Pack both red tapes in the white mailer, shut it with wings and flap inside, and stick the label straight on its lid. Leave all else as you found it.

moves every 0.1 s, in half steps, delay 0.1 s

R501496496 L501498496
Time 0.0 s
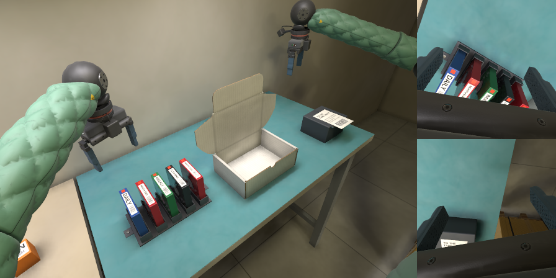C537 R588592491500600500558500582110e698581446 L431596370500600500558500582110e441557245

B499503499
B498511497
B496522494
B495533491
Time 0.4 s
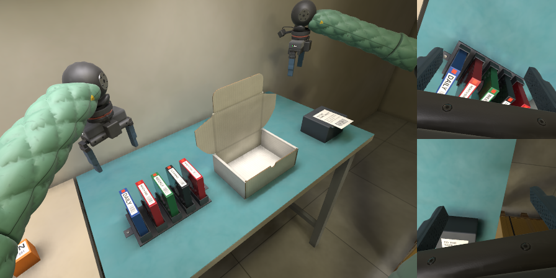C537 R589593489500600499558500581110e698581443 L430596369500600499558501581110e440557243

B493543489
B491551486
B490557485
B490563483
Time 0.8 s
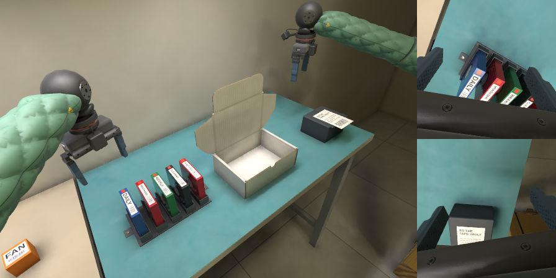C537 R588592469500600500562500579110e695581419 L424596356500600500562500579110e429557230

B489567482
B489566482
L501496498 B489565483
B490562484
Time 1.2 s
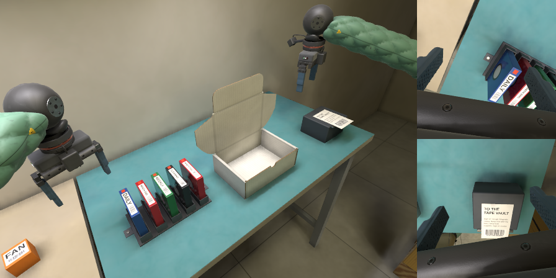C537 R586592445500600500566500575110e690581389 L416595340500600500566500575110e415557215

B490558485
B491552486
B493543488
B494533492
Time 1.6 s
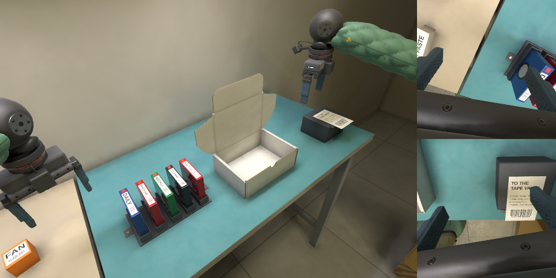C537 R583592426500600500569500573110e686581365 L410595329500600500569500573110e403557204

B496523494
B498511497
hold
hold
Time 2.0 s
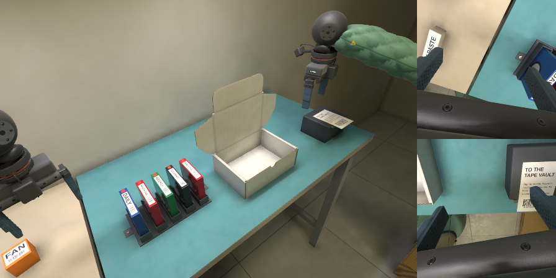C537 R582592421500600500570500572110e684581359 L408596325500600500570500572110e400557201

hold
hold
R474496474500502500460 L498496493
R450504455500504500460
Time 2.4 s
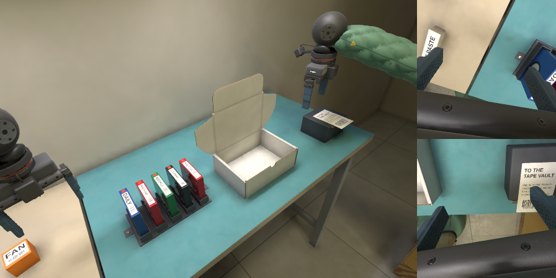C537 R582592421500600500570500572110e684581359 L408595326500600500570500572110e400557200

R431508442500506500460
R425508434500508500460
R417510430500508500466e460462518
R417508430500508500500
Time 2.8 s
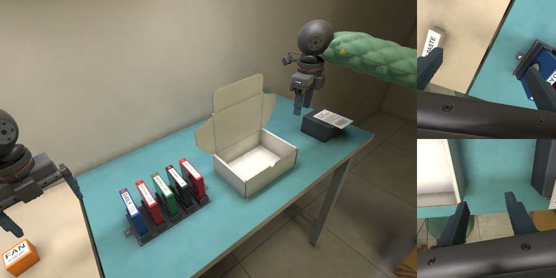C537 R565595407501600500574500568036e678576362 L408596326500600500570500572110e400557200

R415508430502508501500
R417510432499508502500
R412508435499508502500e438456523
R411508439500508500500e430448522
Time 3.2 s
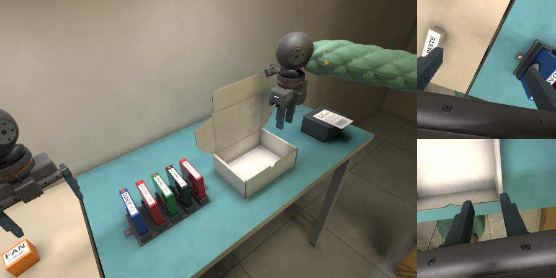C537 R547598393500600500578500563036e668568366 L408595326500600500570500572110e400557200

R409504444500506500500e423450523
R404504447e415454525
R403502453499502502500e409456523
R400502456499502502500e401456521
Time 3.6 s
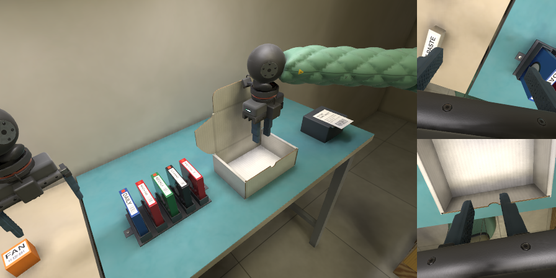C537 R527599382501600500580499560036e652557370 L408595326500600500570500572110e400557200

R399500460499504502500e398458518
R397500460e392462516
R397502458500502500500e391466514
R403502461502504501500e392472510 L501498496
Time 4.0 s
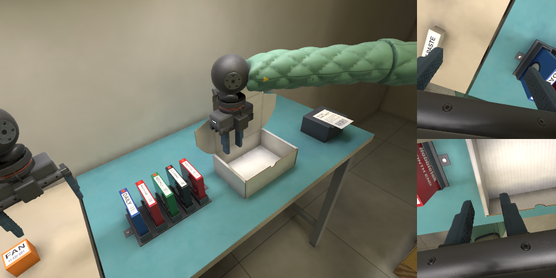C537 R506600374501600500581500559036e632549372 L408596326500600500570500572110e400557200

R401502461e388474507
R402500463499502502500e391478504
R420500468499502502500e406486502
R442498476e430494500
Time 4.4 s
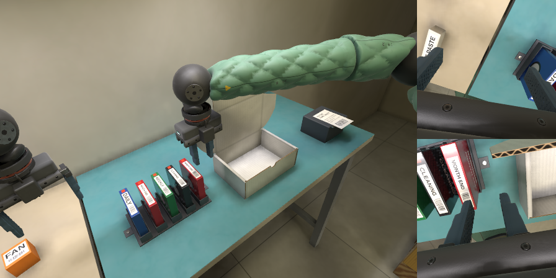C537 R486601366501600500582499557036e612543372 L408596326500600500570500572110e400557200

R473496486
hold
hold
R501498498
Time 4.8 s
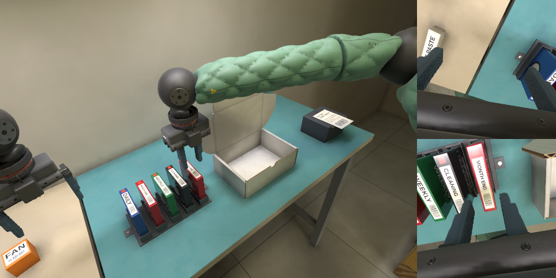C537 R482601365500600500582500557036e609542372 L408595326500600500570500572110e400557200

hold
hold
R499496496
R500494494
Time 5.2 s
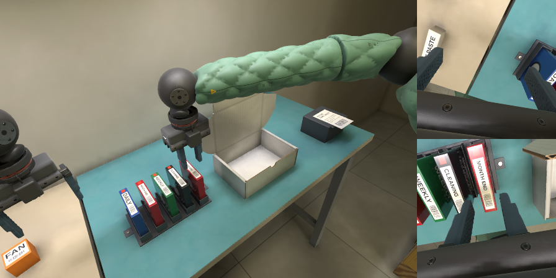C537 R482602365500600500582500557036e609542372 L408596326500600500569500572110e400557200

hold
hold
hold
R494516507
R490538516
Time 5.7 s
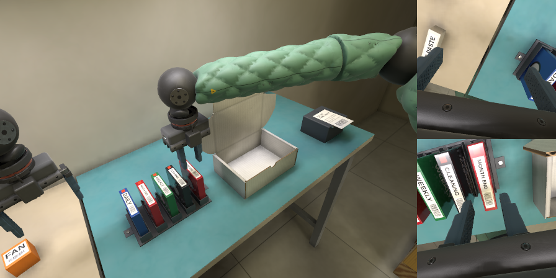C537 R482601365500600500582500557036e608543372 L408596326500600500570500572110e400557200

R492548514
R497544505e479520509
R501542498e479516507
R501536496500500500500
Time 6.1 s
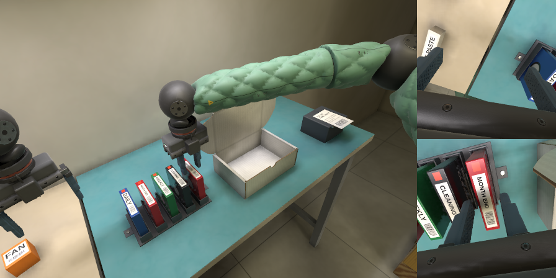C537 R480611368500600500582500557036e607546374 L408596326500600500570500572110e400557200

R501520496
hold
hold
hold
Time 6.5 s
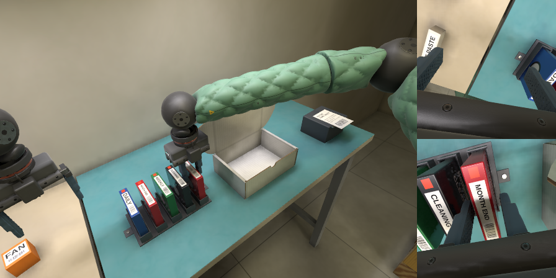C537 R480616367500600500582500557036e606548374 L408596326500600500570500572110e400557200

hold
hold
hold
hold
R501496498500500500465
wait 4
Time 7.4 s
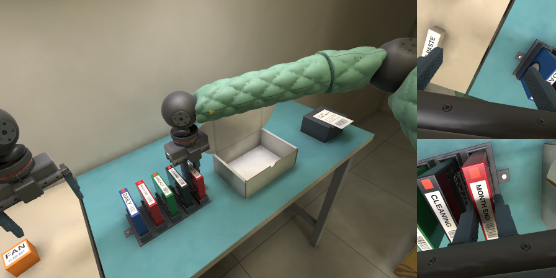C537 R480616368500600500582500557021e606548374 L408596326500600500570500572110e400557200

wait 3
R501464496
R503432495
R512410485e501472488
R525404478499500502500e516472488
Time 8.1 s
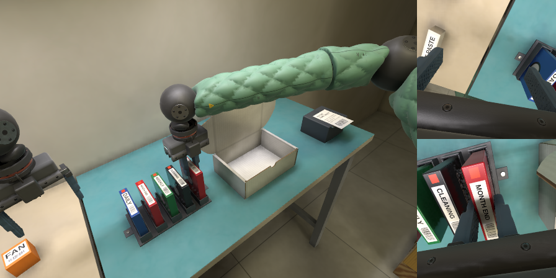C537 R481608367500600500582500557021e608544373 L408596326500600500570500572110e400557200

R545416485495500509500e549492495
R564442503490500516500e578522504
R577472529483500524500e603554511
R583494547480500530500e613576512
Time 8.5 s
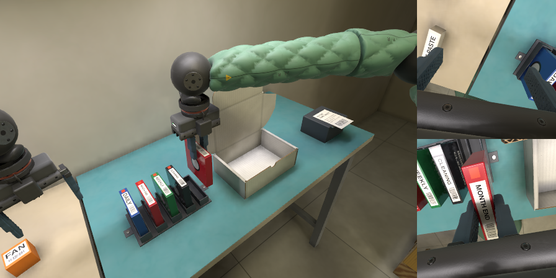C537 R489594365494600496582507557021e620544372 L408595325500600500570500572110e400557200

R586506556478500529500e616586507
R585506554480500530500e608584498
R582502551479500532500e602584492
R583502552479500532500e597580485
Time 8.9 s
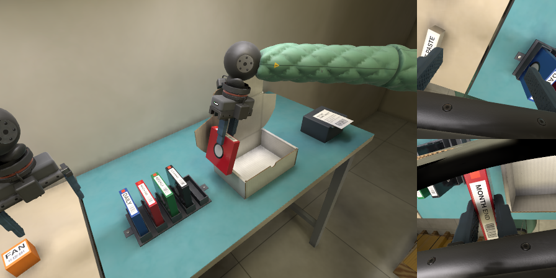C537 R507594377472594481577534554021e647560373 L408596326500600500569500572110e400557200

R586502556479500532500e591574479
R583502553480500530500
R569500543483500524500
R547500531487500517500
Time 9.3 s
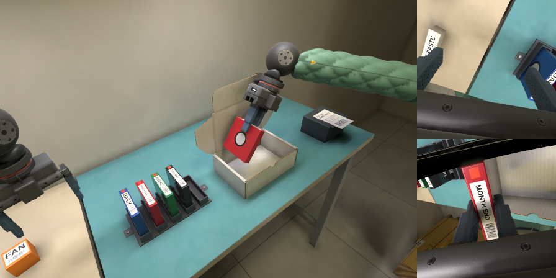C537 R525595389452581467567558546021e669577368 L408595326500600500569500572110e400557200

R525496515493500511500
hold
hold
hold
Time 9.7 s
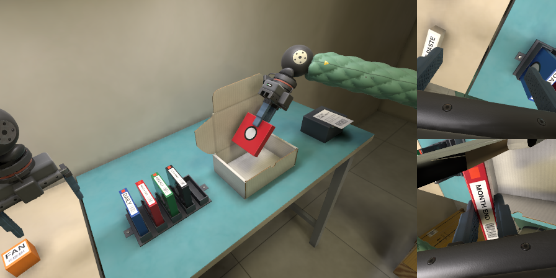C537 R531596394445574462561567542021e675582365 L408596326500600500569500572110e400557200

R501520498
R501546498
R501566498
R501572496e499512502
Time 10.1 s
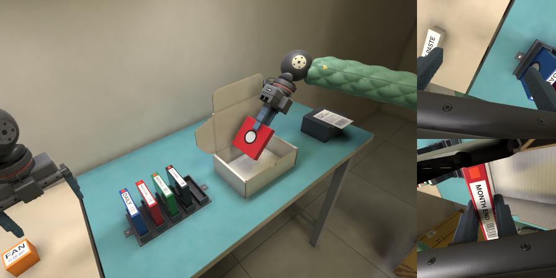C537 R531601394445575462561567542021e676584365 L408596326500600500570500572110e400557200

R502564494e499510502
R501548496e497508503
R501534498e490502506
R501528498
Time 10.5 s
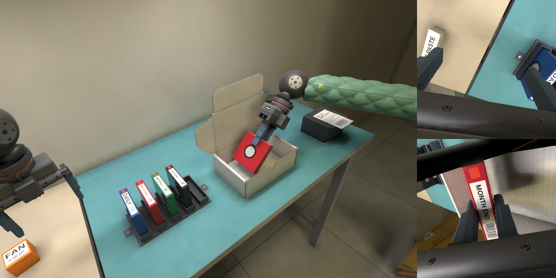C537 R531615394445574462561567542021e677587364 L408596326500600500570500572110e400557200

R499514498
hold
R501494496
hold
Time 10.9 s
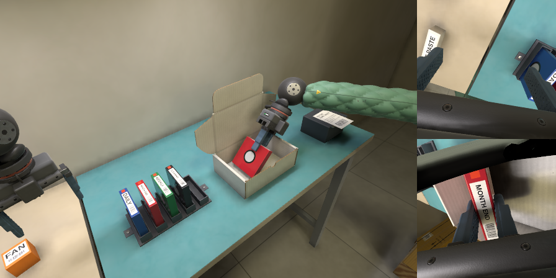C537 R531620394445574462561567542021e677588364 L408596326500600500570500572110e400557200

hold
hold
R499506496504500493540
R499516496510500486540
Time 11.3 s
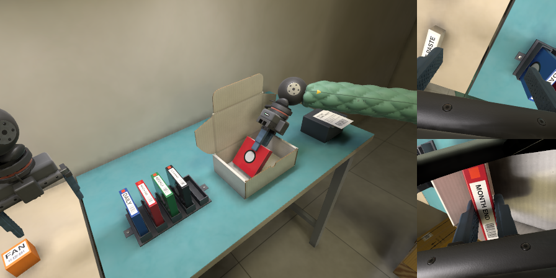C537 R531620394446575462562566542021e678588364 L408596326500600500570500572110e400557200

R497530495516500478540
R495538495520500470540
R495536495521500468520
R499532496521500468500
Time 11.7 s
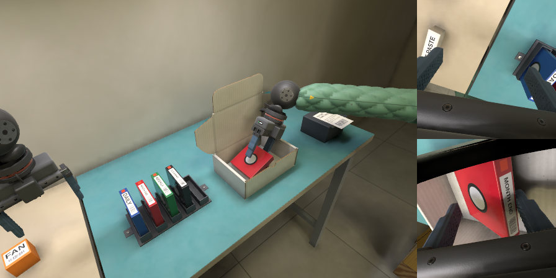C537 R531627393460587472572549549076e673585366 L408596326500600500570500572110e400557200

R502520499519500474500
R508506502516500479500
R513480506508500488500
R515458506e489482503
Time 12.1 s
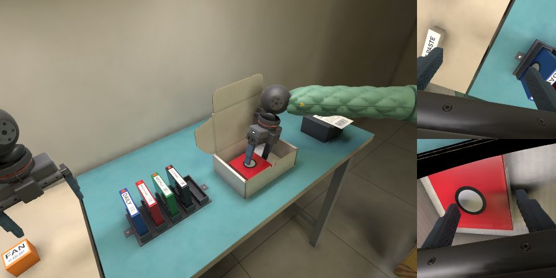C537 R532630394475595483579530554075e668582369 L408596326500600500570500572110e400557200

R510464503
R504482499
hold
hold
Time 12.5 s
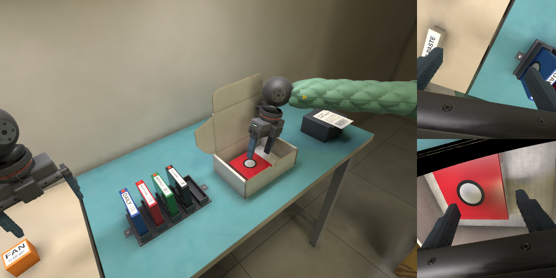C537 R533625395476596483579529554075e668579369 L408595326500600500570500572110e400557200

R504462501500500500460
R506428500
R489416478503500495500
R464426455506500491500e450454516
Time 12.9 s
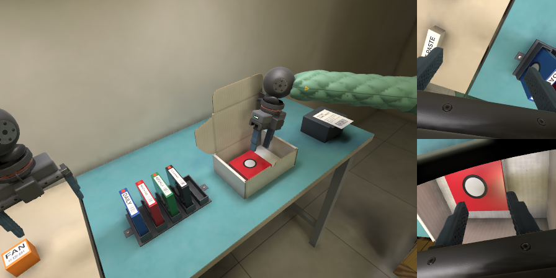C537 R534616395476596483579529554042e668578368 L408596326500600500570500572110e400557200

R441452434509500488500e435446520
R430472423509500488500e420446522
R424482421508500488500e409448523
R423482423508500488500e402442519
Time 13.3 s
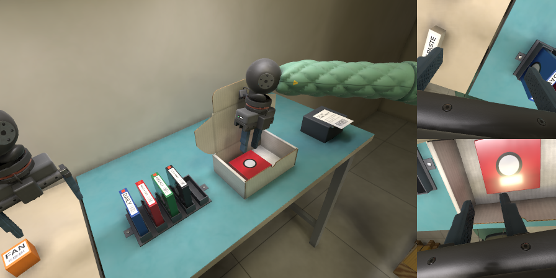C537 R521608381485598490581518556035e657568371 L408596326500600500569500572110e400557200

R418484426508500488500e392440516
R411484430507500489500e382444514
R405486437506500491500e377452512
R402488442505500495500e376458508
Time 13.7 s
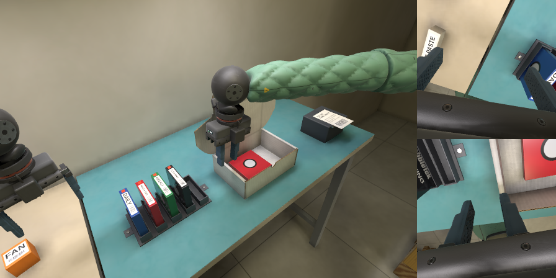C537 R501604365494600496582507556035e630553374 L408596326500600500570500572110e400557200

R399490452503500497500e379464503
R396490455503500497500e372466497
R397492458503502497500e374474493
R396492457503500497500e375478489
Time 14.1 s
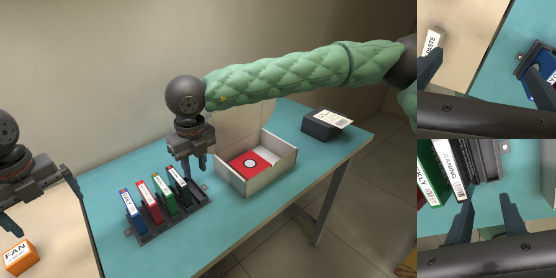C537 R479603355498600498583503556035e606544373 L408596326500600500570500572110e400557200

R394492457503500497500e370482484
R399490460e377488479
R414492464502500499500
R440494476502500499500
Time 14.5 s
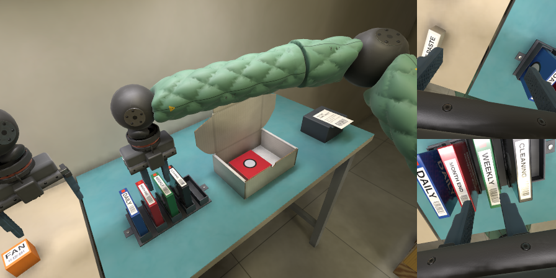C537 R458602347500600499583500556035e583540368 L408596326500600500570500572110e400557200

R468496487
R491496495
hold
hold
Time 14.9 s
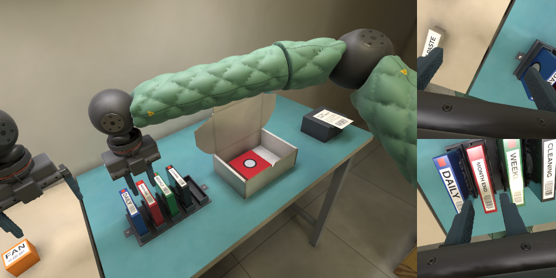C537 R453602346501600500583500556035e578539367 L408596326500600500570500572110e400557200

hold
hold
hold
R502498499
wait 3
R496516507
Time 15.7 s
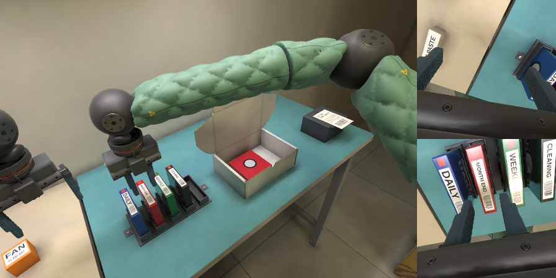C537 R453602346500600500583500556035e578540367 L408596326500600500570500572110e400557200

R492534514500498500500
R493544511e475526508
R497544503
R501540498
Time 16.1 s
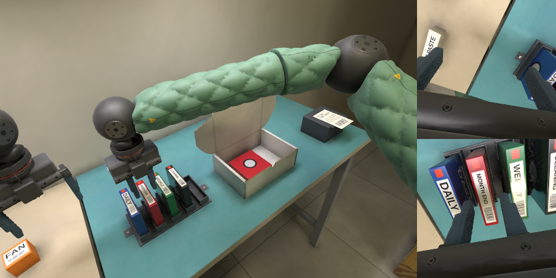C537 R452610348501600500582500557035e576543369 L408596326500600500570500572110e400557200

R502536499
R502520499
hold
hold
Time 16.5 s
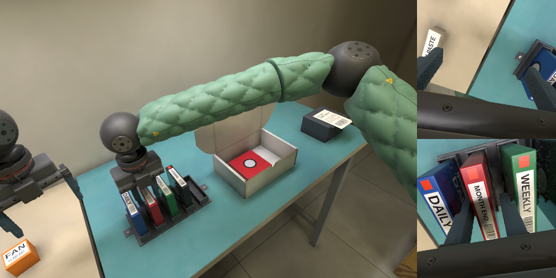C537 R452616348500600500582500557035e576546370 L408596326500600500570500572110e400557200

hold
hold
R501496498500500500465
hold
hold
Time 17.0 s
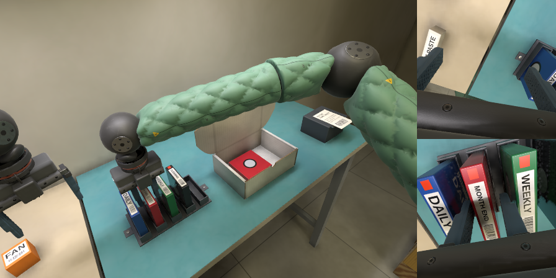C537 R452616348500600500582500557022e576546370 L408596326500600500570500572110e400557200

hold
hold
hold
R502466499
R503434497e492482490
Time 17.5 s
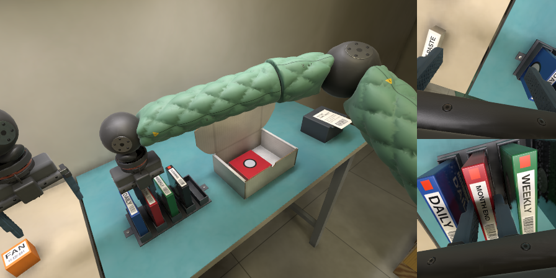C537 R452614348501600500582500557021e576545369 L408596326500600500570500572110e400557200

R506406493499500502500e500470485
R511398490497500505500e509474490
R521394491496500507500e520480495
R530400496493500511500e531488500
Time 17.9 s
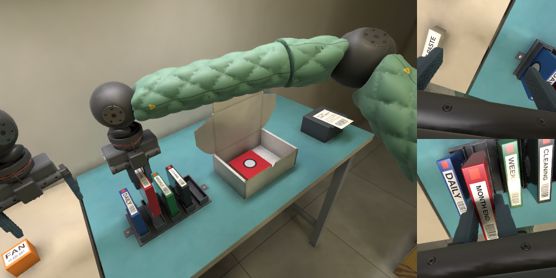C537 R453597347498600498582503557021e579539367 L408595326500600500570500572110e400557200

R555430511489500518500e570512517
R578466527484500522500e605540533
R593490540481500524500e620562539
R593502546483500524500e620568532
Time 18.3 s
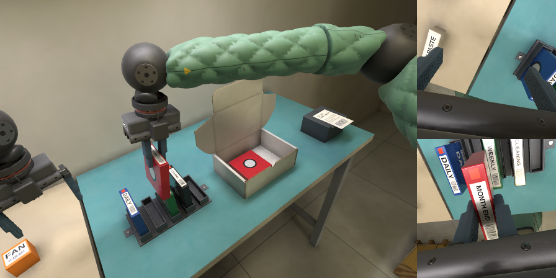C537 R466585351485598489581519556021e597539370 L408596326500600500570500572110e400557200

R592508550486500523500e617572525
R588510551487500519500e605568516
R585510554487500517500e599568510
R585512554489500518500e596568503
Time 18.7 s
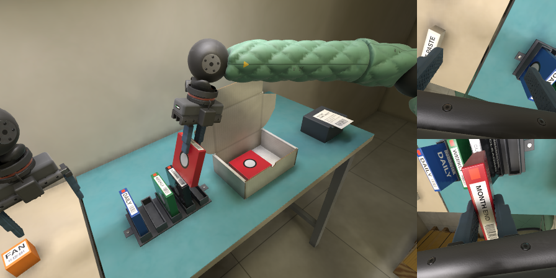C537 R485587362469593478576537553021e624553375 L408596326500600500569500572110e400557200

R585512554489500518500e592566498
R587510554487500517500e589564493
R586510556487500517500e584558487
R585510554489500518500
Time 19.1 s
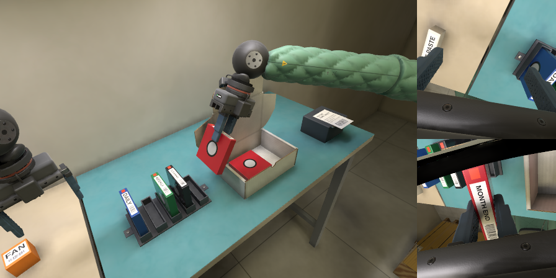C537 R504591375458586470570552549021e647567374 L408595326500600500570500572110e400557200

R583510553489500518500
R583510553487500517500
R585510554487500517500
R583508553490500516500e556540476
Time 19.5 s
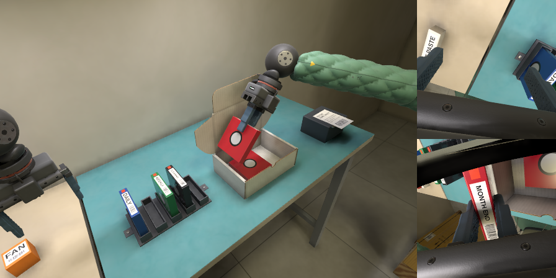C537 R524594388446575462562566542021e669582368 L408596326500600500570500572110e400557200

R569506543492500514500e543524478
R548504530493500511500
R523498514
hold
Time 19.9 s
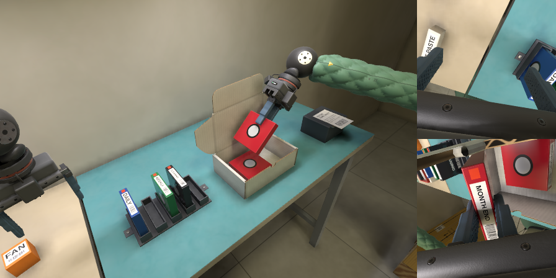C537 R534596396440569458557573539021e677586364 L408595326500600500569500572110e400557200

hold
hold
R501496496
hold
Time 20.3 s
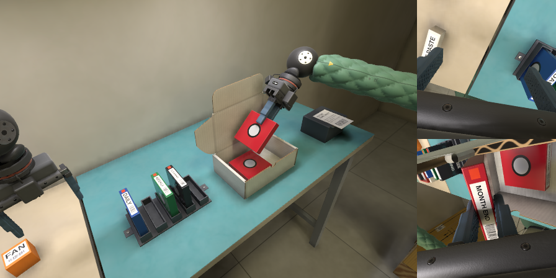C537 R534596396441569458557573539021e678587364 L408596326500600500570500572110e400557200

hold
R499494496
R500494494499500502500
hold
hold
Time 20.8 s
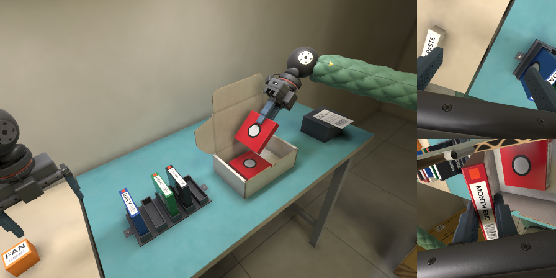C537 R534596396440568458556573539021e678587364 L408596326500600500570500572110e400557200

R501496498
R501512498
R499542498
R499564496
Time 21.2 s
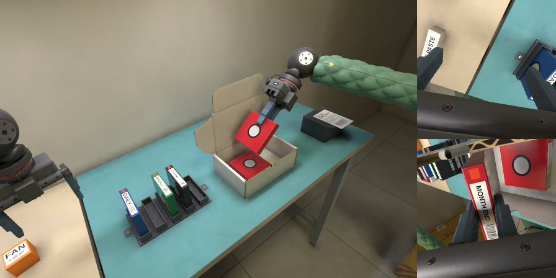C537 R534597396440568458556573539021e678587364 L408596326500600500570500572110e400557200

R501570496
R501558498
R501546496
R501528496
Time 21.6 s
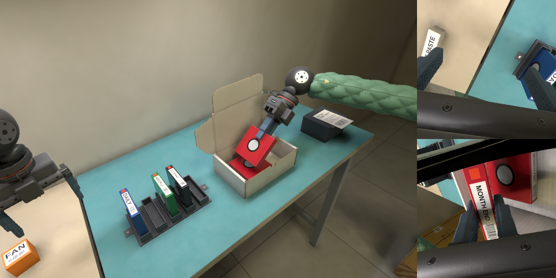C537 R534611396440568458556573539021e680591363 L408596326500600500570500572110e400557200

hold
hold
hold
hold
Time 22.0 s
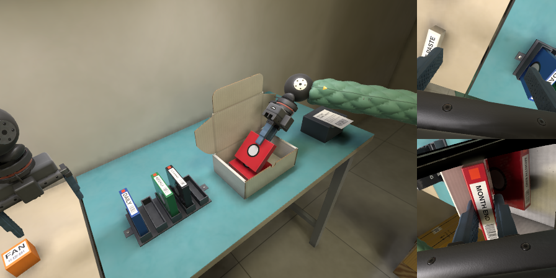C537 R534615396440568458556573539021e680592363 L408596326500600500570500572110e400557200

hold
hold
R499494498
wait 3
R501504496504500493540
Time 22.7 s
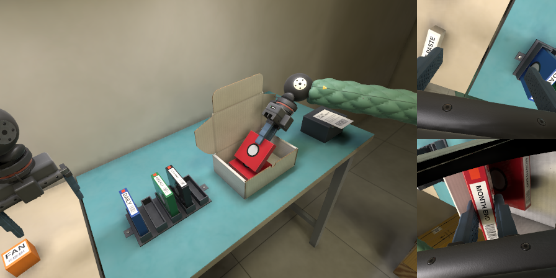C537 R534615396440568458556573539021e680592363 L408596326500600500570500572110e400557200

R499512496510500486540
R497522495514500479540
R495526495517500474529e468478518
R495528495520500470500
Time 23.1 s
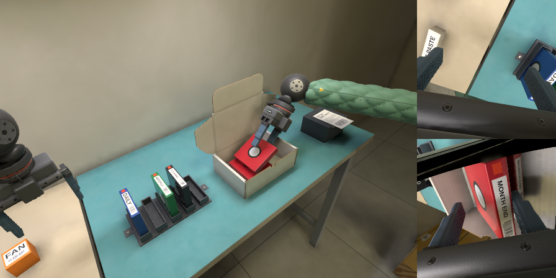C537 R534620395450579465566561545076e677589365 L408596326500600500570500572110e400557200

R497524495520500470500
R502518499517500476500
R509504505513500483500
R516478509507500489500
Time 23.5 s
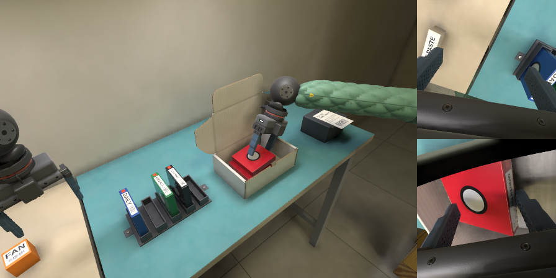C537 R534624396464590475574544551076e673587367 L408596326500600500570500572110e400557200

R520456510
R513464506
R504484499
hold
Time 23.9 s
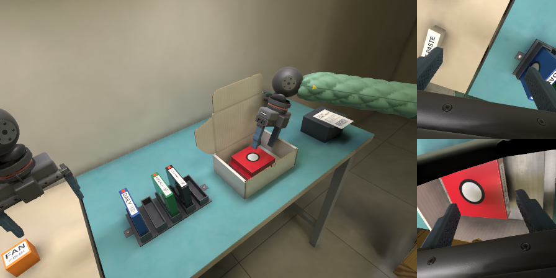C537 R537619398467591477575540552076e673586367 L408595326500600500570500572110e400557200

hold
R512464503502500501475 L514496510500494494460
R525432509500502500500 L531494523500486485460
R532422513494508498500 L546494535499480479460
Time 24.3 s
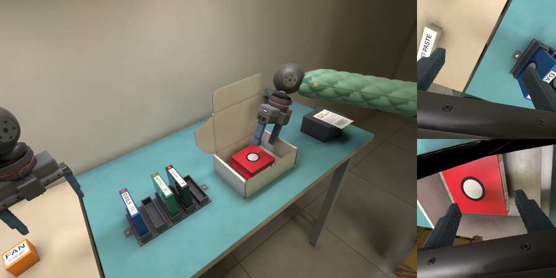C537 R538614398467592477575540552061e673585367 L410595328503600500567498574094e400557201

R533430515488514497500e498486499 L553494543498474477460
R529440516484522498500e496488501 L559494549497472472470
R525456513479528494500e496488501 L561492552497472472500
R526464511477530494500e495496503 L559492549497472472500
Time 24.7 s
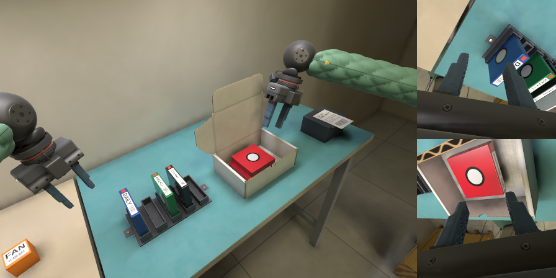C537 R545601402466590473582543538051e675583365 L422594338522598500551488585040e402560211

R524462511477530494500e495498503 L557490549499474473500
R526464511475530493500e495498503 L559490549499474473500
R524462513476530496500e496494501 L557494549499472473500
R525462513476530496500 L559490551499472473500
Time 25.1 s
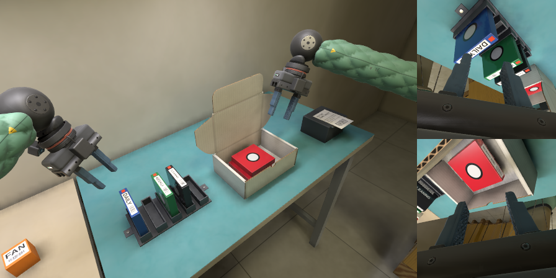C537 R551593406462585464590543507051e676583364 L436593351542591506527482595040e406565222

R525462513477530494500 L557490551500472471500e519526551
R525462513477530494500 L558490553500472471500
R524462513477530494500 L557490551499472473500
R521464514477530494500 L557490551499474473500
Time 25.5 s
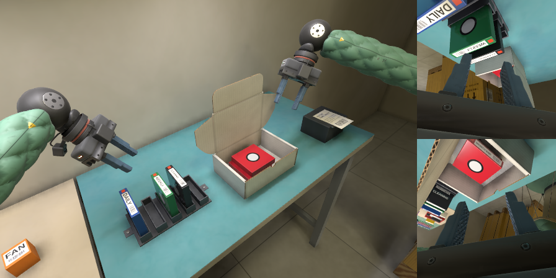C537 R556587409458581459591539483051e678582363 L446592361556582514506479598040e408568227

R519464515477530494500 L556488552497472472500
R515470514476530496500 L554490552497472472500
R508474517476530496500 L554488552499472473500e520526541
R497480518477530494500 L552488551499472473500
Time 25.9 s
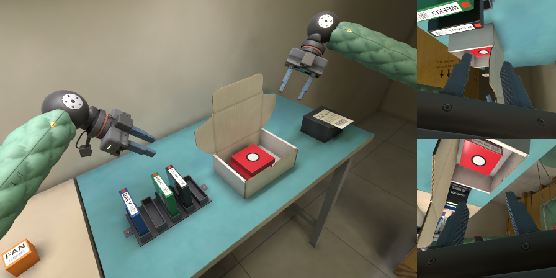C537 R559580414450574455584528453051e679583363 L459590375568568526479484596040e411575235

R486482521477530494500 L554486552499472473500
R477488525477532494500 L554490552500472471500
R468496527477530494500 L552490551499474473500
R460500526476530496500 L550488551499474473500
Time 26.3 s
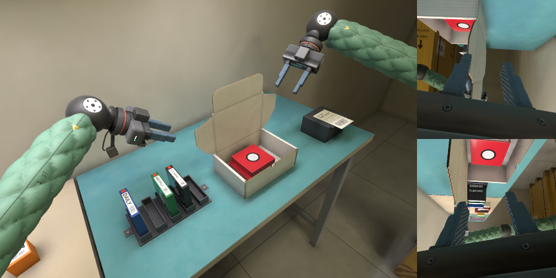C537 R556578419445570454574516434051e677582364 L469589385574555538460490591040e413578239

R457500528478530496500 L549486548499474475500e522522533
R465500524483526495500 L536492537499480481500e521516530
R471498515486520496500 L525490521499486487500
R486498507492510498500 L512494509
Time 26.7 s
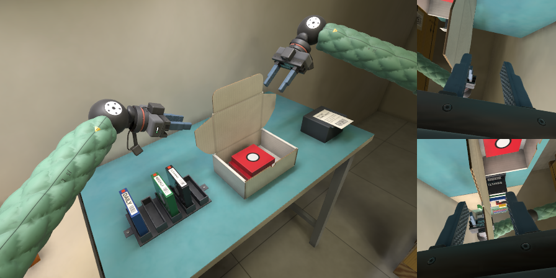C537 R548579425438565456559502420051e672580366 L478587395575544550445499583040e416581243

R494496500
L501496496502500499500
hold
hold
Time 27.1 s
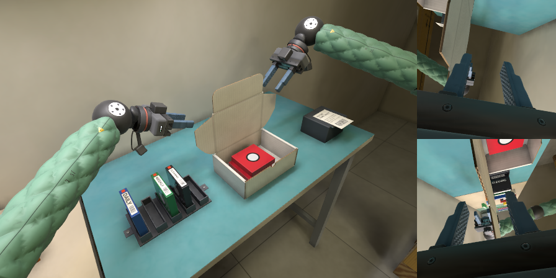C537 R546579426437564456557499418051e671579367 L479587396575542552443500582040e416582244

hold
R501496496
L499496496
R501496496 L500494494
hold
L502494494
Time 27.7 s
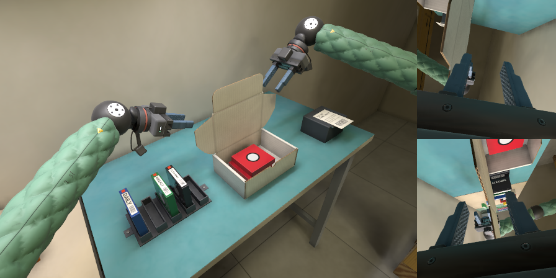C537 R546579426437564456557500418051e671579367 L479587396575542552443500582040e416582243

hold
hold
R485512486 L505502497
R468528473 L512506495
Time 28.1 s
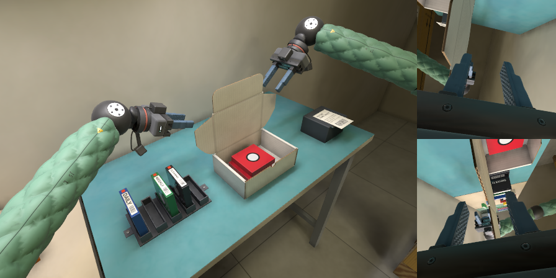C537 R545580425437564456557500418051e671580367 L480587396575542552443500582040e416582243

R459538468e488498505 L514508495
R460538471e488498505 L514508495
R464532472 L514508493
R469528475 L512504495
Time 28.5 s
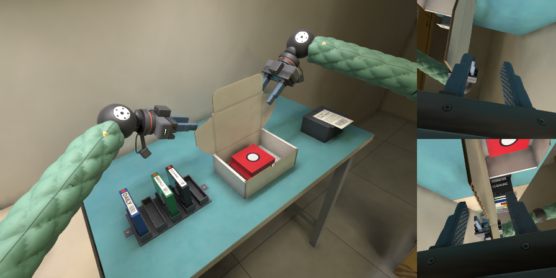C537 R537589419437564456557500418051e670580367 L483589395575542552443500582040e416583243

R481516485 L505500495
R494502492 L503498497
R499496496
hold
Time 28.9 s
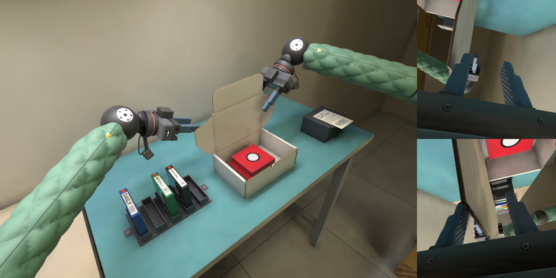C537 R535592417437564456557500418051e670581368 L484590395575542552443500582040e416583243

R501496498500502500460
R501496498500502500460
R501496496500500500460
R499496496500498500468
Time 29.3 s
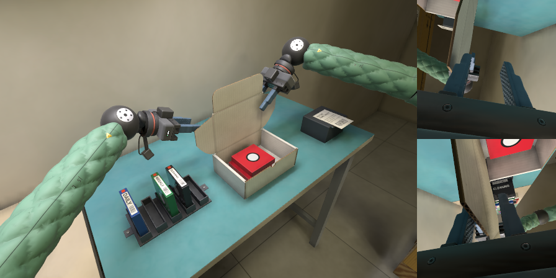C537 R535592417437564456557499418021e670581368 L484590395575542552443500582040e416583243

hold
hold
hold
hold
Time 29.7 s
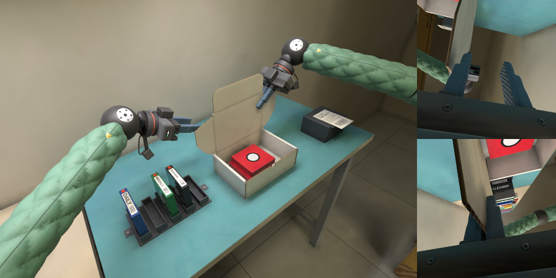C537 R534592417437564456557500418003e670581368 L484590395575542552443500582040e416583243

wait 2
L502496494
L512496480
R501496496500500500500 L521496466
L531496463
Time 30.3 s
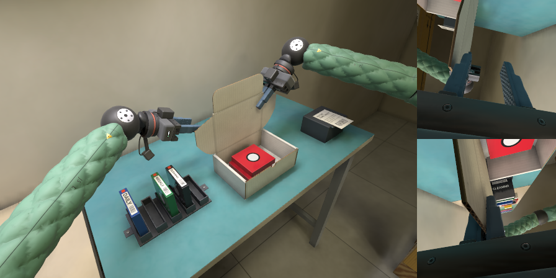C537 R534592417437564456557500418003e670581368 L484590394575542552443500582040e415583242

L536496466
L542496474
L547496486
L551496497
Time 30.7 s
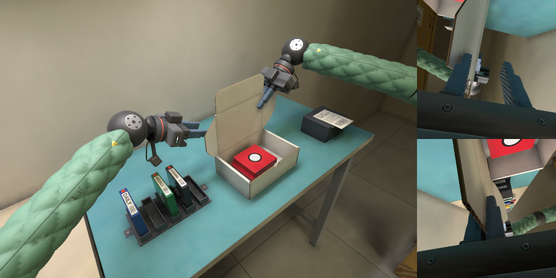C537 R535592417438564455558500419003e670581368 L492590387574542552443499582040e413581239

L548496507e526494534
L544496514e528496534
L539496517e530504541
L536498520
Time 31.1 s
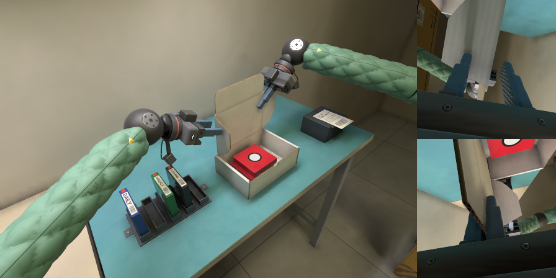C537 R535592417438564455558499418003e670581368 L502590390575542551443500582040e416578243

L532498519
L520498510
L508496502
hold
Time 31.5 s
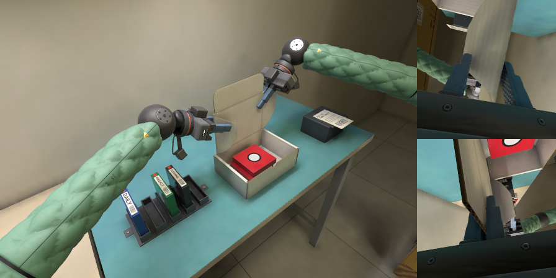C537 R535592417437564456557499418003e670581368 L507590393575542551443500582040e419578247

hold
hold
R502496492500500500540 L501496496505500503460
R506496487500500500540 L502498494511500507500
R506496485500502500540 L502498494514500510500
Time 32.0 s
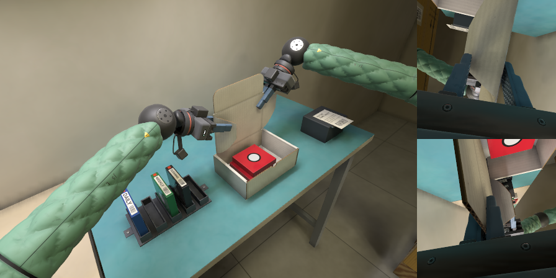C537 R535592417437564456557500418003e670581368 L507590393574542552443498582040e419578247

R508494486500500500533 L503498495516498510500
R508496488 L503498495514498510500
R511496490500500500500 L503498497511500507500
R532496503
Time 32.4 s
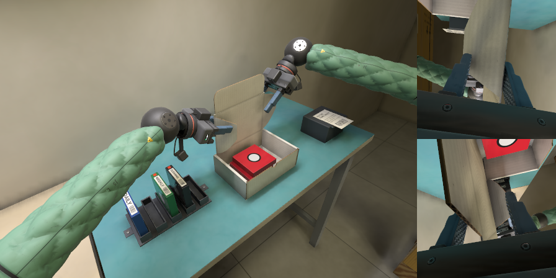C537 R536592415437564456557500418050e672582367 L507590392571542557444486581036e418577245

R560494514
R578494519 L501498498502498501500
R579494515
R563498490
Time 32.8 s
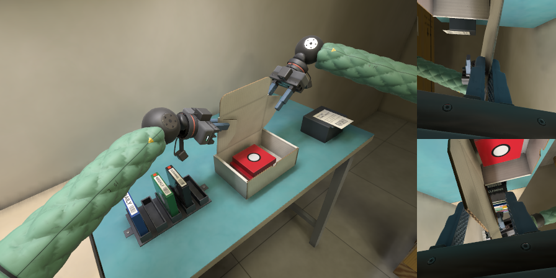C537 R549591418437564456557500418050e680586362 L508590392571542557444483581007e418577245

R540502461
R518502443
R501502436
R484502438
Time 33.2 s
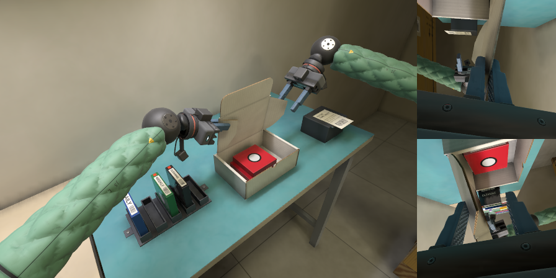C537 R557592412437564457556500417051e686590359 L508590392572542556446483582007e418578245

R475502446 L496498499501494502500
R484508458 L505500491511496507500
R501514471 L510504484520496512500
R513516476 L516508478525498515500
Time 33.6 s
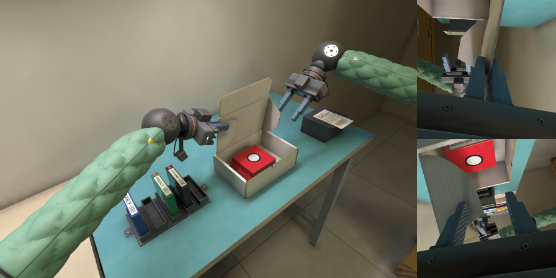C537 R554594401437564456557500418050e690593356 L508590391570541559445478581007e416576243

R512514478 L520510472528500518500
R512518478 L520514472530500520500
R512520480 L517516474528498520500
R511520482 L516518473528498520500
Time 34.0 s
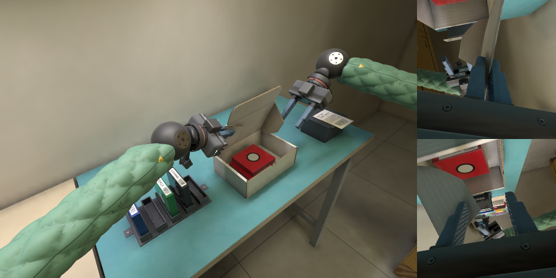C537 R557598398437564456557499418050e693595354 L511592387565538566449457574007e414573239

R511520482 L515520475528500520500
R509520484 L513516476522500516500
R508518486 L509512482517500513500
R505510489 L505506489
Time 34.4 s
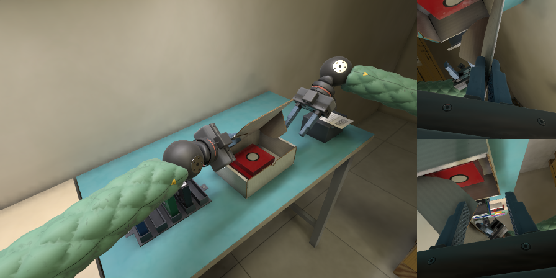C537 R559603395437564456557499418050e696598351 L515596382559532574455437563006e415562235

L502502492
hold
R499496498
R502492499500500500460 L501498496499500502500
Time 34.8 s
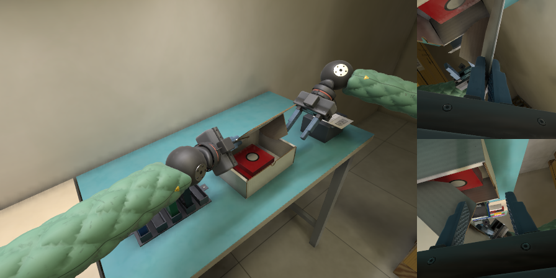C537 R560605394437564456557499418050e697598350 L515597381559531575457433561006e416558234

R515472506500500500460 L501500496501500502500
R525448515500500500460 L502500494503500503500
R520426512503500495464 L503502495503500503500
R505410503507500489500 L502502494503500503500
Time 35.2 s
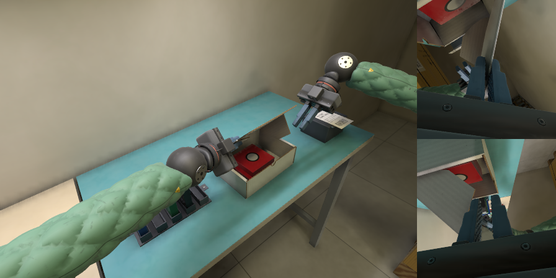C537 R563598396437564456557499418009e697598350 L515597381558531575458432560006e416557234

R488402492510500486500 L502502494505500503500
R474406483510500484500 L502504492505500503500
R454430465513498483500e449448534 L504504493505498503500
R435464449510498484500 L504504493505498503500
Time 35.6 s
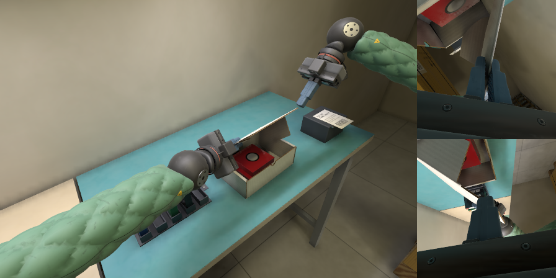C537 R560579394444573461557499418000e690591356 L516598380558529576460429558006e418552234

R418480434512500485500 L504504493505500505500
R413494431510500486500 L502502492503500505500
R420506435508500488500 L502502494503500503500
R424504438509500488500e445454527 L503502495503500503500
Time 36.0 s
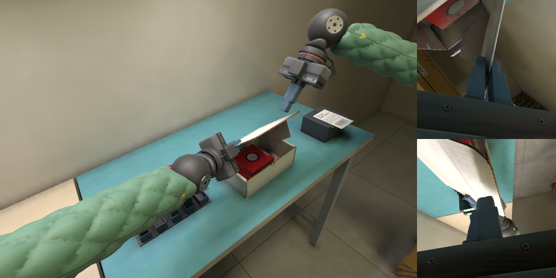C537 R541577380454583467557499418000e678580363 L516599379557528577462426555006e422543234

R435502447507500489500 L503502495503498503500e513494514
R451504458506500493500 L503502495e509500513
R470520465506500500500 L503500495501500502500e503510511
R482532466507500504500 Le497518510
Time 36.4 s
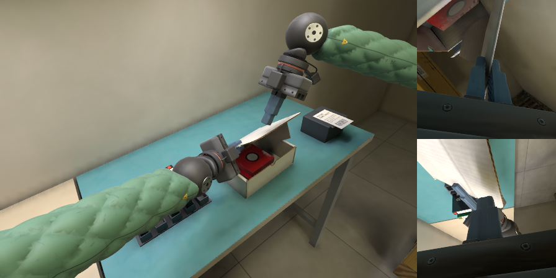C537 R531579372459587472557500418000e671574366 L516600379556527578463424553006e425539234

R492542469507500506500
R495546472509500506500
R499552479512500508500
R500556485514500510500
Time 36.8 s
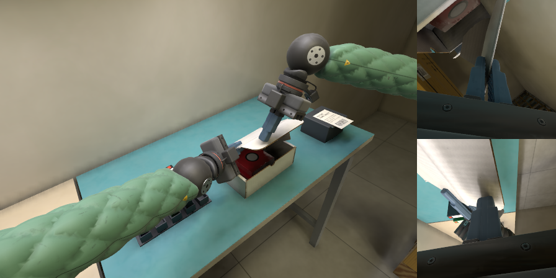C537 R529588366455586477557508418000e673577365 L516600379556528578464424554006e425539234

R497558497514500510500
R492556508514500510500
R487552517514500510500
R484546521512500508500 L502494499
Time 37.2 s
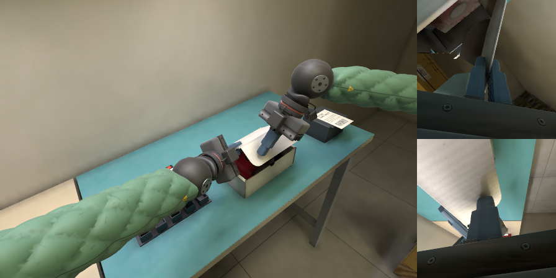C537 R528600367448585486556521419000e678583363 L516601379556529578465424554006e425539234

R490536514e499504502 L505498495506498500500
R497526503e498500501 L506504491511500505500
R503516497 L509506488511500507500
R502518494 L508506488511500505500
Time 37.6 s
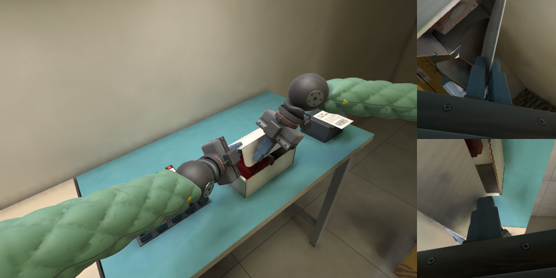C537 R527607369446584490555525420000e679584363 L517601378555526579466420550006e430532235

R501514496 L507506489511500505500
R499514496 L507508489511502507500
R499510496 L507508489509502506500
R499510496 L505506491509500505500
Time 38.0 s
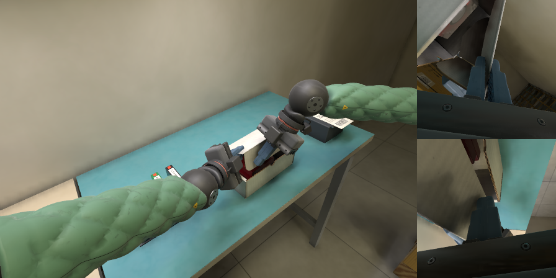C537 R527610369446584489555525420000e680585363 L518603377554523581471415543006e437525236

R501508496 L506508491509500505500
R502506494 L506508491511500505500
R502504494 L506508491511502507500e513506520
R502502494 L505510491509502506500e511506520
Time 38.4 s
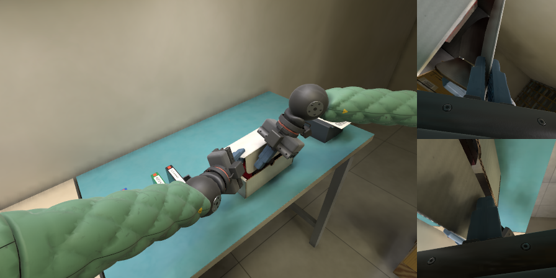C537 R527613368447584489555525420000e680586362 L518605376552519583475410536006e443521238

R502500494 L505510491509502505500
R502498494 L505510491511500505500
R503498495 L505510491509500505500
R505494495 L505508491507502504500
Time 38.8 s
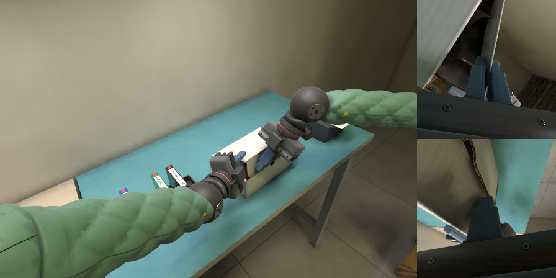C537 R528614367447584489555525420000e681587362 L519607376551516584479407530006e446519240

R515470498 L504506493505502503500
R524442502498500499500
R532430519495500497500
R529438537491500494500
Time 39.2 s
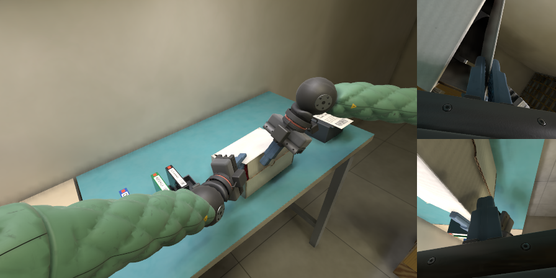C537 R532606367447584488555524420000e683587361 L519608375551515585481406528006e446519240

R521462551489500493500
R512490557491500494500
R503512549493500494500
R501520535495500497500
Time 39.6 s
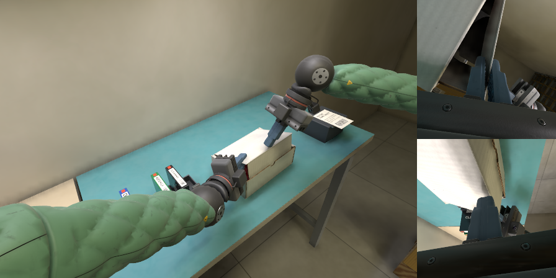C537 R535602380452586482556515419000e681586362 L519608375551515584481406528006e446519240

R500512516
hold
hold
hold
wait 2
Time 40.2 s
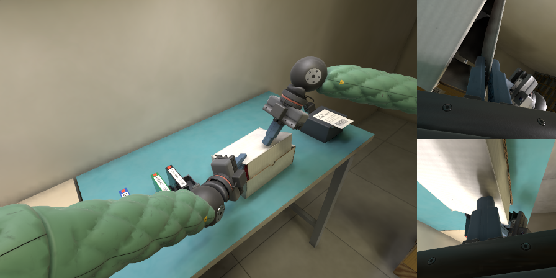C537 R535604383452586481556514418000e680586362 L519608375552515584481406528006e446520240

R499498498
hold
hold
hold
L501498496501500498521
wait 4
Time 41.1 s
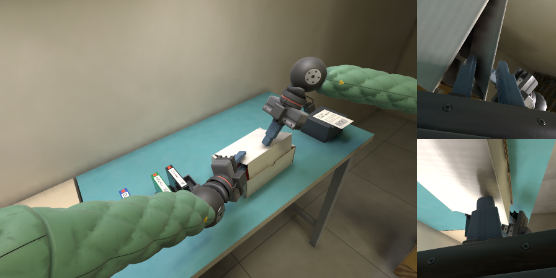C537 R535604383452586481556514418000e680586362 L519609375552515584481406528027e446520241

hold
L501496496498500506500
L498498493492500512500
L490498489487500519500
L480498482483500524500
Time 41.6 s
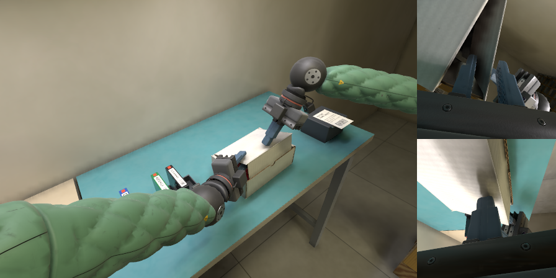C537 R535604383452586481556514418000e680586362 L519609375551519584485406531028e448517240

L469496475482500528500e517466476
Re495492503 L460492471481500530500e506470471
R502504494 L458482470480500530500e485484465
R505516491 L460468471480500528500
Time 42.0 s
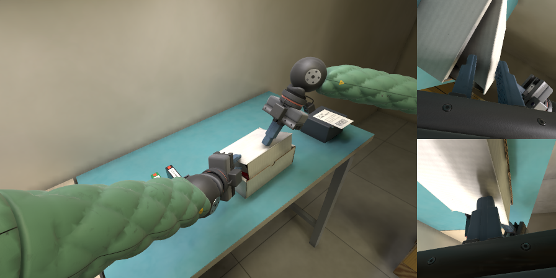C537 R535604383452586481556514418000e681585362 L512608370544542579505411545027e452506230

R506530487 L466458474483500526500
R506534487 L471452478486500523500
R505530489 L480462482490500514500
R505528491 L490480489494500507500
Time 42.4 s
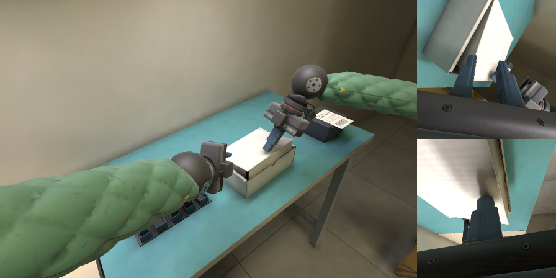C537 R536610381452586481556514418000e683588361 L505600365535559573520419555027e439510220

R504524493 L501494496
R503524495
R503516497
hold
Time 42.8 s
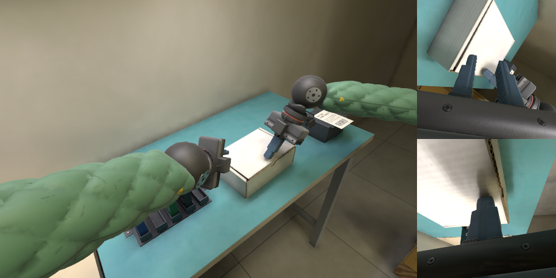C537 R537616380452586481556514418000e684590360 L504599364534561572522421557027e438510220

hold
hold
hold
R510474503496504499540 L502498501497496497473
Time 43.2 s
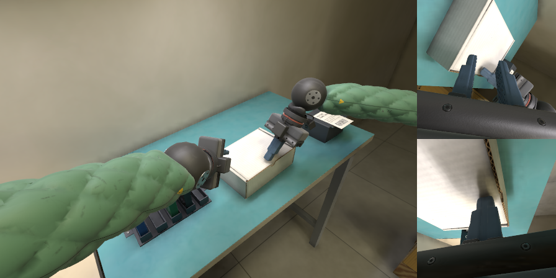C537 R537617380452586481556514418000e684590360 L504599364534561572522421557027e438511220

R523452508492508498540 L503498503491492494500
R545460518485516496540 L506500508486490490500
R563480529477524492540 L506502510483486487500
R574494534473528491500 L505504512481484485500
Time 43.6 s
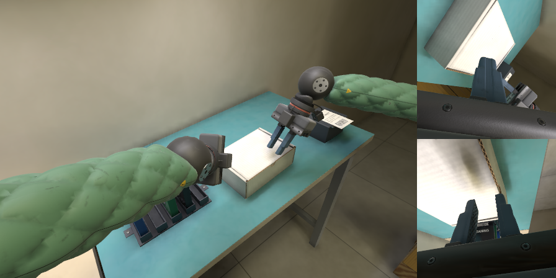C537 R544610383452585478549505413036e686591359 L505599366534564569514424564000e438512222

R576496535475528493500 L505500512483484485500
R576496535473528493500 L503502511481484485500
R572494534473526491500 L505500512481486487500
R571494536475526491500 L505502512481486487500
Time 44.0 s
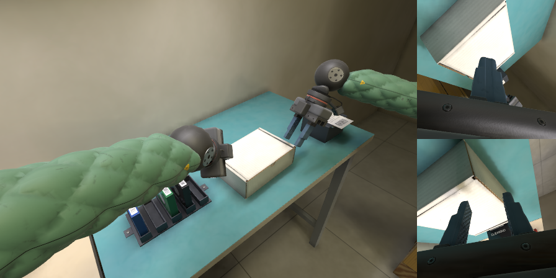C537 R560610392452583471530485406043e694596353 L506600369533569564497433574000e437516226

R572496534475528491500 L505502512481484485500
R574496534473528493500 L508500510481484485500
R574494534473528493500 L505500512481484487500
R574494534475528491500e512518487 L505502512483484487500e505520528
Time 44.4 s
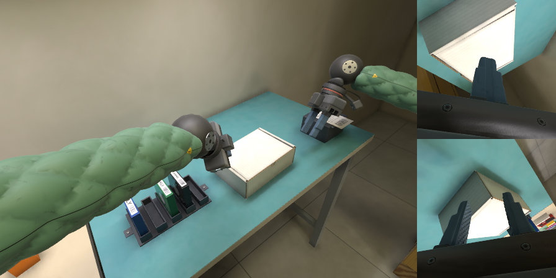C537 R575610400450579465509465407043e700600348 L507601372534574557482445582000e437520230

R571494536475528491500e509518490 L505502512483484485500e513520537
R573494536473528493500 L505500512481484485500
R577496537471528492500 L505500512481484487500
R574494534473526491500 L508500510481486487500
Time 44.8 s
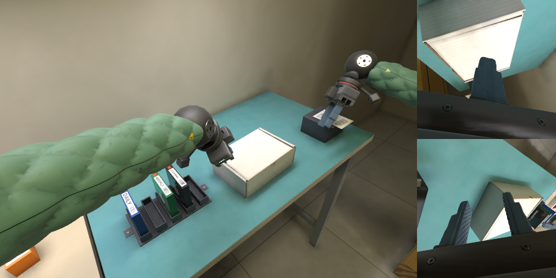C537 R591609409447575461488447416043e704604344 L508602376536578551466460585000e439522235

R572494534475528491500 L508502510481486485500
R571492536475528491500 L505500512481484485500
R571494536473528491500e501506498 L505498512481484487500
R571494536475526493500 L508500510481484487500
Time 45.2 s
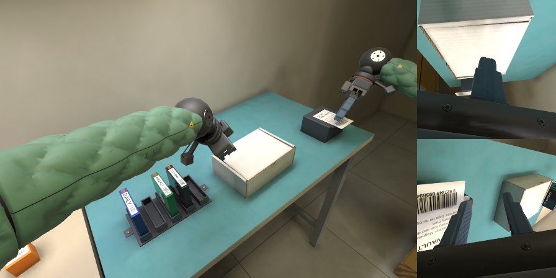C537 R608609418443570457466432435043e707607341 L510603379540581543452479585000e441525241

R571494536475526493500 L508502510481484485500
R569494535475526491500 L506500510483486487500
R566494532475526491500 L504498509485488488500
R550494524481520493500 L504498507490490491500
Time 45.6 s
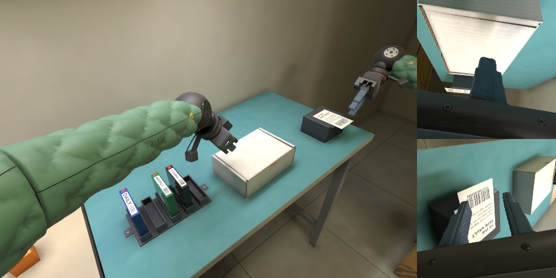C537 R622608426439566456453425454043e708607340 L511604382543582537443493582000e443528245

R533494515488514497500 L503498503493492494500
R515494506494506498500 L500496500497496497500
R504496499
L499498496
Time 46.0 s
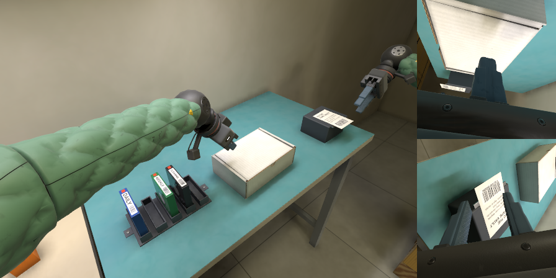C537 R628608429436564456447423464043e708607339 L511604383545582535439500579000e443529247

hold
hold
hold
R489508489
R476520481
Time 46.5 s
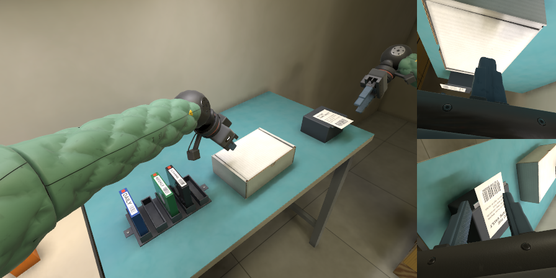C537 R628608429437564456447423464043e708607339 L512604383545582535439500579000e443529247

R471526478e501506498
R473524478e497508503
R475522479
R478520482
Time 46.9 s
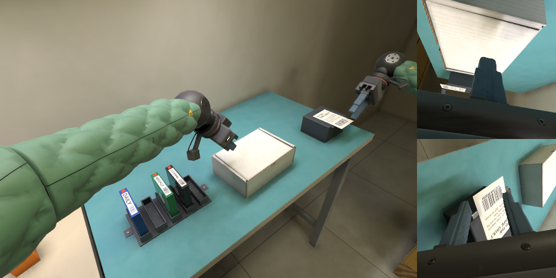C537 R622614425437564456447423464043e709609338 L511604383545582535439500579000e443529247

R485512486
hold
hold
hold
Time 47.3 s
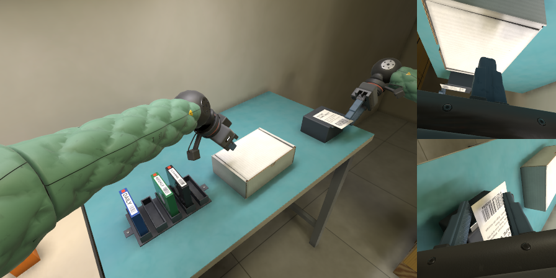C537 R619617423437564456447423464043e710610337 L511604383545582535439500579000e443529247

hold
R501496498500500500460
R501496498500500500460
R499496498502500501460
R499494496502500501468
hold
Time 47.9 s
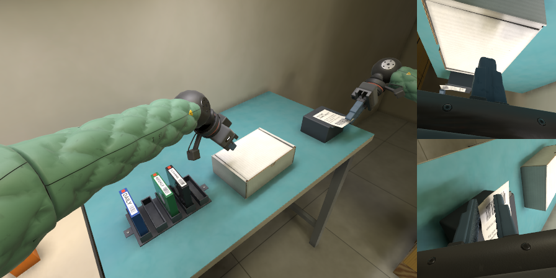C537 R619617423436564456447423464010e710610337 L512604383545582535439500579000e443529247

R501496496
hold
hold
hold
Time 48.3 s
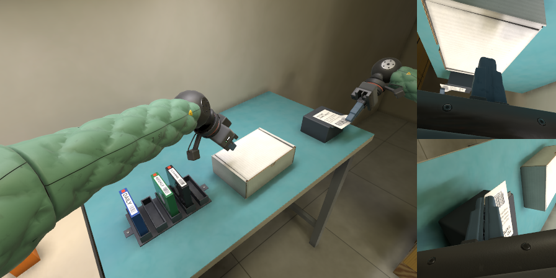C537 R619617423437564457448423464000e710610337 L511604383545582535439500579000e443529247

R499484496
R499468496
R501452496
R497442495
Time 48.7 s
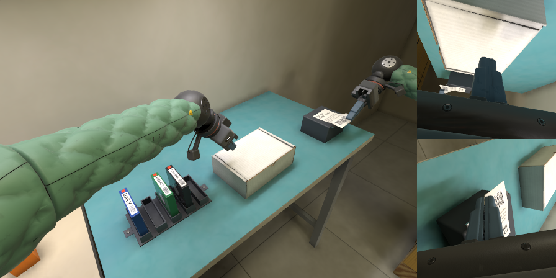C537 R619614423437564457447423464000e710609337 L511604383545582535439500579000e443529247

R478432488500498500500
R458430478
R431452465
R413482456e482492520 L501496498
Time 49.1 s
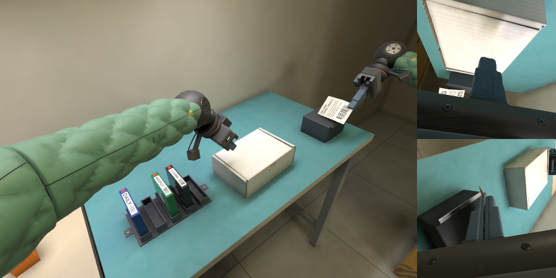C537 R615602421437564456448423463000e707606340 L511604383545582535439500579000e443529247

R405496452498498499500e482494520 L501496498e512510518
R405498452 Le510510517
R405498452500498500500
R404498449
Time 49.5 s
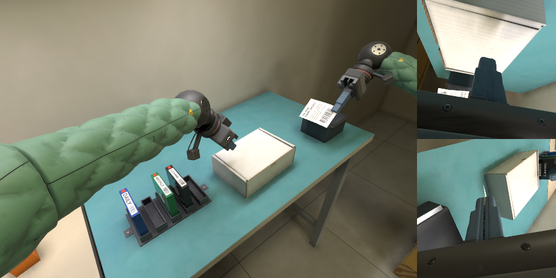C537 R595600412438564455448423463000e705605343 L511604383545582535439500579000e444529247

R401498451
R401498451499498502500
R403498451
R403498451
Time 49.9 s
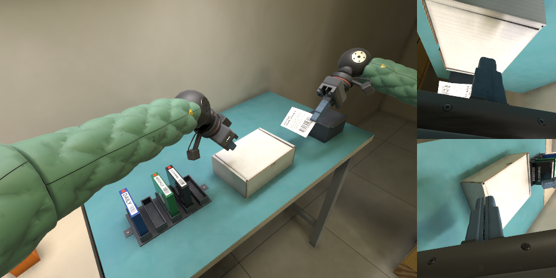C537 R575600401438564454448423462000e700601347 L511604383545582535439500579000e444529247

R403498451
R405498452500498500500
R405498452
R407496452e449466536
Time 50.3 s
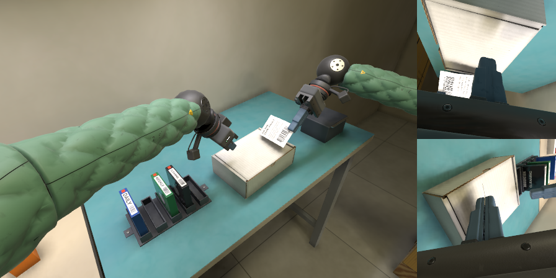C537 R554601391439564454448423462000e693596354 L511604383545582535439500579000e444529247

R427496462
R450494472
R477498486
R491496494502498501500 L502496499
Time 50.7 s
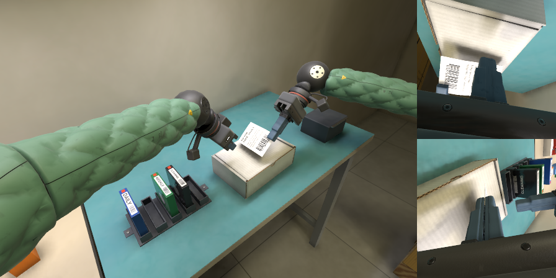C537 R538601384439564453448423462000e685590359 L511604383545582535439500579000e444529247

hold
hold
hold
hold
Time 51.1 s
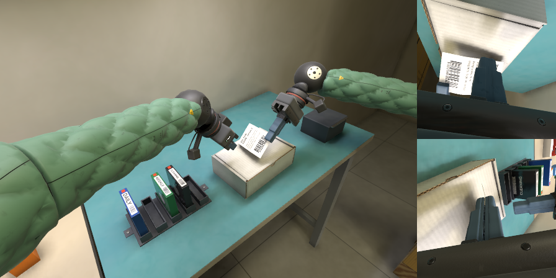C537 R537601383439564453449423461000e684590360 L512604383545582535439500579000e444529247

R501516496 L510502503
R499536496 L520508510
R502540501500502500500 L531516515
R506532502 L537518518500502500500
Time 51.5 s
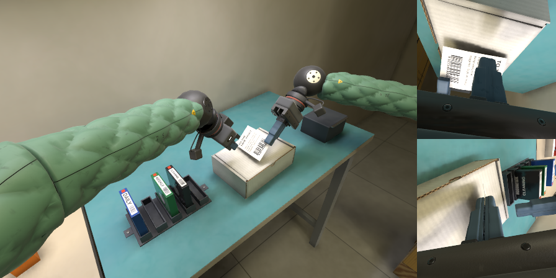C537 R537605383439564453449423461000e685591360 L513605384545582535439500579000e445529249

R508528502 L537518518
R508524502 L533514517
R509522505500500500500 L527512514
R510520503 L522510510e527520532
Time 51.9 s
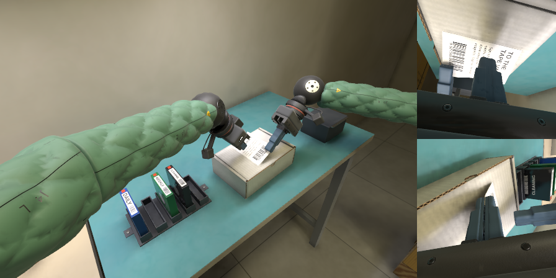C537 R538612384439564454449423461000e687593359 L521610389545582535440500580000e450532255

R504512499 L525516513e530522535
L528522518
R501496498 L523524514
L511520505
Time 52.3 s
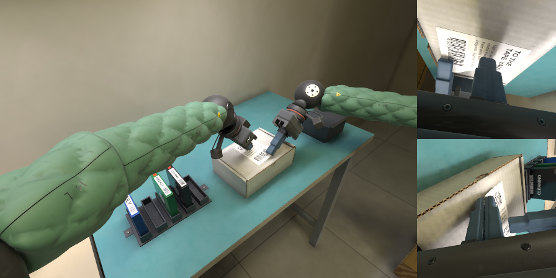C537 R539615385439564454449423461000e687594358 L527614393545582534440500580000e455534260

L504510499
hold
hold
hold
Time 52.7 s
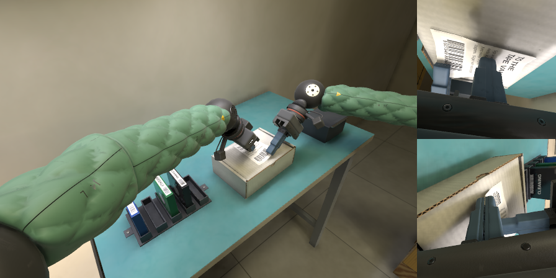C537 R540615385439564454449423462000e687594358 L528616394545582535439499579000e456536261

R497494495500498500514
R495490495
R494488492
R499490496 L501504498
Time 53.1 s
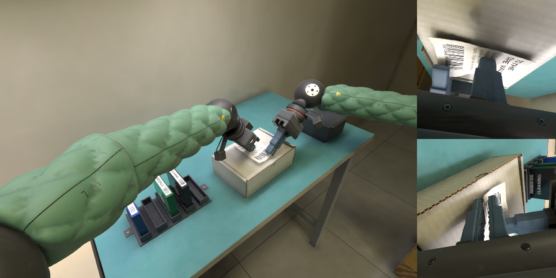C537 R539615385439564454449423461014e687594358 L528616394545582535439500580000e456536261

R512492503
R523494514
R528494520
R527492522
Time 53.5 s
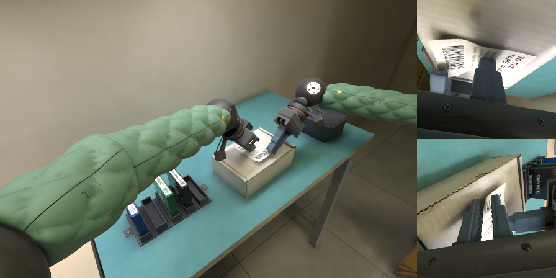C537 R541614386439564453449423461014e688594358 L528616394546582535439500580000e456536261

R519480522
R509472521
R503478511500500500500
hold
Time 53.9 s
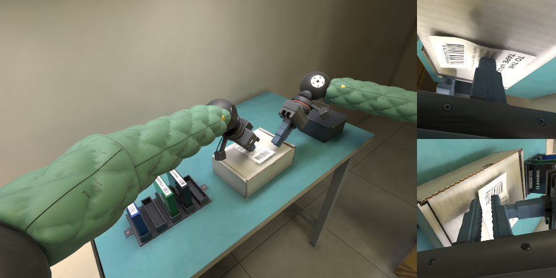C537 R545611391439564453449423461014e688594357 L528616394545582535439500580000e456536261

hold
R499496498
hold
hold
R483506485502500501486 L508494477
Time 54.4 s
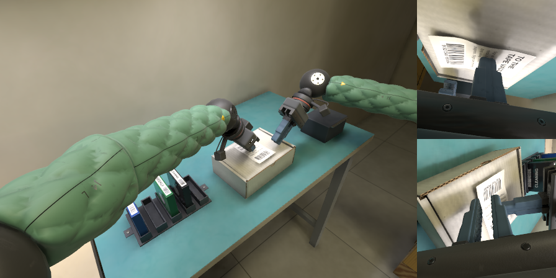C537 R545610392439564453449423461014e688594357 L528616394546582535439500580000e456536261

R465516476503500503500 L513486458501500502500
R460516471503500503500 L518486443503500503500
R466514474503500503500 L516494440503500503500
R479518484 L512508462
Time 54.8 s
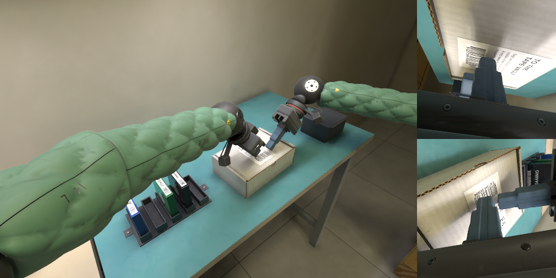C537 R539614388438564454450423460000e686594359 L531615386544582536439498579000e455530257

R493520494e493494504 L504516486
R500512500 L501512498500500500500
hold
R501496498 L499498498
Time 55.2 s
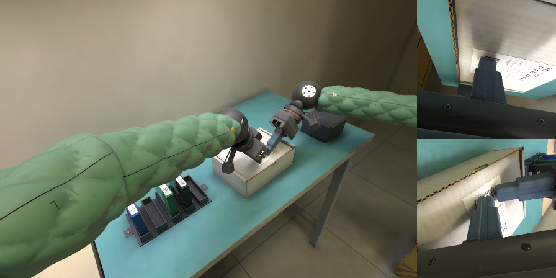C537 R537616387437563455451423460000e686593359 L532617382544582537439497579000e454528255

R497488503 L495490503
R478486529 L475488531
R459490553 L459490553e503548536
R464502540 L464504540
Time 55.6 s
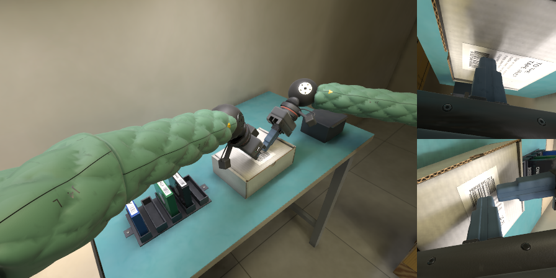C537 R534615391438564454451423460000e683592361 L529615387544582537439497579000e454530256

R487510511 L489510511
R503504495 L503506495
R503502495 L505504495
R501496496 L503498497
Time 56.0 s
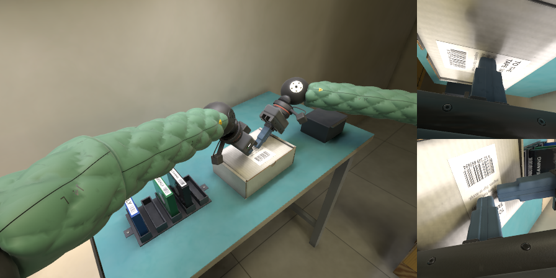C537 R531616395437563455451423460000e679590364 L526616391544582537439497579000e454533258

R495488503 L497490503
R476486529 L478488529
R459490551e439476533 L459492551
R467504539e452478524 L467504539
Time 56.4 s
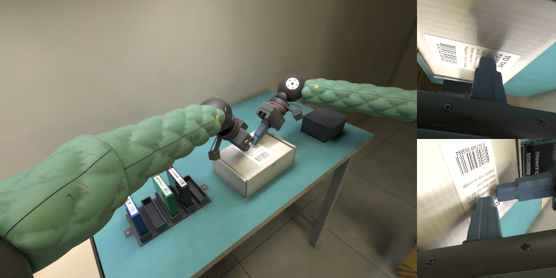C537 R528615399438564454451423460000e675589366 L522615395544582536439497579000e454535259

R488508515e476490512 L486510515
R503504497e493502504
R505502495e493502504 L503504495
R503494497e493502504 L501496496
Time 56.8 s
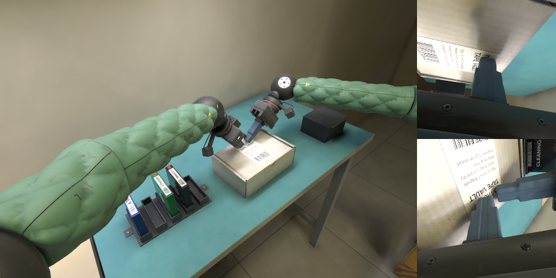C537 R525616403437563455451423460000e671586368 L519616399544582537439497579000e454540262

R506480500 L496482493
R525456515 L479458480
R539440523 L464442465
R531456515 L470456471e487492486
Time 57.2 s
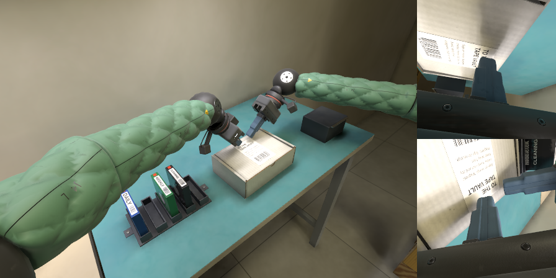C537 R528610406437564455451423460000e671586368 L516611397544582537439497579000e452537260

L489482487
R502498501
hold
hold
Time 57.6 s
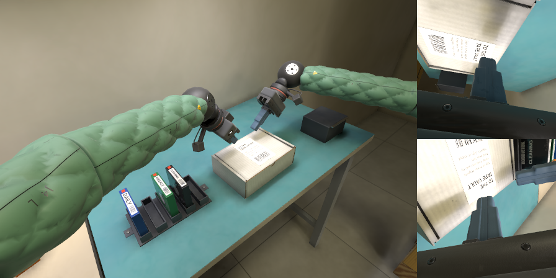C537 R531607408438564455451423460000e673586367 L514608395544582536439497579000e450534256

hold
L500494492
R500494494
L499496496
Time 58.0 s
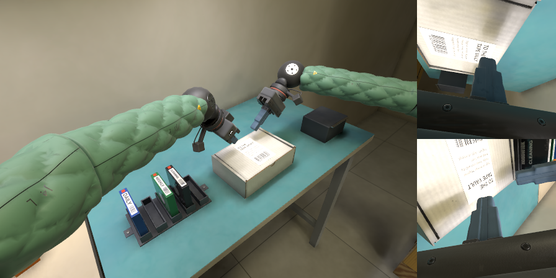C537 R531607407438564455451423460000e673585367 L514607394544582537439497579000e450534256

hold
hold
R518476501504500493540 L491476481497500503540
R538456504508500486540 L483456462494500509540
R553438504513502483540 L477436448491500512540
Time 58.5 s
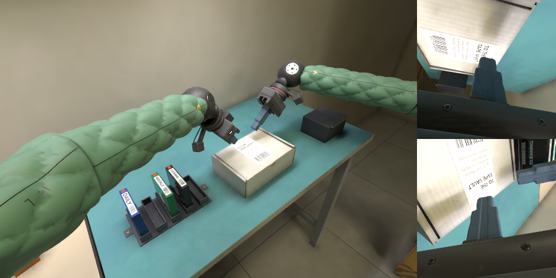C537 R532606408439565455449424459000e673585367 L513606393543583535439498580000e450532255

R562432506514502479540 L473430439488500513540
R568428510514500477540 L469424438486500513540e518452472
R562432508512500478540 L472430443486500513540
R550444507512500480535e494478500 L476442452489500511531
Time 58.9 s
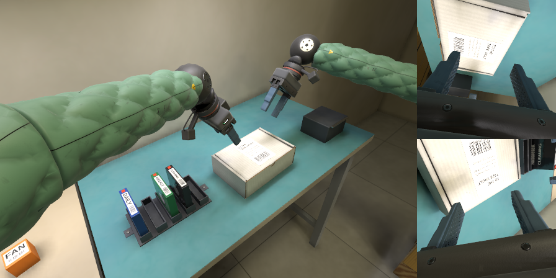C537 R545592410449577463439437453075e676583365 L508592381535589529439498580079e451520245

R538456506508500486500e491478502 L481458462492500508500
R520474501505498491500 L489476478495500505500
L496490491
R501496498
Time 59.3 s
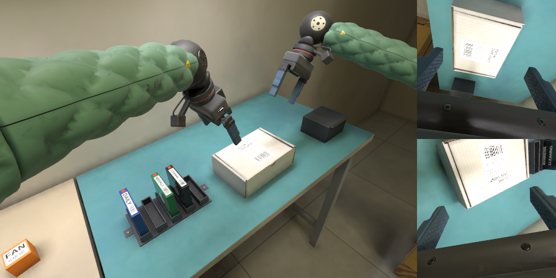C537 R553583411457584468433446449110e676579364 L504583374530593523439500580110e453512239

hold
hold
hold
R499496496 L501498498
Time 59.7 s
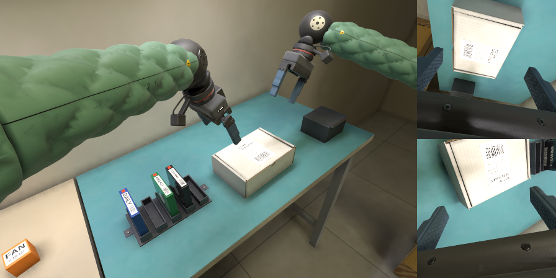C537 R553583412458585468433447449110e676579364 L504583374530593523439500580110e453512239

hold
hold
hold
hold
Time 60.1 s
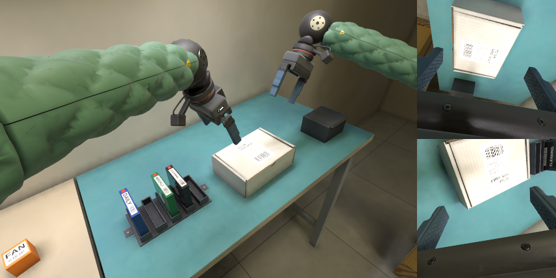C537 R553583412458585468433447449110e676579364 L504583374530593523439500580110e453512240

hold
hold
hold
hold
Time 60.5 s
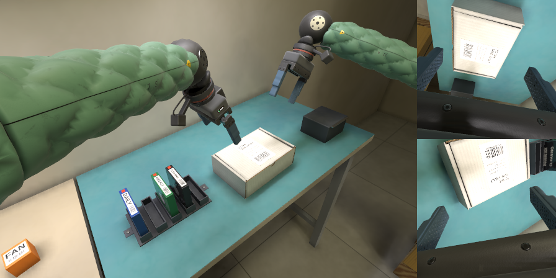C537 R553583412458585468433447449110e676579364 L504583374530593523439500580110e453512240

hold
hold
hold
hold
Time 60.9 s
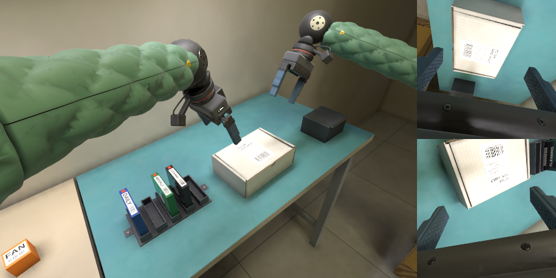C537 R553583412458585468433447449110e676579364 L504583374530593523439500580110e453512240

done
